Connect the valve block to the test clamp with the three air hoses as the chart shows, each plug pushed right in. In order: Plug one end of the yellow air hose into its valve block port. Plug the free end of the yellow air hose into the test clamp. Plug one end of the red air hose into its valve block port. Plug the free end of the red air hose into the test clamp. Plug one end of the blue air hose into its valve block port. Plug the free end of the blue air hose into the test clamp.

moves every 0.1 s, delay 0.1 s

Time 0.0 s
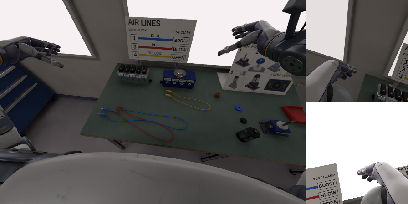C556 R571551353450560563557468575096t515488623i521606624m504606625r487607622l472604602e631582263 L405561345560568542549511414096t515512623i521394624m504394625r487393622l472396602e379603263 E507556

hold
B500504505
B500516516
B500531532
B501544545
B503553554
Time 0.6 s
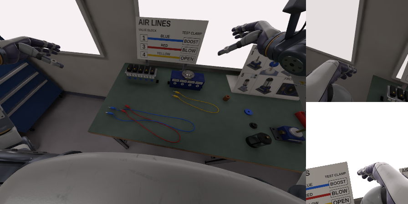C556 R570551353450560563557468576096t515488623i521606624m504606625r487607622l472604602e630582263 L405561345559568543549511414096t515512623i521394624m504394625r487393622l472396602e378603263 E507556

B505557558
B507555556
B508547549
B508536539
B506522525
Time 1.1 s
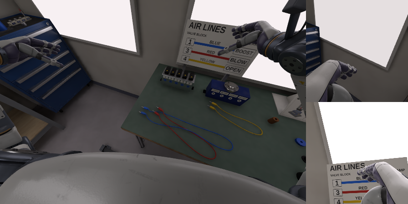C556 R571550353451560563557468576096t515488623i521606624m504606625r487607622l472604602e632582262 L406562345560568542549510413096t515512623i521394624m504394625r487393622l472396602e380604262 E507556

hold
hold
hold
hold
hold
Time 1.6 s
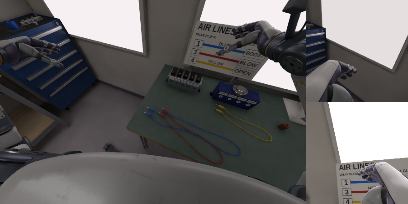C556 R571551353450560563557468575096t515488623i521606624m504606625r487607622l472604602e630582263 L405561345560568542549511414096t515512623i521394624m504394625r487393622l472396602e378603263 E507556

hold
hold
hold
hold
hold
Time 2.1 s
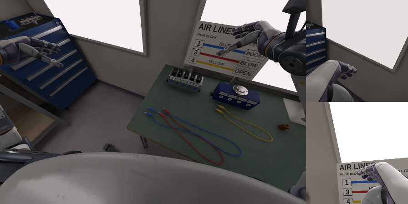C556 R571551353450560563557468576096t515488623i521606624m504606625r487607622l472604602e631582263 L405561345560568542549511414096t515512623i521394624m504394625r487393622l472396602e378603263 E507556

hold
R500503500 L500503500
R501510500e500509500 L501509500e500510500
R500518500e500518500 L500518500e500518500
R500525500e500523499 L500525500e501524499
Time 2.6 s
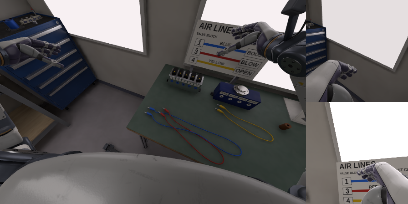C556 R571551353450560563557468576096t515488623i521606624m504606625r487607622l472604602e631583263 L405562345560568542549511414096t515512623i521394624m504394625r487393622l472396602e379604262 E507556

R500525501e500523498 L500526501e502525498
R500523500e500522499 L500523500e501523499
R500517500e500520502 L500517500e498518502
R500509500e499513504 L500509500e496510503
R500503500
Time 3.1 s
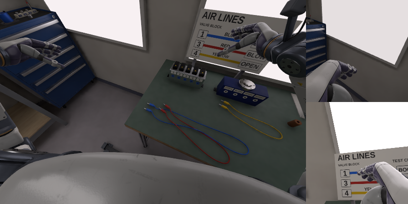C556 R571550353450560563557468576096t515488623i521606624m504606625r487607622l472604602e631582262 L405561345560568542549511414096t515512623i521394624m504394625r487393622l472396602e379603262 E507556

hold
hold
hold
E499500
E486496
E459488
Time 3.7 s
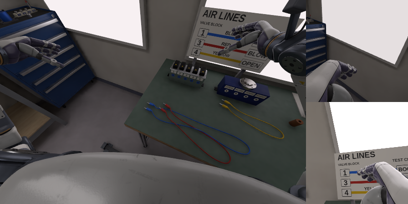C556 R570551354450560563557468576096t515488623i521606624m504606625r487607622l472604602e631582263 L405561345560568543549511414096t515512623i521394624m504394625r487393622l472396602e378603262 E507556

E426479
R500500500 E400471
E389468
E398470
E424478
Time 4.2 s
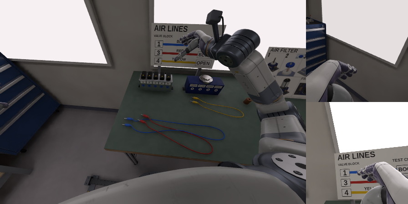C548 R511553371428560535519468593096t515488623i521606624m504606625r487607622l472604602e605585315 L366563291535568564582511444096t515512623i521394624m504394625r487393622l472396602e378606205 E481548

hold
hold
hold
hold
hold
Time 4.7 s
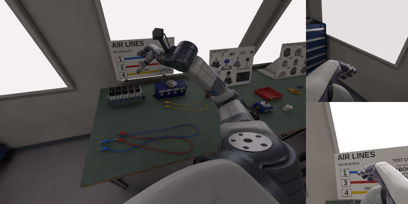C545 R483554369422560520499468595096t515488623i521606624m504606625r487607622l472604602e586586334 L357564262522568570592511461096t515512623i521394624m504394625r487393622l472396602e386607180 E470545

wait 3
Ri498500500m500488501r500494501l500499500
Ri496500500m500457488r500467498l502482507
Ri495500500m501442464r502439474l505451500
Rm502458455r502446453l507438474
Ri498500500m502482467r504472453l505458452
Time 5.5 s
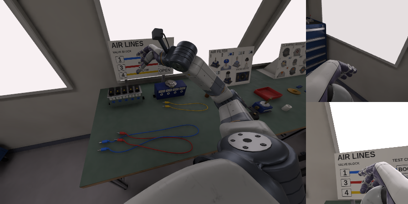C545 R483554369422560519499468595073t515488623i516604624m505548592r489546596l476552600e586586334 L357564262522568570592511461096t515512623i521394624m504394625r487393622l472396602e386607180 E470545

Rm501496486r501494474l503486463
Rm500498493r500499492l500502483
Rr500500498l500501496
R502502500t500505501i500496501m500500497r500501496l501500497
R506507501499500498500
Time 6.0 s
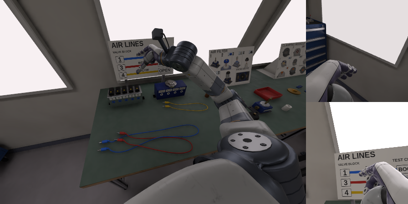C545 R483554369422560520499468595070t515489623i515604624m506543575r490540569l478539561e587586334 L357564262522568570592511461096t515512623i521394624m504394625r487393622l472396602e386607180 E470545

R513516501497501496500t500508501i500492501
R522526502496502493500t500507501i500493501r500500499l500500499
R529533502495502491500t500511499i500487495
R532536503494501490500t500511494i500489494
R532537503494502490500t500511499i500490501m500500499r500500499l500500499
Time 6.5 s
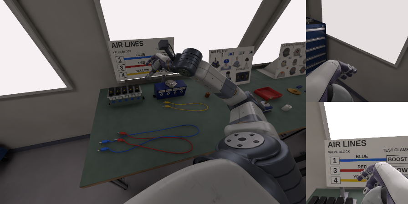C545 R495568370431571516498476597045t515505623i516587621m506544574r490540566l479539560e601581325 L357564262522568570592511461096t515512623i521394624m504394625r487393622l472396602e386607180 E470545

R532538503494502490500t500499500i500500498m501500500r500499500l501500500
R530536502494502491500t501503497i501490486m500500501r500500501l500500501e530464475
R527531503495502492500t501508486i501492484m500500501r500500501l500500501e524453479
R523527502496501493500t500509485i501492490
R523527502496501492500t500508489i501492498r500500499e509426485
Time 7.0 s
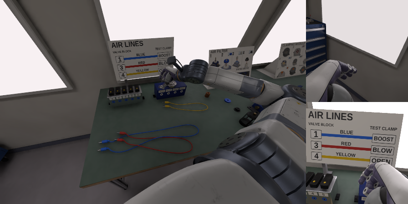C545 R511586372443582511498485599029t516516611i516575608m506544575r490540567l479539560e617556313 L357564262522568570592511461096t515512623i521394624m504394625r487393622l472396602e386606180 E470545

R527532502494502491500t500509495i500495499
R531536503494502491500i501495500
R533539503494502490500t501508499i500496500
R531539503494502490500t500501499i501495498m500500499r500500499l500500499
R527539503494502491500t500497500i500498500r500501500
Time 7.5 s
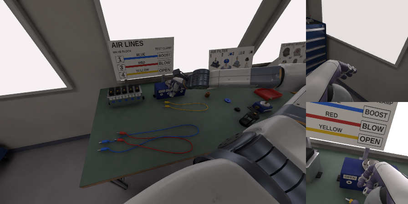C545 R527606373458591504500496600014t517526606i517566607m506544574r490540566l478539560e617538309 L357564262522568570592511461096t515512623i521394624m504394625r487393622l472396602e386606180 E470545

R520536503496501492500t500501500r500500501
R511529501497501495500r500500501l501500500
R504519500499501497500i500499500
R500511500t501507498i502492497m500500499r500500498l500500499
R498505500t501501500i500501500m500500501r500500499l500500501
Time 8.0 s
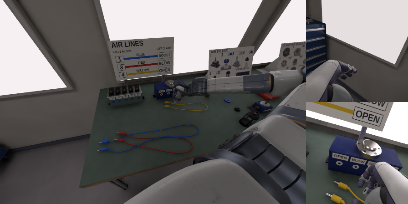C545 R533619374466594501501500600010t517528606i518564607m506543573r490540566l479539559e617544311 L357564262522568570592511461096t515512623i521394624m504394625r487393622l472396602e386606180 E470545

R499502500500500500500i499502501m500500501r500500501l500500501
Rt500498501r500500501
R500500500
hold
R498502500
R496506500502500500500
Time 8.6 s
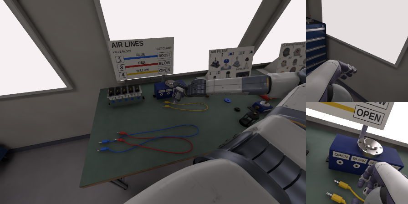C545 R532620374466594501501500600011t518528606i517566608m506543574r490540566l479539560e617546311 L357564262522568570592511461096t515512623i521394624m504394625r487393622l472396602e386606180 E470545

R493513499505500500500
R488522498508501500500
R485527498509501500500
R486526498508501500500 L500500500
R490521499506501500500
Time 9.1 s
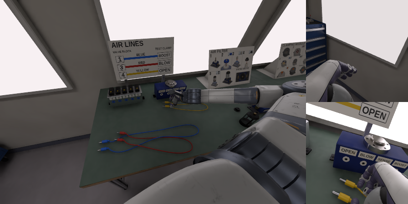C545 R527629373466593511502489599011t518528606i517566608m506543574r490540566l479539560e616565313 L357564262522568570592511461096t515512623i521394624m504394625r487393622l472396602e386606180 E470545

R495515499
R499510500
R500506500e500509497
R500503500e500510496
Re500505498
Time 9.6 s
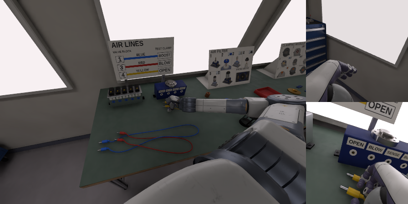C545 R525636373466593515503485599011t518528606i517566608m506543574r490540566l479539560e616573311 L357564262522568570592511461096t515512623i521394624m504394625r487393622l472396602e386607180 E470545

hold
hold
R500501498499500500500
R500501495496500500500t500503500i501497499m500500499r500500499l500500499
R499501493493500500500t500506498i501494497m500500497r500500497l501500497
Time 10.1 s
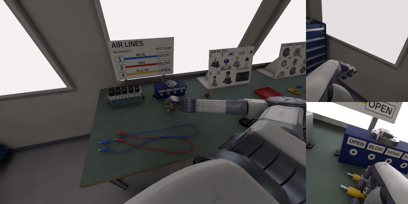C545 R525636373466593514503486599011t518528606i517565608m506543574r490540566l479539560e616573312 L357564262522568570592511461096t515512623i521394624m504394625r487393622l472396602e386607180 E470545

R499501495491500500500t500508497i501492496
R499501497491500500500t500499501i500502501m500500501r500500501l500500501
R500501500493500500500t500496502l500500502
R500501501496500501500t500495502i499504502
R500500502t500498501
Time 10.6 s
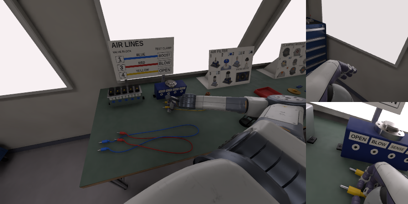C545 R525637370466594501503499600008t518531606i518564607m506543574r490540566l479539559e615572312 L357564262522568570592511461096t515512623i521394624m504394625r487393622l472396602e386607180 E470545

R500499502500500500500
hold
Rt500500499
Rt500506499i501495500
hold
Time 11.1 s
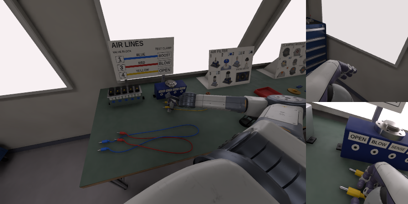C545 R525636371466594501503500600009t518530606i518564608m506543574r490540566l479539560e615572313 L357564262522568570592511461096t515512623i521394624m504394625r487393622l472396602e386607180 E470545

Rt500504500i501495500
Ri500495500
Rt500500499i500496498
Rt501510494i502489493m500500497r500500498l500501498
R500501500t503518488i504483488r500500497l501500497
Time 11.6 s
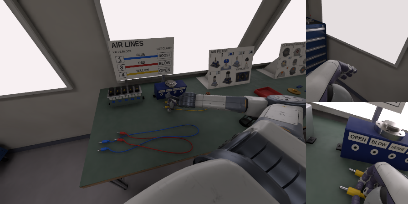C545 R525636371466594501503500600002t518534606i518558608m506543574r490540566l479539559e615572313 L357564262522568570592511461096t515512623i521394624m504394625r487393622l472396602e386607180 E470545

Rt503519488i504483488m500500497r500500497l501500497
Rt502521487i504480487m500500497r500500497l501500497
Rt502521488m500500497r500500497
Rm500500497r500500497l500500498
Ri504480486m500500497r500500497l500500498
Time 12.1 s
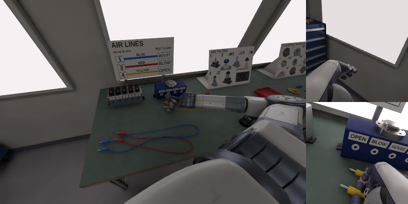C545 R525636371466594501503500600000t518536606i519558608m507544568r490540560l479539555e615573313 L357564262522568570592511461096t515512623i521394624m504394625r487393622l472396602e386607180 E470545

hold
Rt502520487m500500497r500501498l500501498
R500500500
R500498500
R500495500m500501498r499501499l500501499
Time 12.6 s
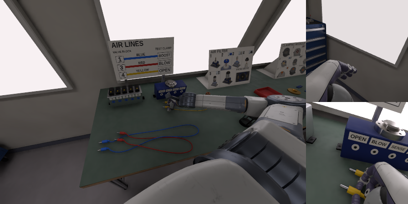C545 R525636371466594501503500600000t518536606i519558608m507544564r491541558l479540552e615572313 L357564262522568570592511461096t515512623i521394624m504394625r487393622l472396602e386607180 E470545

R500491500
R498488499500501500500
R494484498500504500500r500501499l500501499
R488482498499508500500
R481484497498513500500
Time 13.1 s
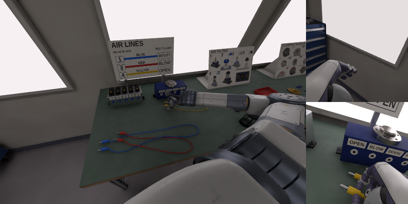C545 R523630371466594502507500600001t518536606i519558608m507545563r490542556l478542551e614574314 L357564262522568570592511461096t515512623i521394624m504394625r487393622l472396602e386607180 E470545

R475487495498516500500
R472490494499518500500
R471493493499518499500
R471494493498519500500e449536522
R471495494498519500500e449523524
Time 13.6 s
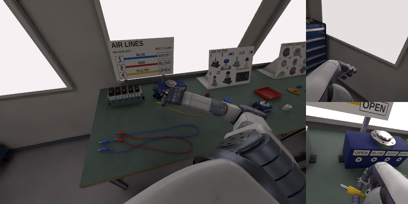C545 R510624368467594510536503593001t518536606i519558608m507545563r490542556l478542551e593599322 L357564262522568570592511461096t515512623i521394624m504394625r487393622l472396602e386606180 E470545

R471495495499519500500e450515524
R470496494499518500500e451506524
R471497493499516500500e461481531
R474497494498515500500e470454539
R477498495498516501500e471441539
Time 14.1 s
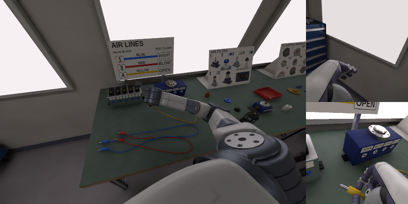C545 R493622364472594518566506575001t518536606i519558608m507545563r490542556l478542551e571594337 L357564262521568570592511461096t515512623i521394624m504394625r487393622l472396602e386607180 E470545

R477499495498518501500e464443532
R474499495498519501500e457452524
R472499495498519501500e454463516
R472500495499519501500e455472510
R472501495499519501500e455480505
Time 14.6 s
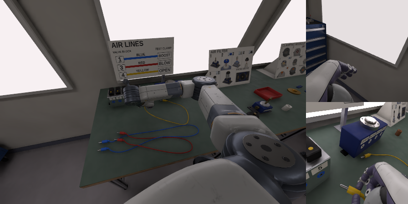C545 R482622362476594524585508551001t518536606i519558608m507545563r490542556l478542551e549571349 L357564262522568570592511461096t515512623i521394624m504394625r487393622l472396602e386607180 E470545

R472503496499518501500e458487501
R474506500499516501500e461492498
R478508504499512501500e471490498
R485508508499507501500e479491498
R492506508500503501500e489491499
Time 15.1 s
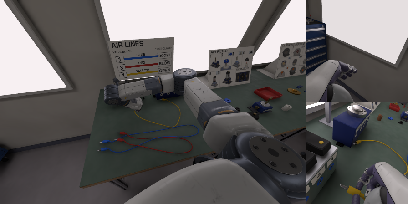C545 R469624362483594529596510525001t518536606i519558608m507545563r490542556l478542551e531565348 L357564262522568570592511461096t515512623i521394624m504394625r487393622l472396602e386606180 E470545

R497504507e496491500
R499502504500500500500e497494500
Re499497500
hold
hold
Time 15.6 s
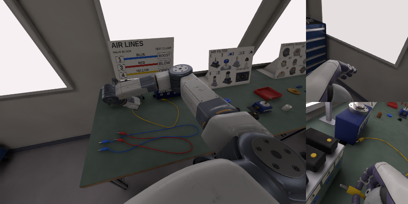C545 R467626365483594529597510524001t518536606i519558608m507545563r490542556l478542551e529563348 L357564262522568570592511461096t515512623i521394624m504394625r487393622l472396602e386607180 E470545

R499500507498500500500e497494500
R498501513497499499500e497487500
R497500513e495486500
R497500510e496490499 Le501500500
R498499508e496491500
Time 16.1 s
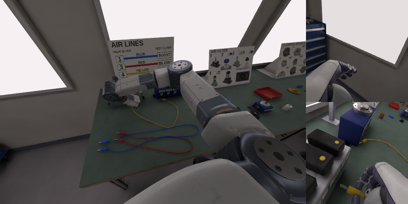C545 R466625369483595527597510524001t518536606i519558608m507545563r490542556l478542551e527557348 L357563262522568570592511461096t515512623i521394624m504394625r487393622l472396602e386605180 E470545

R499500507e497493499
R499501506e499498500
R498500506e500500500
R499500504t501520487i504479484r500501499e500500500
Re500500500
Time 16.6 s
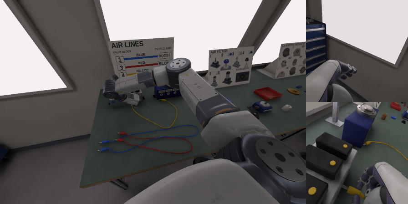C545 R465627372483595526596510524001t518536606i519558608m507545563r490542556l478542551e526557348 L357565262522568570592511461096t515512623i521394624m504394625r487393622l472396602e386607180 E470545

R500499501
hold
R499499501
R498499504
R497500507
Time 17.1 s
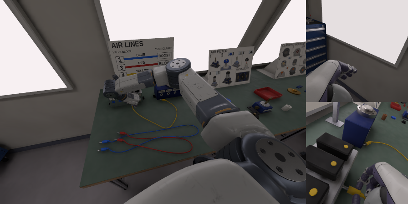C545 R465627372484595527597510524001t518536606i519558608m507545563r490543555l478542551e526557348 L357565262522568570592511461096t515512623i521394624m504394625r487393622l472396602e386607180 E470545

R497500508
R497500508
R497500509
R496500511
R496500512
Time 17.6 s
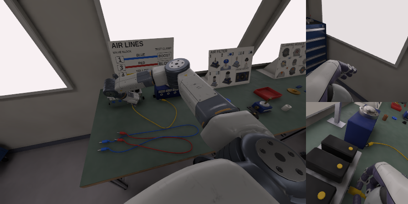C545 R464627376484595526597510524000t516536605i519558608m507545563r490543555l478542551e524557348 L357564262521568570592511461096t515512623i521394624m504394625r487393622l472396602e386607181 E470545

R496500513
R496500510
R497500509i504479485
hold
hold
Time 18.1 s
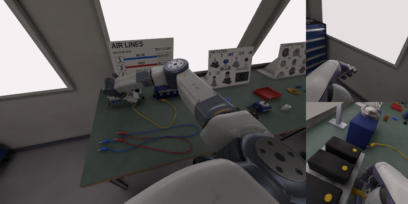C545 R464627377484595526597510524000t514536605i518558608m507545563r490543555l478542551e524557348 L357564262521568570592511461096t515512623i521394624m504394625r487393622l472396602e386607181 E470545

R498500506
R499500503
R500501500
R501501498
R501500498
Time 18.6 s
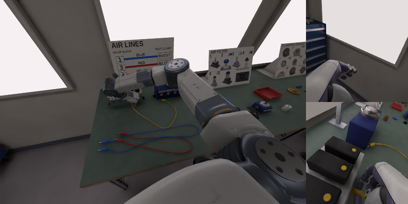C545 R464627376483595527597510524000t516536605i519558608m507545563r490543555l478542551e525557347 L357565262522568570592511461096t515512623i521394624m504394625r487393622l472396602e386607180 E470545

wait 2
Rt502511494i502489493
R500500500t499500500i500499500
Rt500498500i500502500
Rt500496500i500504500
Rt500495501i499506499m500499503r500499502l500499501
Rt501494502m500499506r500498506l501497503
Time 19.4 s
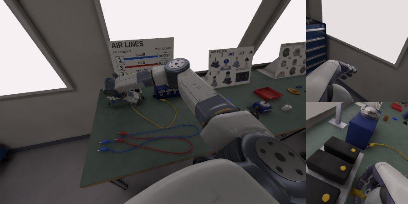C545 R464627376484595527597510524005t516532606i519561608m507545563r490543556l478542551e525557347 L357565262522568570592511461096t515512623i521394624m504394625r487393622l472396602e386607180 E470545

Rt501498500i499502500m500500506r500499504l500499504
R500500500m500500506r500497504l500499503
Rm500500506r500499505l501499505
R501497498
R502493494r500501503l501500504
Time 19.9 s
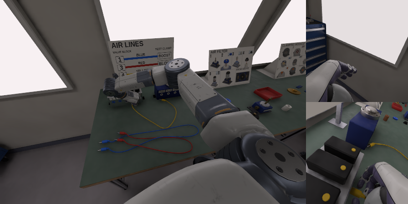C545 R464627376484595527597510524010t517529606i518564608m507543573r490540563l479539557e525557347 L357565262522568570592511461096t515512623i521394624m504394625r487393622l472396602e386607180 E470545

R503487488r500500502e502485500
R505484484r500500501l500500501e504479500
R511482483500498500500e511477501
R520484487500497500500e518473501
R534493495501494499500e530478502
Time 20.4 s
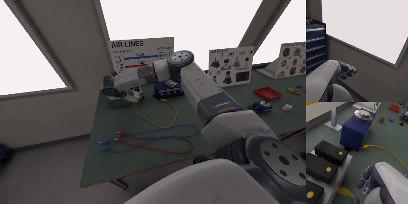C545 R468619369483595527596510526010t517529606i518564608m507544574r490540566l479539560e530546348 L357565262522568570592511461096t515512623i521394624m504394625r487393622l472396602e387607180 E470545

R545500504501491498500e543487503
R551507510501489497500e552496503
R553510514501488498500e555502500
R553511515502488498500e558508497
R553511515502488498500e559506492
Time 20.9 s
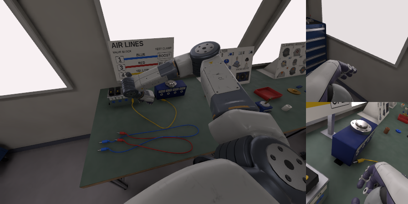C545 R493621373481595526590507543010t517529606i518564608m507544574r490540566l479539560e557544348 L357564262522568570592511461096t515512623i521394624m504394625r487393622l472396602e386607180 E470545

R553511515502489498500
R553512515502489498500
R551513515503489498500e559517479
R547515514503489499500
R536517510502492499500
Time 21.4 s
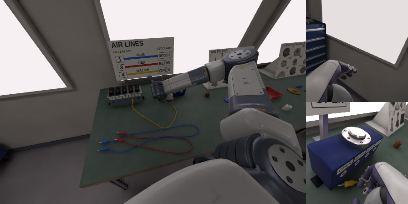C545 R520627381478594525579502561010t517529606i518564608m507544574r490540566l479539560e587550339 L357564262522568570592511461096t515512623i521394624m504394625r487393622l472396602e386606180 E470545

R523518507501495499500
R511518503
R503515501
R500511500
R500507500
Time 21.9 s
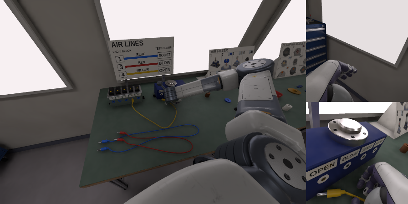C545 R528635384478594525575500566010t517529606i518564608m507544574r490540566l479539560e591553337 L357564262522568570592511461096t515512623i521394624m504394625r487393622l472396602e386606180 E470545

R500503500
hold
hold
Rt501505501i501495500
hold
Ri500495500
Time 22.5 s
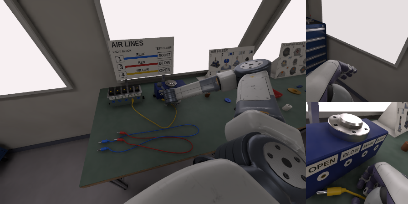C545 R528636384478594525575500566004t518533606i518561608m507544574r490540566l479539560e591553337 L357564262522568570592511461096t515512623i521394624m504394625r487393622l472396602e386606180 E470545

Ri500495500
R500501501i500495500
Rt500502500i501495500
R501501499t500503500i501495500
R503501496i501495500
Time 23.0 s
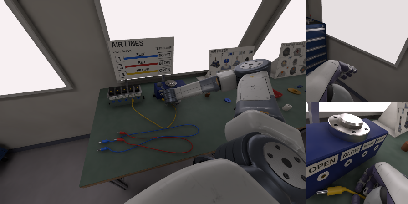C545 R528636384478594525575500566000t518536607i519554608m507544574r490540566l479539560e591553337 L357564262522568570592511461096t515512623i521394624m504394625r487393622l472396602e386606180 E470545

R507500492t499503500i500495499e511506493 Le501500500
R512500488t499503499i501495498e518508489
R515500484t499500499i500499499e521508486
R516499483t500503498i501496498r500500499l500500499
R513499486t500504497i501496497m500500497r500500497l500500497
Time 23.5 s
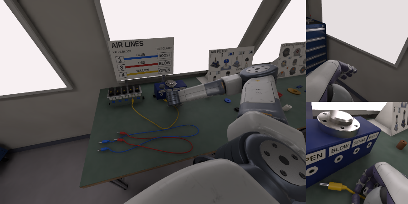C545 R534636378478594525575500566000t518536607i519552609m507544574r490540566l479539559e599557332 L357564262522568570592511461096t515512623i521394624m504394625r487393622l472396602e386607180 E470545

R509499491t499504498
R505500495t499503498i500498498l501500499
R502500498t499498499i499505499m500500501r500500501l501500501
Rt499493500i498512500m500500503r500500502l500500502
Rt499491502i498513500r500500502
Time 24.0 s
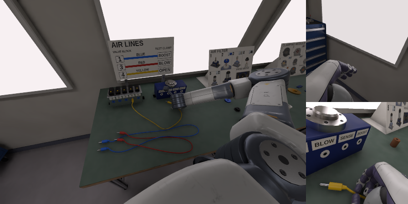C545 R537636374478594525575500566000t518535606i519554607m507544572r490540564l479539558e602557329 L357564262522568570592511461096t515512623i521394624m504394625r487393622l472396602e386606180 E470545

Rr500500502l500500502
Rt499497500i499504500l500500501
Rt500500499
Rt500500499
hold
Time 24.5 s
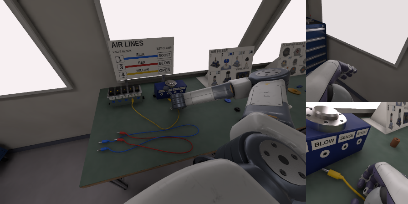C545 R537636374478594525575500566012t517528607i517566608m507544574r490540566l479539560e602557329 L357564262522568570592511461096t515512623i521394624m504394625r487393622l472396602e386606180 E470545

hold
R500497500
R500493500500499500500
R500486500500497500500
R500478500500494500500
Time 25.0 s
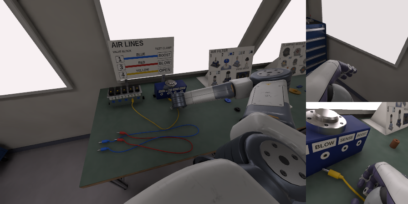C545 R537633374477594525574500568012t517528607i517566608m507544574r490540566l479539560e604557328 L357564262522568570592511461096t515512623i521394624m504394625r487393622l472396602e386606180 E470545

R501475502500489501500
R501479502500484501500
R501482503501482500500
R501485503501482500500
R501488503500485500500
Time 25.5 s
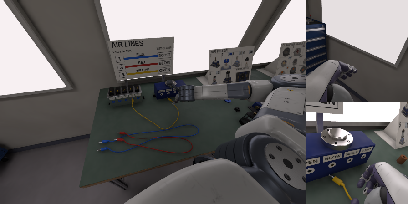C545 R537622375471594518553500585012t517528607i517566608m507544574r490540566l479539560e614557317 L357564262522568570592511461096t515512623i521394624m504394625r487393622l472396602e386606180 E470545

R500491502500489500500
R500495501500493500500
hold
hold
hold
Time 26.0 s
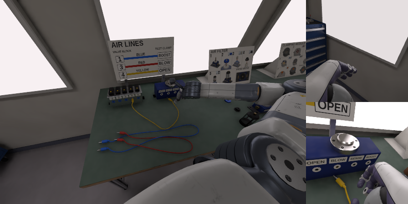C545 R537620376469594515543500590012t517528607i517566608m507544574r490540566l479539560e616558313 L357564262522568570592511461096t515512623i521394624m504394625r487393622l472396602e386606180 E470545

R499504503500503501500
R497507507500506501500
R494513512500511500500
R492517517500515500500
R491520520500517500500e469492534
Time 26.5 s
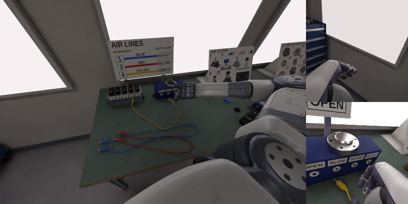C545 R535625381471594519556501583012t517528607i517566608m507544574r490540566l479539560e610556322 L357564262522568570592511461096t515512623i521394624m504394625r487393622l472396602e386606180 E470545

R492521520500517500500e467495533
R493519517501514500500e469499527
R495518511501511500500e477501519
R497514506500506500500
R499510502
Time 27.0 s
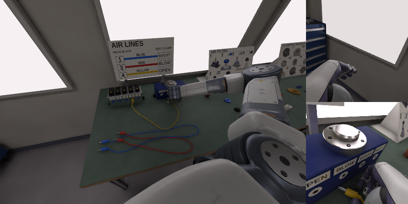C545 R532635388476594525573500568012t517528607i517566608m507544574r490540566l479539560e596556334 L357564262522568570592511461096t515512623i521394624m504394625r487393622l472396602e386607180 E470545

R500506501
R500504500
hold
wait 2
Rt500505500i500495500
hold
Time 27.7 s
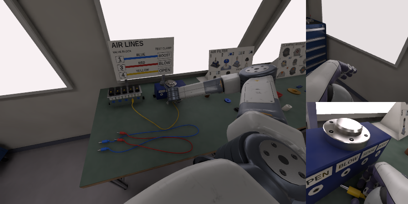C545 R532637388476594525573500568012t517528607i517566608m507544574r490540566l479539560e595556335 L357564262522568570592511461096t515512623i521394624m504394625r487393622l472396602e386607180 E470545

Ri501495500
Rt500502500i501495500
Ri501495500
Rt500499500i500499500
Rt501506496i501493496m500500499r500500499l500500499
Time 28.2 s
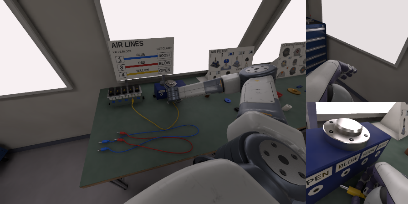C545 R532637388476594525573500568004t517532607i519558608m507544574r490540566l479539560e595556334 L357564262522568570592511461096t515512623i521394624m504394625r487393622l472396602e386607180 E470545

Rt502515491i503486490m500500497r500500497l501500497
Rt503521487i504481486
Rt503519489i504483488m500500497r500500497l501501497
Rt502521488i504481488m500500497r500500497l501500497
Rm500500497r500500497l500500498
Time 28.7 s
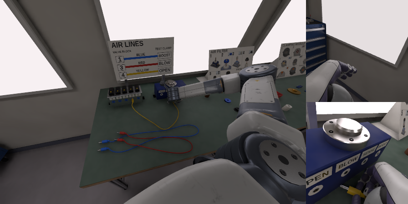C545 R532637388476594525573500568001t518535605i519557607m507544570r490540562l479539556e595556334 L357564262522568570592511461096t515512623i521394624m504394625r487393622l472396602e386607180 E470545

Rt503520488m500500497r500500497l500500498
Ri504480486m500500497r500500497l500500498
hold
Rt503520487m500500497r499501498l500501498
R500499499
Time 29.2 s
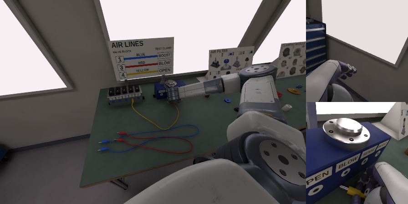C545 R532637388476594525573500568000t518535606i519557607m507544566r491540558l479539553e595556334 L357564262522568570592511461096t515512623i521394624m504394625r487393622l472396602e386607180 E470545

R501497498
R501493497m500501499r500501499l500501499
R501490495
R499487492500502500500
R497483490499505500500r500502499l500501500
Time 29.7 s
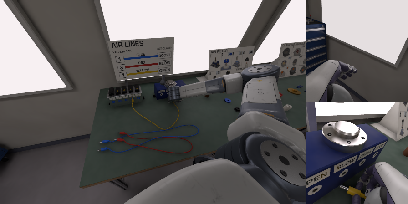C545 R532634387476594525573500568001t517535606i519557607m507545563r490541557l478541551e597555333 L357564262522568570592511461096t515512623i521394624m504394625r487393622l472396602e386607180 E470545

R493483489499509501500
R489485488498512502500
R485489488498515502500
R485492488497516502500
R485495489497515502500
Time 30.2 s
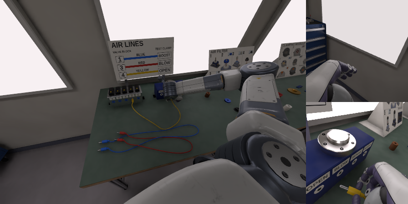C545 R527626380479594528587505549001t517535606i519557607m507545563r490543556l478542551e590553338 L357564262522568570592511461096t515512623i521394624m504394625r487393622l472396602e386607180 E470545

R485497490498515503500
R485499491498515503500
R486501493498514502500
R489502497499511501500
R492503501499506501500e489499505
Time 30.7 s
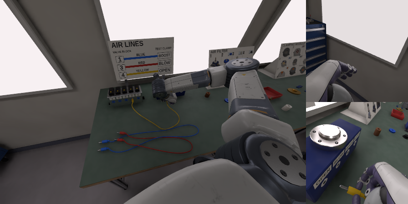C545 R520625376482594529596510527001t517535606i519557607m507545563r490543556l478542551e580554343 L357564262522568570592511461096t515512623i521394624m504394625r487393622l472396602e386607180 E470545

R496503502500503501500e493497503
R499502502e498499501
R500501502
hold
hold
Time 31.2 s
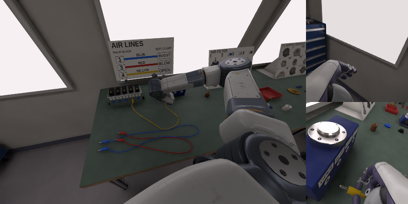C545 R518626377483594530597511523001t518535606i519557607m507545563r490543556l478542551e578554344 L357564262522568570592511461096t515512623i521394624m504394625r487393622l472396602e386607180 E470545

hold
R498500507497502500500
R496501513495504499500
R496501514496503499500
R497500511
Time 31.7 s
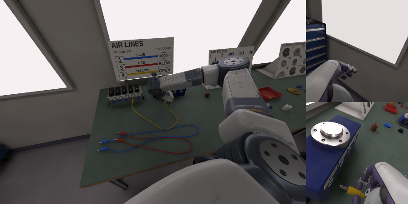C545 R517627380484595527598511519001t518535606i519557607m507545563r490543556l478542551e575554345 L357564262522568570592511461096t515512623i521394624m504394625r487393622l472396602e386607180 E470545

R498499508
R499500507
R499500506
R499500506
R499500504
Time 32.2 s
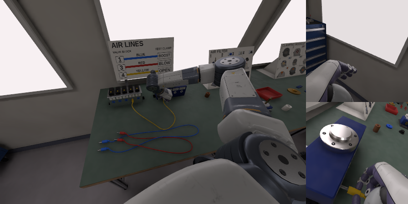C545 R517627384484595526598511519001t518535606i519557607m507545563r490543556l478542551e573554346 L357564262522568570592511461096t515512623i521394624m504394625r487393622l472396602e386607180 E470545

hold
hold
hold
R499500504
R498500507
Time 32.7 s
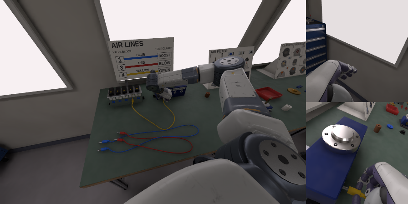C545 R516627386484595526598511519001t517535606i519557607m507545563r490543556l478542551e573554346 L357564262522568570592511461096t515512623i521394624m504394625r487393622l472396602e386607180 E470545

R497500508
R497500509
R497499509
R497499511
R496500512
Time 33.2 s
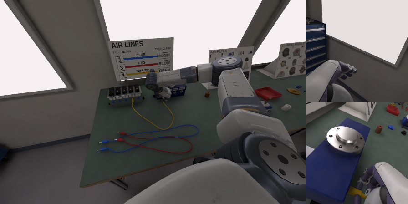C545 R515627388485595526598511519000t516536605i519557608m507545563r490543556l478542551e571554347 L357564262521568570592511461096t515512623i521394624m504394625r487393622l472396602e386607181 E470545

R496500513
R496500511
hold
hold
hold
R498500506
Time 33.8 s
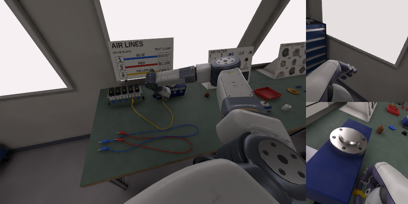C545 R515627390485595526598510519000t514536605i519557608m507545563r490543556l478542551e570554347 L357564262521568570592511461096t515512623i521394624m504394625r487393622l472396602e386607181 E470545

R499500503
R499500500
R500500498
hold
hold
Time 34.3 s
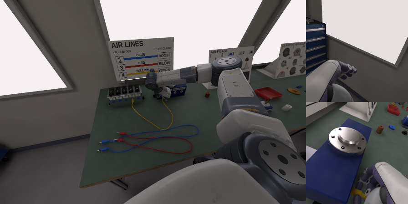C545 R515627388484595527598511519000t516535605i519557607m507545563r490543556l478542551e572554346 L357564262522568570592511461096t515512623i521394624m504394625r487393622l472396602e386607180 E470545

hold
Rt502511494i502489494
Rt499500500i500499500
R499500501t500498500i500502500
Rt499496500i498503499
Rt500494501i498505499m500499503r500499502l500499501
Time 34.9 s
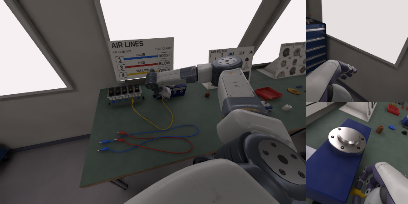C545 R515627388484595526598511519003t516534606i520560608m507545563r490543556l478542551e571554346 L357564262522568570592511461096t515512623i521394624m504394625r487393622l472396602e386607180 E470545

Rt501495501i498505500m500499506r500497503l501498505
Rt501499500m500500506r500498506l500499503
Rt501501500i500501500m499500506r500499504l501498503
R501500499m499500505l501498503
R501497497r500500502
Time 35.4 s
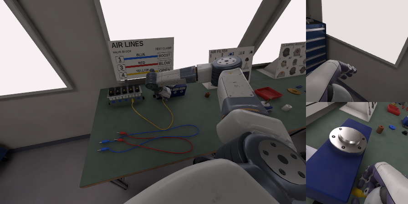C545 R515627388484595526598511519010t517530606i518565608m506544571r490540562l479539555e571554346 L357564262522568570592511461096t515512623i521394624m504394625r487393622l472396602e386607180 E470545

R502494494t501499500m500500502r500500502l500500502
R503488488t500499500r500500502l500500502
R503483483r500500502
R501480478500497500500r500500502
R497481474500494499500i500501500l500501501
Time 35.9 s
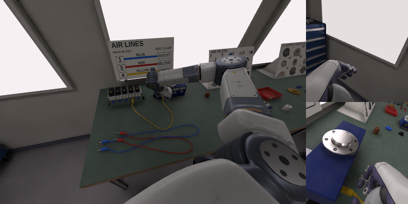C545 R516621382484595526597511520010t517529606i518565608m506544574r490540565l479538559e576551345 L357564262522568570592511461096t515512623i521394624m504394625r487393622l472396602e386607180 E470545

R489486470500489499500e503489498
R482491469501484499500t500499500e498492500
R478495470501482499500e494495502
R476498472501481499500
R476500473501480499500
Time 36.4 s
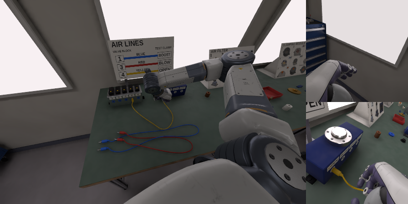C545 R509614367479595523590509544011t517528606i518566608m506544574r490540566l479539560e574547345 L357564262522568570592511461096t515512623i521394624m504394625r487393622l472396602e386606180 E470545

R476500472501480499500
R475500472501480499500
R475500473501480499500
R475499473501480500500
R475499473502480500500
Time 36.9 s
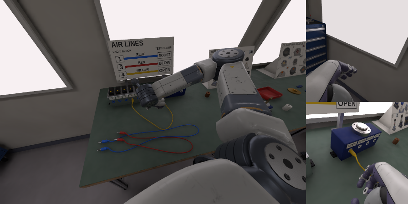C545 R495614352474595517568506573011t517528606i518566608m506544574r490540566l479539560e565547347 L357564262522568570592511461096t515512623i521394624m504394625r487393622l472396602e386606180 E470545

R475500472502480500500
R476500473501481500500
R476499473501481500500e478495503
R475499473502480500500e477494503
R475500473502480501500e478496502
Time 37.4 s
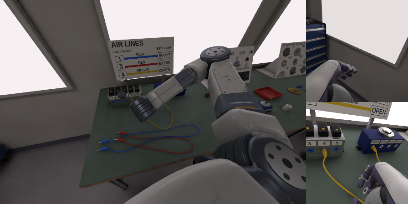C545 R482614337469595510537503593011t517528606i518566608m506544574r490540566l479539560e553546349 L357564262522568570592511461096t515512623i521394624m504394625r487393622l472396602e386607180 E470545

R475501473501481501500
R475503475501482501500
R477507478501484500500
R483511485501489500500
R488511492500494501500
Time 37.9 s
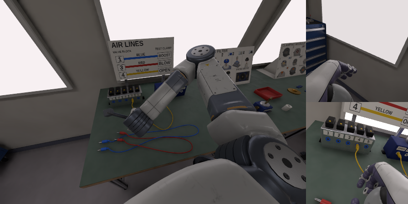C545 R469617323467594502505500600011t517528606i518566608m506544574r490540566l479539560e541547349 L357564262522568570592511461096t515512623i521394624m504394625r487393622l472396602e386607180 E470545

R494509497500497501500
R497506499
R499503500
hold
hold
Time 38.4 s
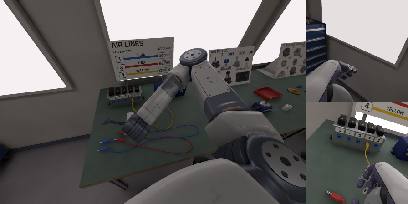C545 R467620322466594501502500600011t517528606i518566608m506544574r490540566l479539560e539549349 L357564262522568570592511461096t515512623i521394624m504394625r487393622l472396602e386607180 E470545

R497504500498501500500
R493510501496502500500
R488519502493503500500
R483525502491503500500
R484526502492503501500
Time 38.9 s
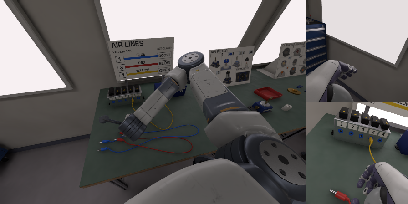C545 R462627322466594493506509599011t517528606i518566608m506544574r490540566l479539560e537554350 L357564262522568570592511461096t515512623i521394624m504394625r487393622l472396602e386607180 E470545

R488523502493503501500
R494517501
R498511500
R499507499
R500504500
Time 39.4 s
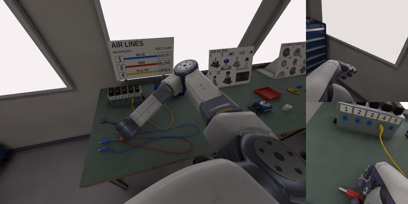C545 R459635322465593488508516598011t517528606i518566608m506544574r490540566l479539560e535560349 L357564262522568570592511461096t515512623i521394624m504394625r487393622l472396602e386607180 E470545

hold
hold
hold
hold
Rt500499500
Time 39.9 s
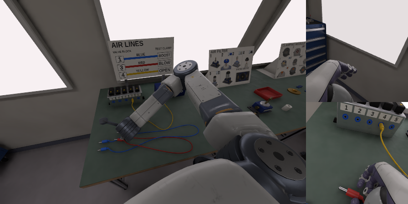C545 R459636322465593488508515598011t517528606i518566608m506544574r490540566l479539560e535560349 L357564262522568570592511461096t515512623i521394624m504394625r487393622l472396602e386607180 E470545

Rt500501500
R500500503501500500500t500503499i500497499l500500499
R500500506504500500500t501507498i501494498m500500497r500500497l500500497
R499501508507500499500t501510496i501491496l501500497
R499501506509500499500t500498501i500501501m500500501r500500501l500500501
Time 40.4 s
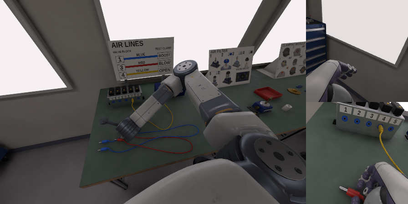C545 R459636324466594493508510599003t518534604i519560606m506544571r490540563l479539557e534560349 L357564262522568570592511461096t515512623i521394624m504394625r487393622l472396602e386607180 E470545

R500501503509500499500i499504502r500500502l500500502
R500501500507500500500i499505502
R500501499504500500500i499502501m500500501r500500501
R500501498
hold
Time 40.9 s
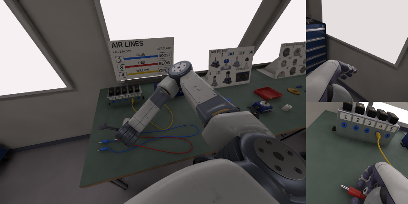C545 R459636325466594503508500600010t518529606i517565608m506543574r490540566l478539559e530560348 L357564262522568570592511461096t515512623i521394624m504394625r487393622l472396602e386607180 E470545

R500500499
Rt500505500i501494500
hold
Ri501494500
Ri501494500
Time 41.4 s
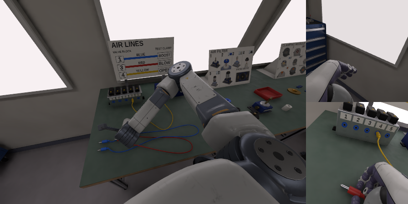C545 R459636325466594503508500600003t518533607i518560609m506543574r490540566l478539559e530560348 L357564262522568570592511461096t515512623i521394624m504394625r487393622l472396602e386607180 E470545

Rt500501498i501495497
Rt501510494i502488492m500500497r500500498l501500498
Rt502519489i503483487r500500497
Rt503520488i504483488m500500497l501500497
Rt503521488i505480487m500500497r500500497
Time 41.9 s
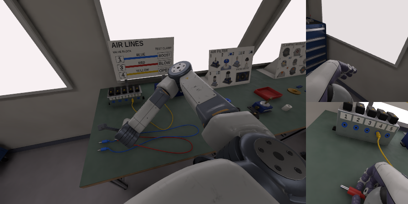C545 R459636325466594503508500600001t518534605i519557607m506543571r490540563l479539557e530560348 L357564262522568570592511461096t515512623i521394624m504394625r487393622l472396602e386607180 E470545

Rm500500497r500500497l500500498
Rm500500497r500500497l500500498
Rt503521487m500500497r500500497l500500498
hold
Ri505480485m500500497r500501497l500501498
hold
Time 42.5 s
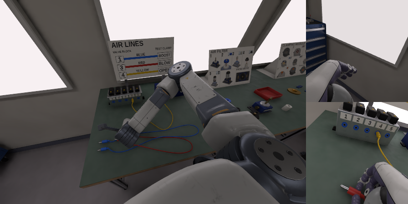C545 R459636325466594503508500600000t518535606i518557608m506544566r491540559l479540554e530560348 L357564262522568570592511461096t515512623i521394624m504394625r487393622l472396602e386607180 E470545

R500498500
R500495500m500501498r499501499l500501499
R500491500
R500488501500501500500
R500484504500505500500r500502499l500501499
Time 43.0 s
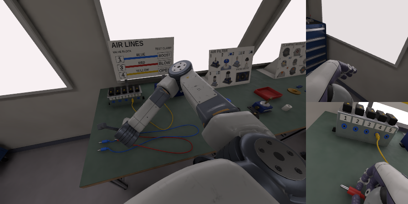C545 R459634325466594503508500600001t518535606i518557608m506544563r490541557l478541552e530558349 L357564262522568570592511461096t515512623i521394624m504394625r487393622l472396602e386607180 E470545

R500482507501509499500
R500483511502513499500
R500486514502517499500e490494498
R500489516502520499500e486491497
R499492516502520499500e483484496
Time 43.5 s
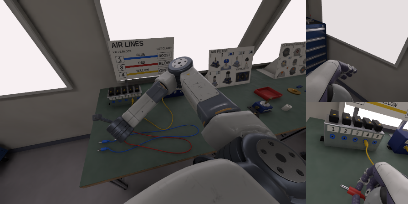C545 R459626331469594512530498595001t518535606i518557608m506545563r490543556l478542551e526555348 L357564262522568570592511461096t515512623i521394624m504394625r487393622l472396602e386607180 E470545

R499494517502520498500e479479493
R500494517502520498500e478475491
R500494516502520498500e481479492
R499496516501520498500e485491494
R499498517501520498500
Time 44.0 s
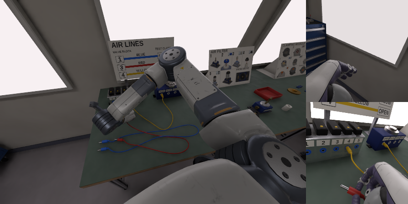C545 R459622340478594525563493578001t518535606i518557608m506545563r490543556l478542551e517545344 L357565262522568570592511461096t515512623i521394624m504394625r487393622l472396602e386607180 E470545

R500498517502520498500
R500499517501519498500
R499500517501519498500e488501495
R499501517501519498500e485497493
R499502517501519498500e484501493
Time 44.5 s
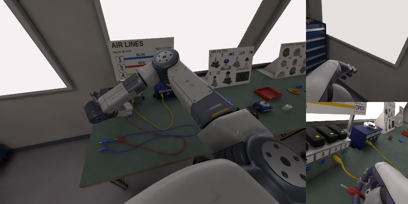C545 R459622350493594533586489550001t518535606i518557608m506545563r490543556l478542551e510546341 L357564262521568570592511461096t515512623i521394624m504394625r487393622l472396602e386607180 E470545

R498504520501519498500
R498507521501516498500
R498508519500511499500
R498507516500506500500
R498506510
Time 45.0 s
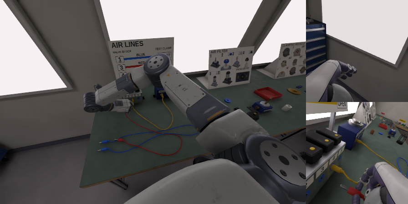C545 R459625360505594534596486524001t518535606i518557608m506545563r490543556l478542551e505551339 L357564262522568570592511461096t515512623i521394624m504394625r487393622l472396602e386607180 E470545

R499504506
hold
hold
hold
R498500507500498500500
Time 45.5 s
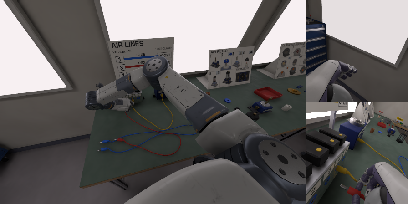C545 R458626362505594534596486524001t518535606i518557608m506545563r490543556l478542551e505552339 L357564262522568570592511461096t515512623i521394624m504394625r487393622l472396602e386607180 E470545

R496500514500496500500
R496500515
R497500511
R498501508500499500500
R499500507
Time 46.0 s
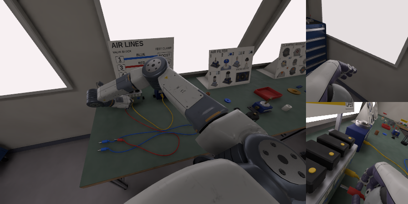C545 R456626368504594534595486527001t518535606i518557608m506545563r490543556l478542551e504553339 L357564262522568570592511461096t515512623i521394624m504394625r487393622l472396602e386607180 E470545

R499500506
R498500506
hold
hold
R500500501
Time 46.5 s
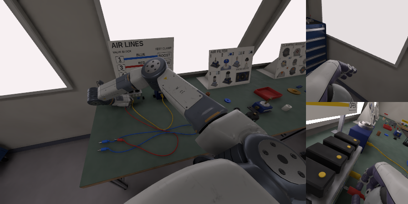C545 R456626370504594534595486528001t518535606i518557608m506545563r490543556l478542551e504553339 L357564262522568570592511461096t515512623i521394624m504394625r487393622l472396602e386607180 E470545

Rt502521487
hold
hold
R499500504
R498500507
R497500508
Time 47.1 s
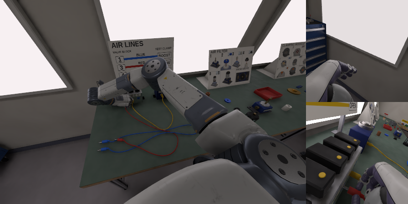C545 R456626371504594534595486528001t518535606i518557608m506545563r490543556l478542551e503553339 L357564262522568570592511461096t515512623i521394624m504394625r487393622l472396602e386607180 E470545

R497500509
R497500509
R497500511
R496501512
R496501513
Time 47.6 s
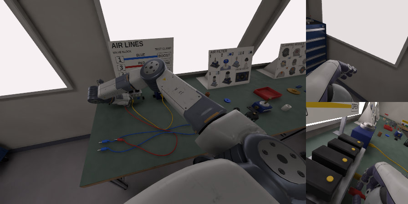C545 R455626374504594534595486528001t516535606i518557608m506545563r490543556l478542551e502554338 L357564262521568570592511461096t515512623i521394624m504394625r487393622l472396602e386607181 E470545

R497500511
R497500510
hold
hold
R498500506
R499500503
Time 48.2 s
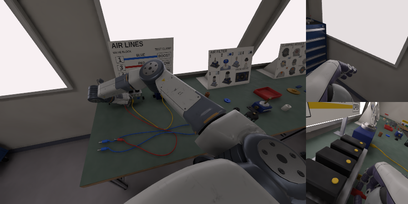C545 R454626375504594534595486527001t515535605i518558609m506545563r490543556l478542551e502554338 L357564262521568570592511461096t515512623i521394624m504394625r487393622l472396602e386607181 E470545

R500500500
R500500498
R500500498
hold
hold
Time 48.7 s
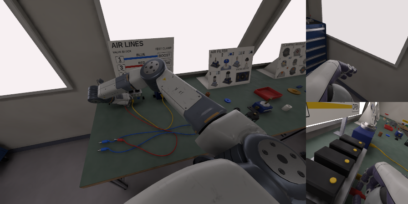C545 R455626374503594534595486528001t516535606i518557608m506545563r490543556l478542551e503554338 L357564262522568570592511461096t515512623i521394624m504394625r487393622l472396602e386607180 E470545

Rt502511494i503488493
R500500500t499500500i500499500
Rt499498500i498501500
Rt499496501i496503499
Rt500496500i499504499
Ri499503499
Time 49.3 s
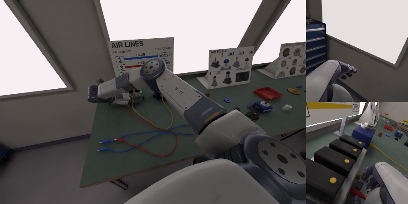C545 R455626374503594534595486528006t516532606i519560609m506545563r490543556l478542551e503554338 L357564262522568570592511461096t515512623i521394624m504394625r487393622l472396602e386607180 E470545

R500500500t500500499i499503500m500500502r500499501l500499501
Rt500501500i499501500m500499506r500499502l501497503
R500499500t501500500r500498506l501497504
R501497498m500500506r500499504l501499505
R502493494i500501499m500500506l500500503
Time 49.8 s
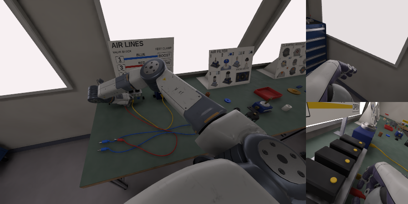C545 R455626374504594534595486528008t517531606i518563608m506543568r490541560l479539554e503553338 L357564262522568570592511461096t515512623i521394624m504394625r487393622l472396602e386607180 E470545

R503488488r500500502l500499503
R503483483t500499500l500500502
R505481478500498500500m500500501r500500502
R506481474500494500500i500501500r500500502l501500502
R507485472499489501500r500500502
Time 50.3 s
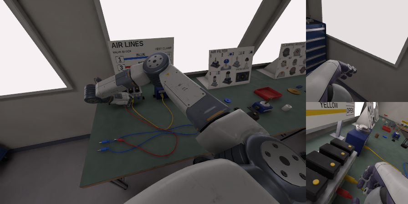C545 R457618365502594534594487530009t517529606i518564607m506543574r490541563l478539558e507546340 L357564262522568570592511461096t515512623i521394624m504394625r487393622l472396602e386607180 E470545

R507490471499485502500t500499500r500500502l500500501
R507496472499483502500
R507499474499482501500t500499500i500501500r500499501
R506500474499481501500
R506499475499481501500
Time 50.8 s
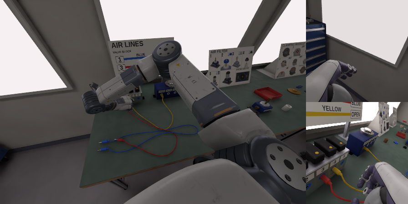C545 R460615351490594532582490556011t517528606i518566608m506543574r490540566l478539559e515539342 L357564262522568570592511461096t515512623i521394624m504394625r487393622l472396602e386607180 E470545

R506499476498482502500e508481498
R506500476498482502500e506478496
R506500475498481501500
R506500475498481501500
R506500475498482501500
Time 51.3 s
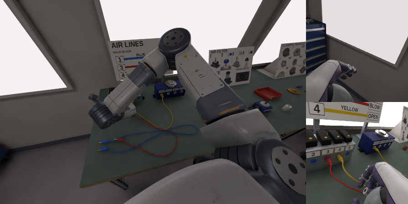C545 R463615337477594524558493581012t517528606i518566608m506543574r490540566l478539559e520531342 L357565262522568570592511461096t515512623i521394624m504394625r487393622l472396602e386607180 E470545

R506500475498481501500
R506499475498481501500
R506499476498481501500e511503503
R505500476498481501500
R505502476498482501500
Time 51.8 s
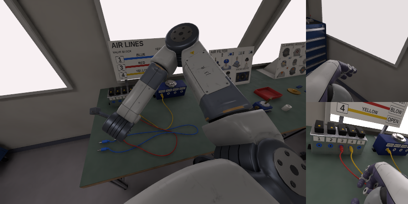C545 R466614324469594512527497596012t517528606i518566608m506543574r490540566l478539559e525531343 L357564262522568570592511461096t515512623i521394624m504394625r487393622l472396602e386607180 E470545

R504505477498483501500
R502507480498485500500
R499510486499489500500
R497512492499494500500
R497510497
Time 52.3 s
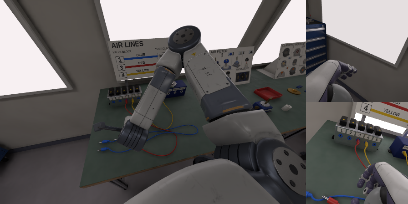C545 R467618313467594501501500600012t517528606i518566608m506543574r490540566l478539559e524533344 L357564262522568570592511461096t515512623i521394624m504394625r487393622l472396602e386607180 E470545

R498506500
hold
hold
hold
R497505500502501500500
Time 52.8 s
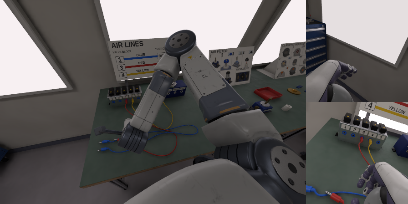C545 R466620313467594500500500600012t517528606i518566608m506543574r490540566l478539559e524534344 L357565262522568570592511461096t515512623i521394624m504394625r487393622l472396602e386607180 E470545

R493510499504501500500
R487518497507502500500e471528496
R483525497509504500500e464540493
R484527497509504500500
R488523498507503500500
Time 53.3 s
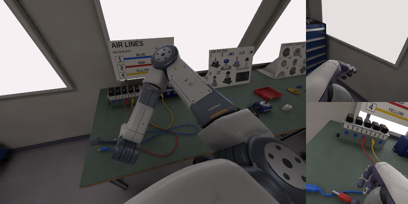C545 R460630312467594513505488599012t517528606i518566608m506543574r490540566l478539559e509547341 L357564262522568570592511461096t515512623i521394624m504394625r487393622l472396602e386607180 E470545

R494517498504502500500
R498511499
R500507500
R500504500
R500502500
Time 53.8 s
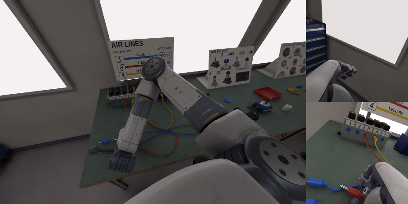C545 R458636312468593517507484599012t517528606i518566608m506543574r490540566l478539559e504552339 L357564262522568570592511461096t515512623i521394624m504394625r487393622l472396602e386607180 E470545

hold
hold
hold
R499500498498500500500t500502500i500498500
R499500495496500500500t500505498i500495498m500500498r500501498l501500499
R499501494493500501500t500502499i500498499m500501500r500501500l501500500
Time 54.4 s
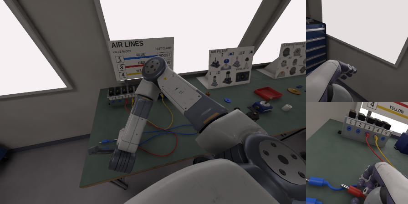C545 R458636311468594514507487599009t517530606i518564607m506543573r490540565l479539559e505553339 L357564262522568570592511461096t515512623i521394624m504394625r487393622l472396602e386607180 E470545

R499501496491500501500t501505498i501495498m500500498r500500498l500500498
R500501498492500501500t500498501i500501501m500500502r500500501l500500501
R500500500493500500500l500500501
R500500501
R500500502t500499501
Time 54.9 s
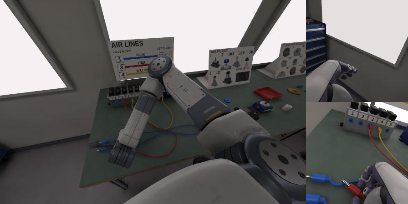C545 R458636309467594503507500600009t517530606i518564607m506543574r490541566l479539560e510552342 L357564262522568570592511461096t515512623i521394624m504394625r487393622l472396602e386607180 E470545

hold
R500500501
Rt500505500i500496500
hold
Ri500495500
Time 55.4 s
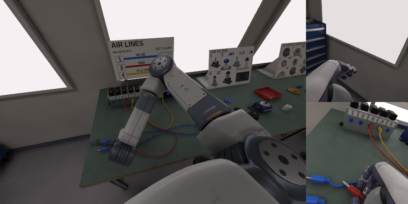C545 R458636310467594503507500600004t518534606i518561608m506543575r490541566l479539560e511552342 L357564262522568570592511461096t515512623i521394624m504394625r487393622l472396602e386607180 E470545

Rt500501500i500498500
Rt501506496i502493496m500500498r500500499l500500499
Rt502515491i503485491m500500497r500500497l500500497
Rt503521487i505480487m500500497l501500497
Ri503480487m500500497r500500497
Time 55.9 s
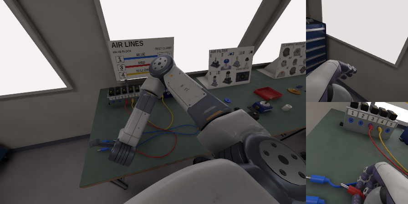C545 R458636310467594503507500600000t517536605i520559607m506543572r490541563l479539557e511552342 L357564262522568570592511461096t515512623i521394624m504394625r487393622l472396602e386607180 E470545

Rm500500497r500500497l501501498
Rt503520487m500500497l500500498
Rt503521487i504479486m500500497r500500497l500500498
Rm500500497l500500498
Rm500500497r500501497l500501498
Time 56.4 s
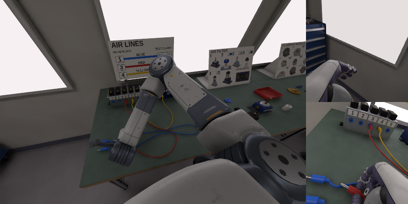C545 R458636310467594503507500600000t517536606i519558608m507544567r491540559l479539554e511552342 L357564262522568570592511461096t515512623i521394624m504394625r487393622l472396602e386607180 E470545

R500498500
R500496500t503521486i504478485m500500497r499501498l500501498
R500492500
R502488501
R508484507499504500500m500501499r500501499l500501499
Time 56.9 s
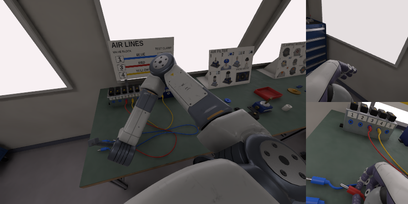C545 R458633310467594503507500600000t517536606i519558608m507544563r490541557l478541552e512550342 L357564262522568570592511461096t515512623i521394624m504394625r487393622l472396602e386607180 E470545

R516482514498508500500
R526484522498512501500
R534486528498516501500
R537490530497518500500
R537492531497518500500
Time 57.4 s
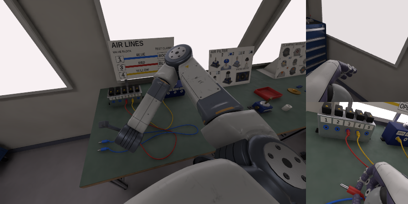C545 R472625322467594507530504595000t517536606i519558609m507545563r490542556l478542551e530544348 L357564262522568570592511461096t515512623i521394624m504394625r487393622l472396602e386607180 E470545

R537494531497518501500
R537495531497518501500
R537495531497518501500e547494498
R537496531498518501500
R536497531498518501500
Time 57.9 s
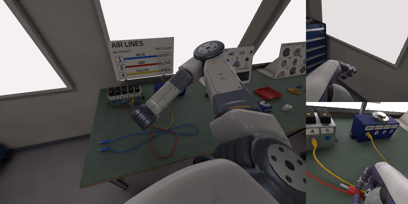C545 R491622339468594512559510580000t517536606i519558609m507545563r490542556l478542551e556542348 L357564262522568570592511461096t515512623i521394624m504394625r487393622l472396602e386607180 E470545

R536498531498518501500
R537498531498518502500
R537498531498518502500
R537499531498518502500e537502486
R537500531498518502500
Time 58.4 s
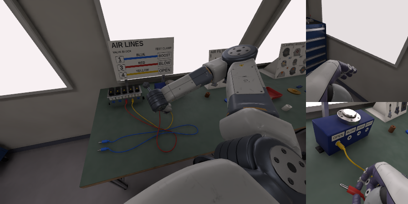C545 R511622356470594518582516555000t517536606i519558609m507545563r490542556l478542551e579544342 L357564262522568570592511461096t515512623i521394624m504394625r487393622l472396602e386607180 E470545

R536501532499517502500
R536503532499517502500
R533505533499517502500
R528507532499515502500e515512492
R518508527500510501500
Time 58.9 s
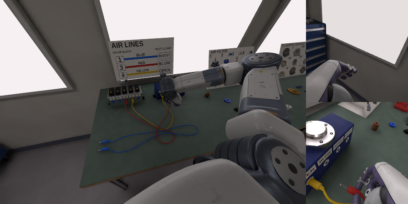C545 R528624374472593525594521528000t517536606i519558609m507545563r490542556l478542551e593549336 L357565262522568570592511461096t515512623i521394624m504394625r487393622l472396602e386607180 E470545

R509507520500506500500
R502505512
R499503506
hold
hold
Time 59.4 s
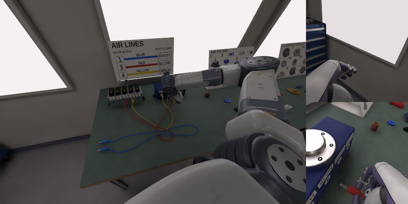C545 R531626380474593526595521523000t517536606i519558609m507545562r490542556l478542551e592550337 L357565262522568570592511461096t515512623i521394624m504394625r487393622l472396602e387607180 E470545

R500500500
hold
R500500501
R498500507499499500500
R496500512497499500500
R496500513497499499500
R497500511
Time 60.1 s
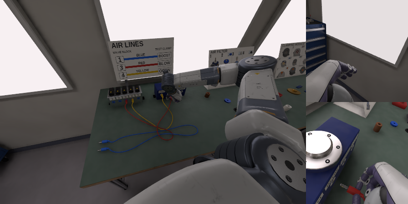C545 R530627384474594523595521524000t517536606i519558609m507545562r490542556l478542551e589550338 L357565262522568570592511461096t515512623i521394624m504394625r487393622l472396602e387607180 E470545

R498500508
R499500507
R499500506
R499500506
R499500504
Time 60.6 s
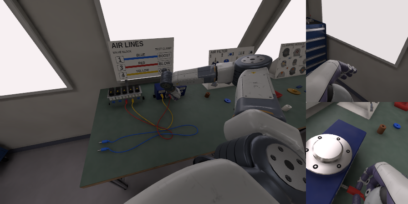C545 R529627387474594523595521524000t517536606i519558609m507545562r490542556l478542551e587549339 L357565262522568570592511461096t515512623i521394624m504394625r487393622l472396602e387607180 E470545

hold
hold
R499500504
R498500507
R498499509
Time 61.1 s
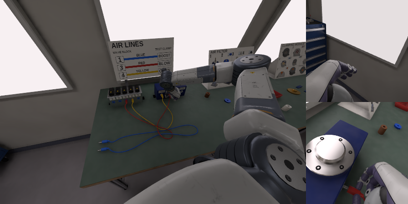C545 R528627389474594523595520524000t517536606i519558609m507545563r490542556l478542551e587550340 L357565262522568570592511461096t515512623i521394624m504394625r487393622l472396602e386607180 E470545

R497500509
R497500509
R496500510
R496500512
R495500514
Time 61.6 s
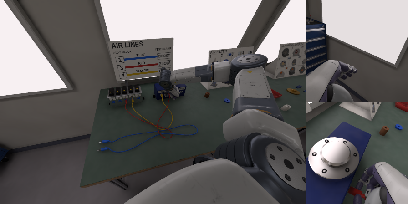C545 R528627391474594522595520523000t514537606i518558609m507545563r490542556l478542551e585550341 L357565262521568570592511461096t515512623i521394624m504394625r487393622l472396602e386607181 E470545

hold
hold
R497500509
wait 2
R498500506
R499500503
R499500500
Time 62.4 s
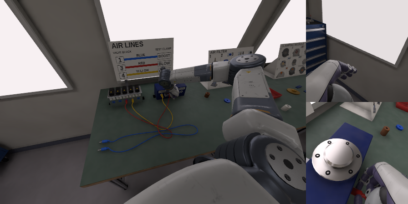C545 R528627392474594523595520523000t514537606i518558609m507545563r490542556l478542551e585550341 L357565262522568570592511461096t515512623i521394624m504394625r487393622l472396602e386607181 E470545

R500500498
R500500498
hold
hold
Rt502511493i502488493
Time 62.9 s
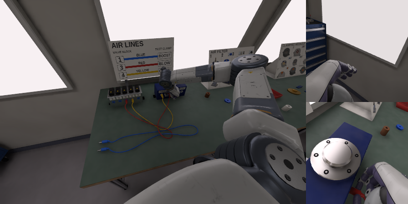C545 R528627391474594523595521524000t516536606i519558609m507545563r490542556l478542551e586550340 L357565262522568570592511461096t515512623i521394624m504394625r487393622l472396602e387607180 E470545

R500500500t499500500i500499500
Rt500498500i500502500
Rt500496500i500504500
Rt500496501i500504500
Rt500497500
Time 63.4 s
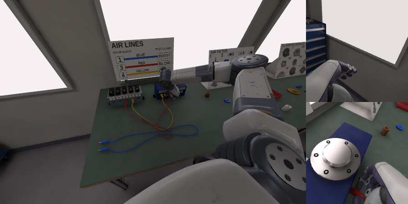C545 R528627391474594523595521524006t516532606i519562609m507545562r490542556l478542551e586550340 L357565262522568570592511461096t515512623i521394624m504394625r487393622l472396602e387607180 E470545

Rt501499500m500499504r500498502l500499501
Ri499500499m500499506r500498506l501498505
R500499500i499500499m500500506r500499506l500499504
R500497498t501499500m500500506r500500504l500499502
R501493494i500501500m500500506r500500502l501498503
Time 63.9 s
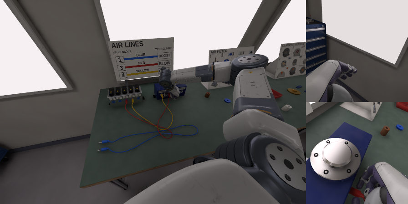C545 R528626390474594523595521524008t517531606i518563608m507544571r490540562l478540555e586550340 L357565262522568570592511461096t515512623i521394624m504394625r487393622l472396602e387607180 E470545

R503488488r500500502
R504483483t500499500i500501500r500500502
R500481477500498500500r500500502l500500501
R493482473500494500500t500499500r500500502l500501501e507492494
R481486469501489499500
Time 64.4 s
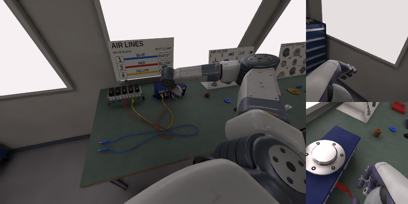C545 R528617381473594522594521528010t517529606i518564608m507544574r490540565l479538558e591547337 L357564262522568570592511461096t515512623i521394624m504394625r487393622l472396602e386607180 E470545

R472491467501485498500t500499500i500501500l500501501
R465495467502482497500l500500501
R463499469502481497500t500499500
R462500470502481498500
R463500470501481499500e472491511
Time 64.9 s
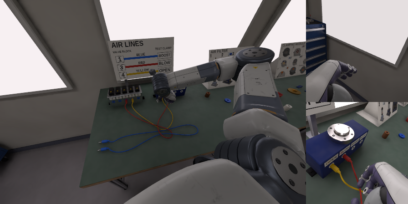C545 R510615363471594517581515556011t517528606i518565608m507544574r490540566l479539559e582544341 L357564262522568570592511461096t515512623i521394624m504394625r487393622l472396602e386607180 E470545

R463500470502480499500e470491511
R463500470502480499500
R462500470502481499500
R462500470502481499500
R462499470503480499500
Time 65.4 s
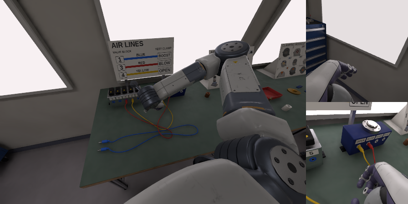C545 R490615347469594510557510582011t517528606i518565608m507544574r490540566l479539559e564541347 L357564262522568570592511461096t515512623i521394624m504394625r487393622l472396602e386607180 E470545

R463500470503481500500
R463500470502481500500e460495503
R462499470502481500500e459494501
R462499470503481500500e460496500
R462500470503481501500e461499498
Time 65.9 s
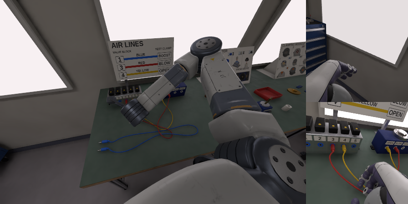C545 R470615330467594504525505597011t517528606i518565608m507544574r490540566l479539559e542539348 L357565262521568570592511461096t515512623i521394624m504394625r487393622l472396602e386607180 E470545

R462500470503480501500e463499496
R462501470503481501500e463500495
R464504472502482501500e465502493
R467507475502484501500
R475510483501489501500
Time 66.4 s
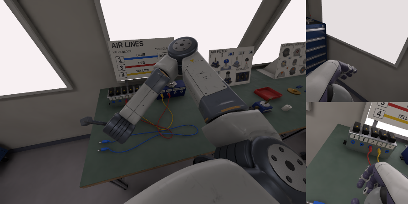C545 R450617314466594497489500599011t517528606i518565608m507544574r490540566l479539559e523539345 L357565262522568570592511461096t515512623i521394624m504394625r487393622l472396602e386607180 E470545

R484511491501494501500
R492510496
R497506499
R500503500
R500501500
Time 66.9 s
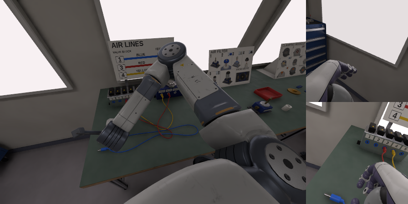C545 R446620312465594496486499599011t517528606i518565608m507544574r490540566l479539559e518542344 L357564262522568570592511461096t515512623i521394624m504394625r487393622l472396602e386607180 E470545

R500500500
hold
R500501500499500500500
R497504500498499500500
R493509499496498499500
R488518499493498498500
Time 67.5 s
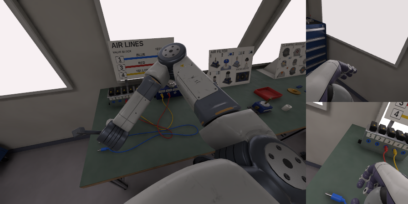C545 R445622312466594493485502599011t517528606i518565608m507544574r490540566l479539559e518544344 L357564262522568570592511461096t515512623i521394624m504394625r487393622l472396602e386607180 E470545

R483525498491497498500
R484527498491497499500
R488523498493497499500
R494517499
R498511500
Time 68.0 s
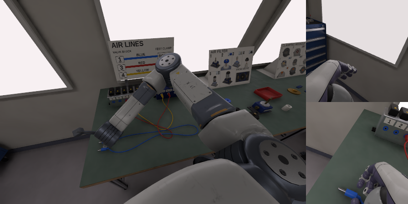C545 R439634310469593479481515597011t517528606i518565608m507544574r490540566l479539559e516552344 L357564262522568570592511461096t515512623i521394624m504394625r487393622l472396602e386607180 E470545

R499506500
R499504499
hold
hold
hold
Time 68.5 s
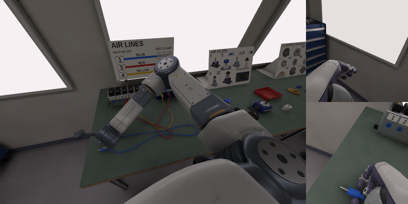C545 R438636310469593479481515597011t517528606i518565608m507544574r490540566l479539559e515554344 L357564262522568570592511461096t515512623i521394624m504394625r487393622l472396602e386607180 E470545

R499500504501500501500t500502500i500498499
R498501508503500501500t500504499i500495498m500500498r500500498l500501499
R498501508507500501500t500501500i500499500m499500500r499500500l500501500
R498501507509500502500m500500501r500500501l500500501
R499501503509500502500r500500501
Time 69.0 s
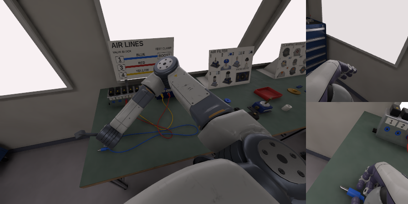C545 R437636314467594488480505598009t517530606i518564608m506543574r490540566l478539560e514554344 L357565262522568570592511461096t515512623i521394624m504394625r487393622l472396602e386607180 E470545

R500501500507500501500
R501501498
hold
R500500499
Rt500505500i500495500
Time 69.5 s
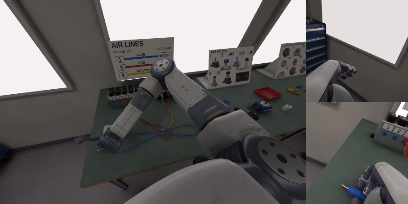C545 R437637313466594493480500598009t517529606i518564608m507544574r490540566l478539560e512554343 L357564262522568570592511461096t515512623i521394624m504394625r487393622l472396602e386607180 E470545

hold
Ri501495500
Rt500502500i501495500
Rt501505497i502492496m500500499r500500499l501500499
Rt502513492i503486490m500500497r500500497l501500497
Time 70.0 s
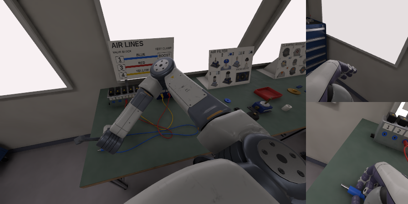C545 R437637313466594493480500598002t517534607i519558609m507544574r490540566l479539560e512554343 L357564262522568570592511461096t515512623i521394624m504394625r487393622l472396602e386607180 E470545

Rt503520486i504481485
Rt503519488i504482487m500500497r500500497l501500497
Rt503521488i505480487m500500497r500500497l501500497
Rm500500497r500500497
Rm500500497r500500497l500500498
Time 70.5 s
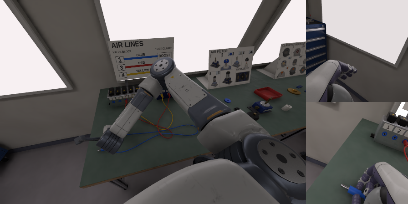C545 R437637313466594493480500598000t518535606i518557608m507544569r490540561l479539555e512554343 L357564262522568570592511461096t515512623i521394624m504394625r487393622l472396602e386607180 E470545

Rm500500497r500501497l500500498
hold
R500498500m500500497r500501498l500501498
R500495500
R500491500
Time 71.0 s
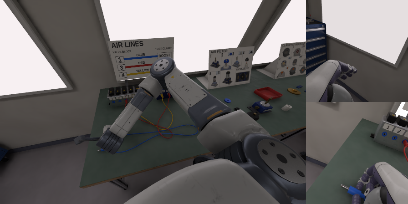C545 R437635313466594493480500598000t518535606i518557608m507544564r490541557l479540552e512554343 L357564262522568570592511461096t515512623i521394624m504394625r487393622l472396602e386607180 E470545

R500488500500501500500i505480485m500501498r499501499l500501499
R501485503500505500500
R501483507500509500500
R500484512499513500500r500501499l500501499
R500487515499517500500
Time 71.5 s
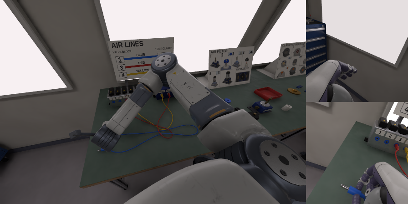C545 R437628316466594496492501600001t518535606i518557608m507545563r490542556l478541551e512550343 L357564262522568570592511461096t515512623i521394624m504394625r487393622l472396602e386607180 E470545

R500490516499519499500
R500493516499520499500
R500494516499520500500
R500495516499519500500e495499498
R500496516498519500500
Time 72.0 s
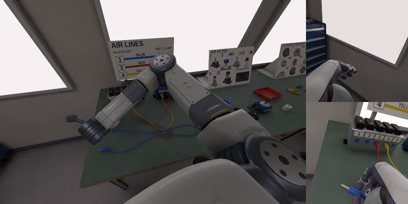C545 R438624325467594507528503596001t518535606i518557608m507545563r490542556l478542550e510550341 L357564262522568570592511461096t515512623i521394624m504394625r487393622l472396602e386607180 E470545

R500496516499520500500
R501497516499520500500
R500497516499520501500
R500497517499519501500
R500498517499519500500
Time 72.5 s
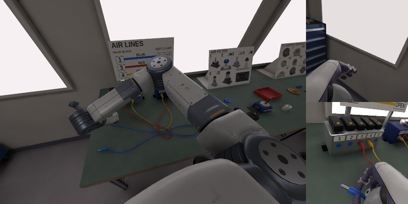C545 R438622334470594516560506580001t518535606i518557608m507545563r490542556l478542550e507552340 L357565262522568570592511461096t515512623i521394624m504394625r487393622l472396602e386607180 E470545

R500499516499520501500
R500500516499520501500
R500500517499520501500
R500500517499519501500
R500501517499519501500e491499495
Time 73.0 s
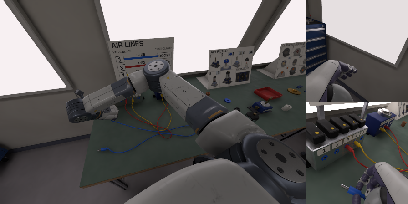C545 R438622343476594524584509553001t518535606i518557608m507545563r490542556l478542550e504555339 L357565262522568570592511461096t515512623i521394624m504394625r487393622l472396602e386607180 E470545

R500503517500519501500e490497494
R498504519500518501500e490501494
R498506521499516501500
R498507519500511501500
R498508515500506501500
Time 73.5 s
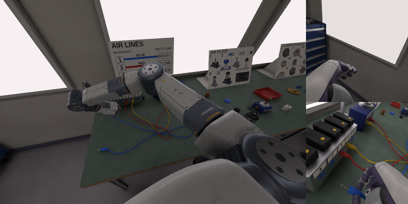C545 R438625354482594529596510526001t518535606i518557608m507545563r490542556l478542550e499557336 L357565262522568570592511461096t515512623i521394624m504394625r487393622l472396602e387607180 E470545

R498506511
R498504506
R499501502
hold
hold
R500500500
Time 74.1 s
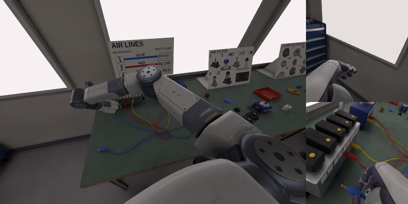C545 R437627357482594529596511524001t518535606i518557608m507545563r490542556l478542550e498558335 L357565262522568570592511461096t515512623i521394624m504394625r487393622l472396602e387607180 E470545

R499500505498500499500
R497501512495501499500
R496501515495500499500
R497500513
R498499510
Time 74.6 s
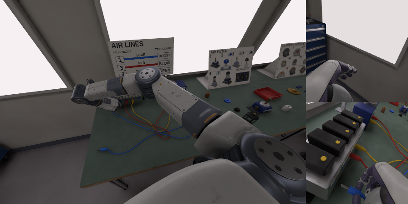C545 R436627362484596524597511523001t518535606i518557608m507545563r490542556l478542550e497559334 L357565262522568570592511461096t515512623i521394624m504394625r487393622l472396602e387607180 E470545

R498500507500500500500
R498500506e500507499
R499500506e500509500
R500500505
R500500503
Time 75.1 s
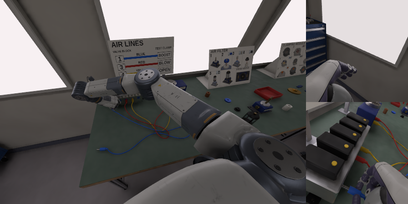C545 R435626365484596524597511523001t517535606i518557608m507545563r490542556l478542550e496561334 L357564262522568570592511461096t515512623i521394624m504394625r487393622l472396602e386606180 E470545

hold
hold
hold
hold
R499500504
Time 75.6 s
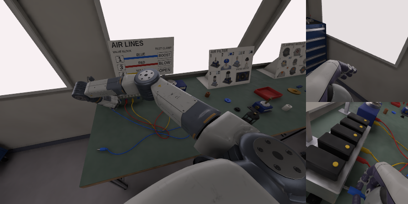C545 R435626365484596524597511523001t517535606i518557608m507545563r490542556l478542550e496561334 L357564262522568570592511461096t515512623i521394624m504394625r487393622l472396602e386606180 E470545

R498500507e499506498
R498500509e497508498
R498501509e497505497
R498501509e496503497
R498500511
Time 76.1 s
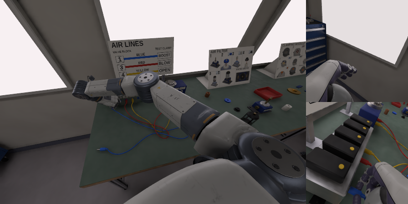C545 R434627368484596524597511523000t516536605i518558608m507545563r490542556l478542550e495564333 L357564262521568570592511461096t515512623i521394624m504394625r487393622l472396602e386607181 E470545

R497500512
R496500514
hold
R498500510
hold
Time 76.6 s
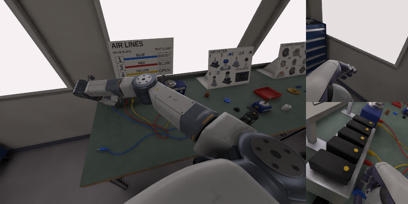C545 R433626370484596524597511523000t515536605i518558608m507545563r490542556l478542550e493564332 L357564262521568570592511461096t515512623i521394624m504394625r487393622l472396602e386607181 E470545

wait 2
R499500506
R500500503
R500500500
R501500498
R500500498
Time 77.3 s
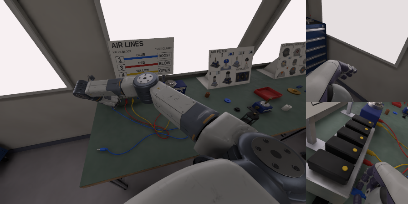C545 R434626368483595525597511523000t517536605i518558608m507545563r490542556l478542550e495564332 L357564262522568570592511461096t515512623i521394624m504394625r487393622l472396602e386607180 E470545

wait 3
R500500499t502516491i503484490
R500500500t501506497i501494497
Rt500499500i500501500
Rt500497500i499503500
Rt500495500i499504499
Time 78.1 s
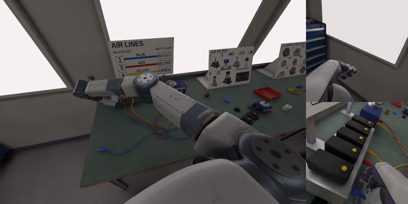C545 R434626368484596524597511523003t517534606i518560608m507545563r490542556l478542550e495564332 L357564262522568570592511461096t515512623i521394624m504394625r487393622l472396602e386607180 E470545

Rt500494501i499505500m500499505r500500503l500498504
Rt501497501m500498507r500499504l500499503
Ri500502500m500498507r500498507l501498505
Rm499500506r500500504l501499503
R501497497r500500504
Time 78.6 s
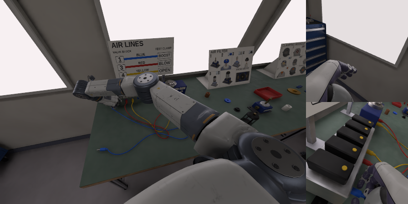C545 R434626368484596524597511523009t517529607i518564608m506543571r490541562l478539556e495564332 L357564262522568570592511461096t515512623i521394624m504394625r487393622l472396602e386607180 E470545

R502493494m500501503r500500502l500500502
R503487489r500500502
R504483483r500500502l500500502
R505481477500498500500e510482508
R506481473500494500500t500499500i500501500r500499501l501500502e509473507
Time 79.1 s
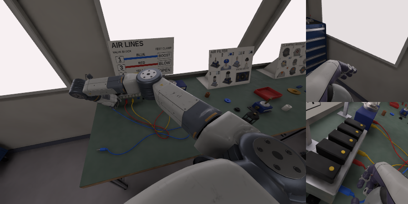C545 R435619361483596524596511525010t517529607i518565608m506543574r490541566l478539558e498558335 L357564262522568570592511461096t515512623i521394624m504394625r487393622l472396602e386607180 E470545

R508485470500489499500e510469506
R509490468501485498500e511474505
R509496468501482498500e511483505
R507499471501481499500t500499500e511489505
R507500472501481499500
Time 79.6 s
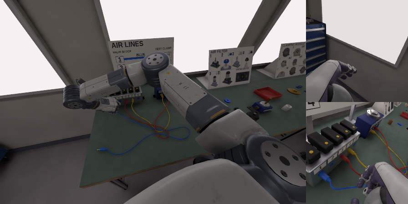C545 R440615345478595521586508550011t517528606i518566608m506544574r490540566l479539560e504547338 L357564262522568570592511461096t515512623i521394624m504394625r487393622l472396602e386607180 E470545

R507500471501481499500
R507499471501480499500
R507499471502480499500
R507500472502481499500
R507500472501481500500
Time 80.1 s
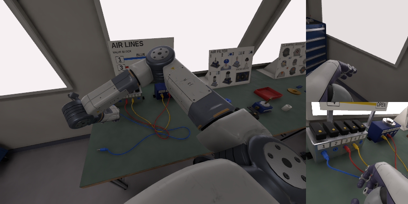C545 R443615329473595516563505578012t518528606i518566608m506544574r490540566l479539560e507543339 L357564262522568570592511461096t515512623i521394624m504394625r487393622l472396602e386607180 E470545

R507500471501481500500
R507500472502481500500
R507500471502480500500
R507499471501481500500
R506500472501481500500
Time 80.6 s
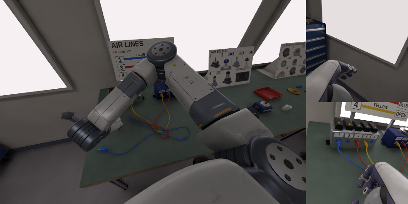C545 R447615314469595508532502595012t518528606i518566608m506544574r490540566l479539560e508540339 L357564262522568570592511461096t515512623i521394624m504394625r487393622l472396602e386607180 E470545

R506501472502481501500
R505504474502482501500
R503508477501484501500
R499511484500489500500
R498511491500494500500
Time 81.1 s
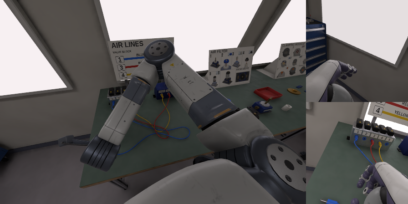C545 R449617301466594501502500600012t518528606i518566608m506544574r490540566l479539560e505540338 L357564262522568570592511461096t515512623i521394624m504394625r487393622l472396602e386607180 E470545

R497509497
R498506499
hold
R500501500
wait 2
R497505500500499500500
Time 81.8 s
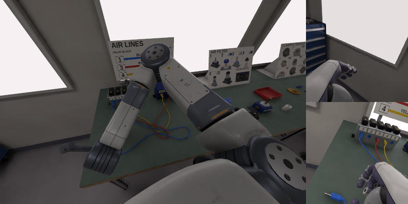C545 R448620300466594500500500600012t518528606i518566608m506544574r490540566l479539560e504542337 L357564262522568570592511461096t515512623i521394624m504394625r487393622l472396602e386607180 E470545

R493510500500498500500
R487519501500497500500
R483526501500496500500
R484528500500496500500
R488524500500497500500
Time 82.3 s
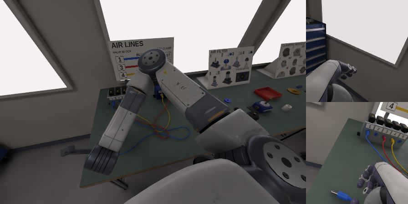C545 R442629300466594498495500600012t518528606i518566608m506544574r490540566l479539560e499548335 L357564262522568570592511461096t515512623i521394624m504394625r487393622l472396602e386607180 E470545

R493517500
R497511500
R500507500
R500504500
hold
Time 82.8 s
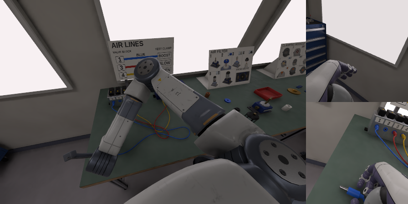C545 R440637300466594498493500600012t518528606i518566608m506544574r490540566l479539560e498552335 L357564262522568570592511461096t515512623i521394624m504394625r487393622l472396602e386607180 E470545

hold
R501500500
hold
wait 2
Rt500505500i500495500
hold
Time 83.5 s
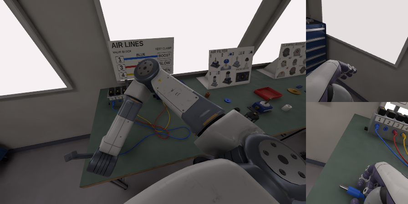C545 R440637300466594498493500600010t518529607i518565608m506544574r490540566l479539560e498552335 L357564262522568570592511461096t515512623i521394624m504394625r487393622l472396602e386607180 E470545

Ri500495500
Rt500502500i501495500
Ri501495500
Ri500497500
Rt501506496i501493496m500500499r500500499l500500499
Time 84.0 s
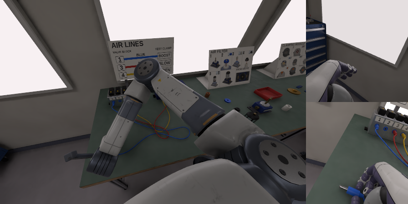C545 R440637300466594498494500600004t517532607i518558609m506544574r490540566l479539560e498552335 L357564262522568570592511461096t515512623i521394624m504394625r487393622l472396602e386607180 E470545

Rt502515491i503486490m500500497r500500497l500500497
Rt503521487i505481486
Ri504482487m500500497r500500497l501500497
Rt502521488i504480487m500500497r500500497
Rm500500497r500500497l501501498
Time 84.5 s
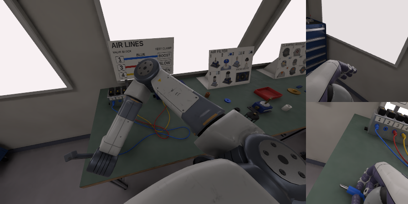C545 R440637300466594498494500600000t518535606i519557608m507544569r490540561l479539556e498552335 L357564262522568570592511461096t515512623i521394624m504394625r487393622l472396602e386607180 E470545

R500499500m500500497r500500497l500500498
R500497500t502521487m500500497r500500497l500500498
R500493500
R500488500i504480485m500500497r500501498l500501498
R505484504500501500500
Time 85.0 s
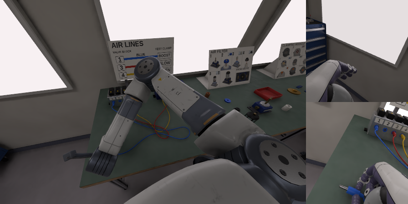C545 R440634300466594498493500600000t518535606i519557608m507544565r490540558l479540553e498550335 L357564262522568570592511461096t515512623i521394624m504394625r487393622l472396602e386607180 E470545

R514481510500504500500
R525481517499508500500m500501498r499501499l500501499
R536482523499512500500
R542485527499515500500
R545488529499516500500r500501499
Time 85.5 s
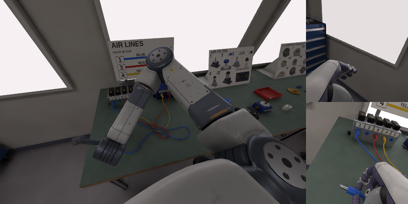C545 R457624311466594503513502599001t518535606i519557608m507545562r490542557l478541551e512544342 L357564262522568570592511461096t515512623i521394624m504394625r487393622l472396602e386607180 E470545

R544491530499515500500
R545492530499515499500e545489511
R544493529499515499500
R544493529499515500500
R544494529499515500500
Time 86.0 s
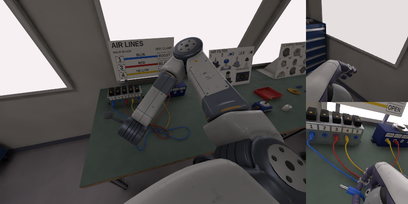C545 R478620326467594510537503593001t518535606i519557608m507545562r490542556l478541551e537539348 L357564262522568570592511461096t515512623i521394624m504394625r487393622l472396602e387607180 E470545

R545495529499516500500
R544496529499516500500
R545497530499515500500
R544497529499515500500e555499489
R544498529499515500500e552500485
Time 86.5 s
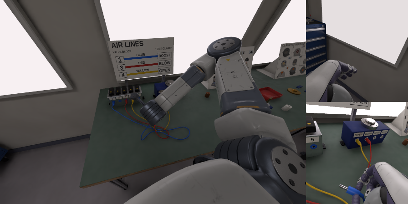C545 R502618342470594516561506579001t518535606i519557608m507545562r490542556l478541551e568539345 L357564262522568570592511461096t515512623i521394624m504394625r487393622l472396602e386607180 E470545

R544499530499515500500e551506482
R544500530500516500500e553518481
R544501529500516500500
R544502529500515501500e542519476
R544502529500515501500e540520474
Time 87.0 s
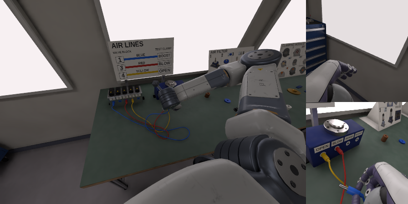C545 R527618360475594523582508556001t518535606i519557608m507545562r490542556l478541551e594547335 L357565262522568570592511461096t515512623i521394624m504394625r487393622l472396602e387607180 E470545

R544503529499515500500
R544504530499515500500
R543505530500515501500
R542508530500515501500
R537510531500514500500
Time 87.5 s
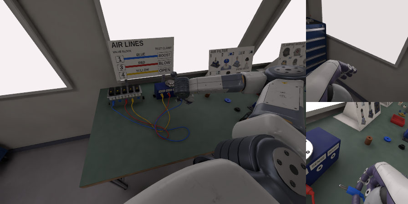C545 R548620375480594527593510534001t518535606i519557608m507545562r490542556l478541551e608553324 L357564262522568570592511461096t515512623i521394624m504394625r487393622l472396602e386607180 E470545

R528512529500511500500
R516512524501506500500
R506509516501503500500
R501505509
R500503504
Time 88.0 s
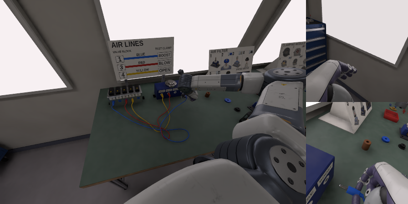C545 R556625386483594529597510523001t518535606i519557608m507545562r490542556l478541551e607554325 L357564262522568570592511461096t515512623i521394624m504394625r487393622l472396602e386607180 E470545

hold
hold
hold
R498500506498501500500
R496501512496502499500
R496501513
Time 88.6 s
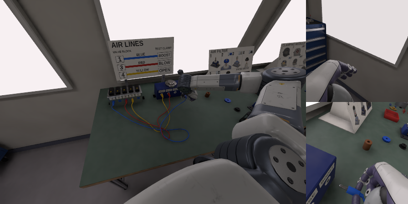C545 R556626388483595528597511522001t518535606i519557608m507545562r490542556l478541551e604553327 L357564262522568570592511461096t515512623i521394624m504394625r487393622l472396602e386607180 E470545

R497500511
R499499508
R499500507
R499501506
R498500506
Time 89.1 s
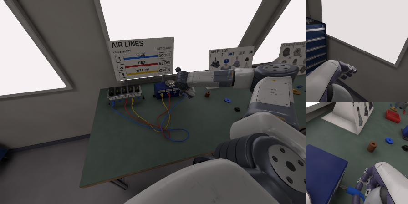C545 R555626393484595526597510521001t518535606i519557608m507545562r490542556l478541551e601552330 L357564262522568570592511461096t515512623i521394624m504394625r487393622l472396602e386607180 E470545

R499500504
hold
hold
hold
R499500504
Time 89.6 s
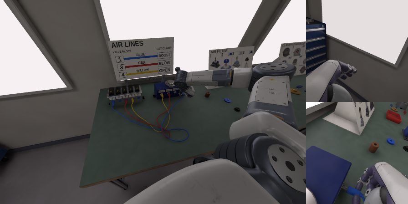C545 R554626394484595526597510521001t518535606i519557608m507545562r490542556l478541551e601552330 L357564262522568570592511461096t515512623i521394624m504394625r487393622l472396602e386607180 E470545

R498500507
R497500508
R497500509
R497500509
R497499511
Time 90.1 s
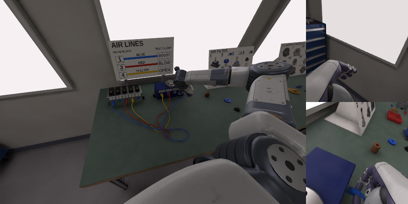C545 R554626397484595526597510521001t516535606i519557608m507545562r490542556l478541551e599552332 L357564262522568570592511461096t515512623i521394624m504394625r487393622l472396602e386607181 E470545

R496500512
R495500513t506520488r500501499
R496500511
Rt505520487
hold
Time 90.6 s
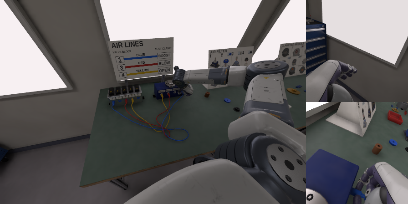C545 R553626399485595526597510521001t515535605i519557608m507545562r490543556l478541551e597552334 L357564262522568570592511461096t515512623i521394624m504394625r487393622l472396602e386607181 E470545

hold
R498500506
R499500503
R499500500
R500500498
R500500498
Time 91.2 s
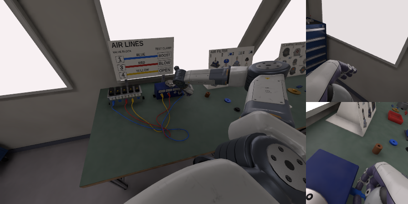C545 R554626397484595527597510521001t517535606i519557608m507545562r490543556l478541551e599552332 L357564262522568570592511461096t515512623i521394624m504394625r487393622l472396602e386607180 E470545

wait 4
Rt502517491i503483489
R500500500t501507497i501493497
Rt500499500i500501500
Rt500497501i499503500
Rt500495501i499504500
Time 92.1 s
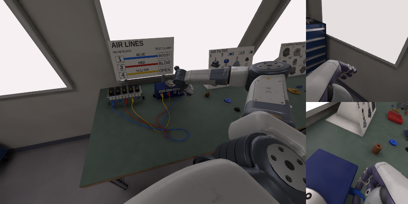C545 R554626397484595526597510521003t517533606i519559608m507545562r490543556l478541551e599552332 L357564262522568570592511461096t515512623i521394624m504394625r487393622l472396602e386607180 E470545

Rt500494500i499506499m500499505r500499502l500499503
Rm500498507r500498506
Rt501500500i500502500m500499509r500499505l501498504
R500499500m500500506r500499503l501499504
R500497498m500501504r500498503l501499504
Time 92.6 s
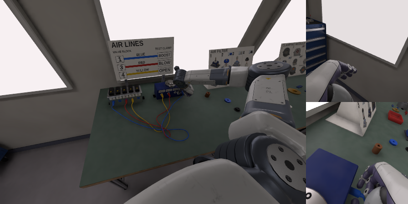C545 R554626397484595526597510521010t518529607i518564608m507543572r490541561l479539556e599552332 L357564262522568570592511461096t515512623i521394624m504394625r487393622l472396602e386607180 E470545

R501494495r500498503l500500504
R503488489r500499503l500500502
R504482482m500500501l500500501
R507474472r500501501
R509468464r500501501
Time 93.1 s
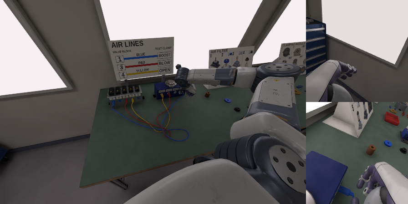C545 R555618389484595527597510522009t518530607i518564608m507544574r490539565l479539559e605552326 L357564262522568570592511461096t515512623i521394624m504394625r487393622l472396602e386607180 E470545

R509466460r500501501
R509467461499500500500
R509470464
R507475468
R505482476
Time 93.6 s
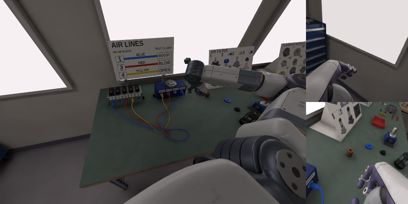C545 R560602370484595526597510522009t518530607i518564608m507544574r490540566l479539559e616556314 L357564262522568570592511461096t515512623i521394624m504394625r487393622l472396602e386607180 E470545

R503488485
R502495493
hold
hold
hold
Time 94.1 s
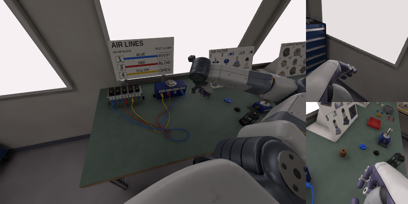C545 R561599366484595526597510521009t518530607i518564608m507544574r490540566l479539559e617557312 L357564262522568570592511461096t515512623i521394624m504394625r487393622l472396602e386607180 E470545

hold
hold
hold
hold
hold
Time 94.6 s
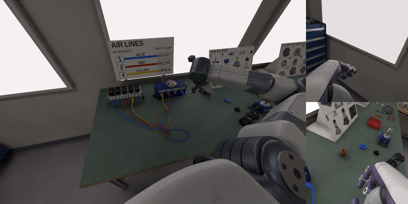C545 R561599366484595526597510521009t518530607i518564608m507544574r490540566l479539559e617557312 L357564262522568570592511461096t515512623i521394624m504394625r487393622l472396602e386607180 E470545

done
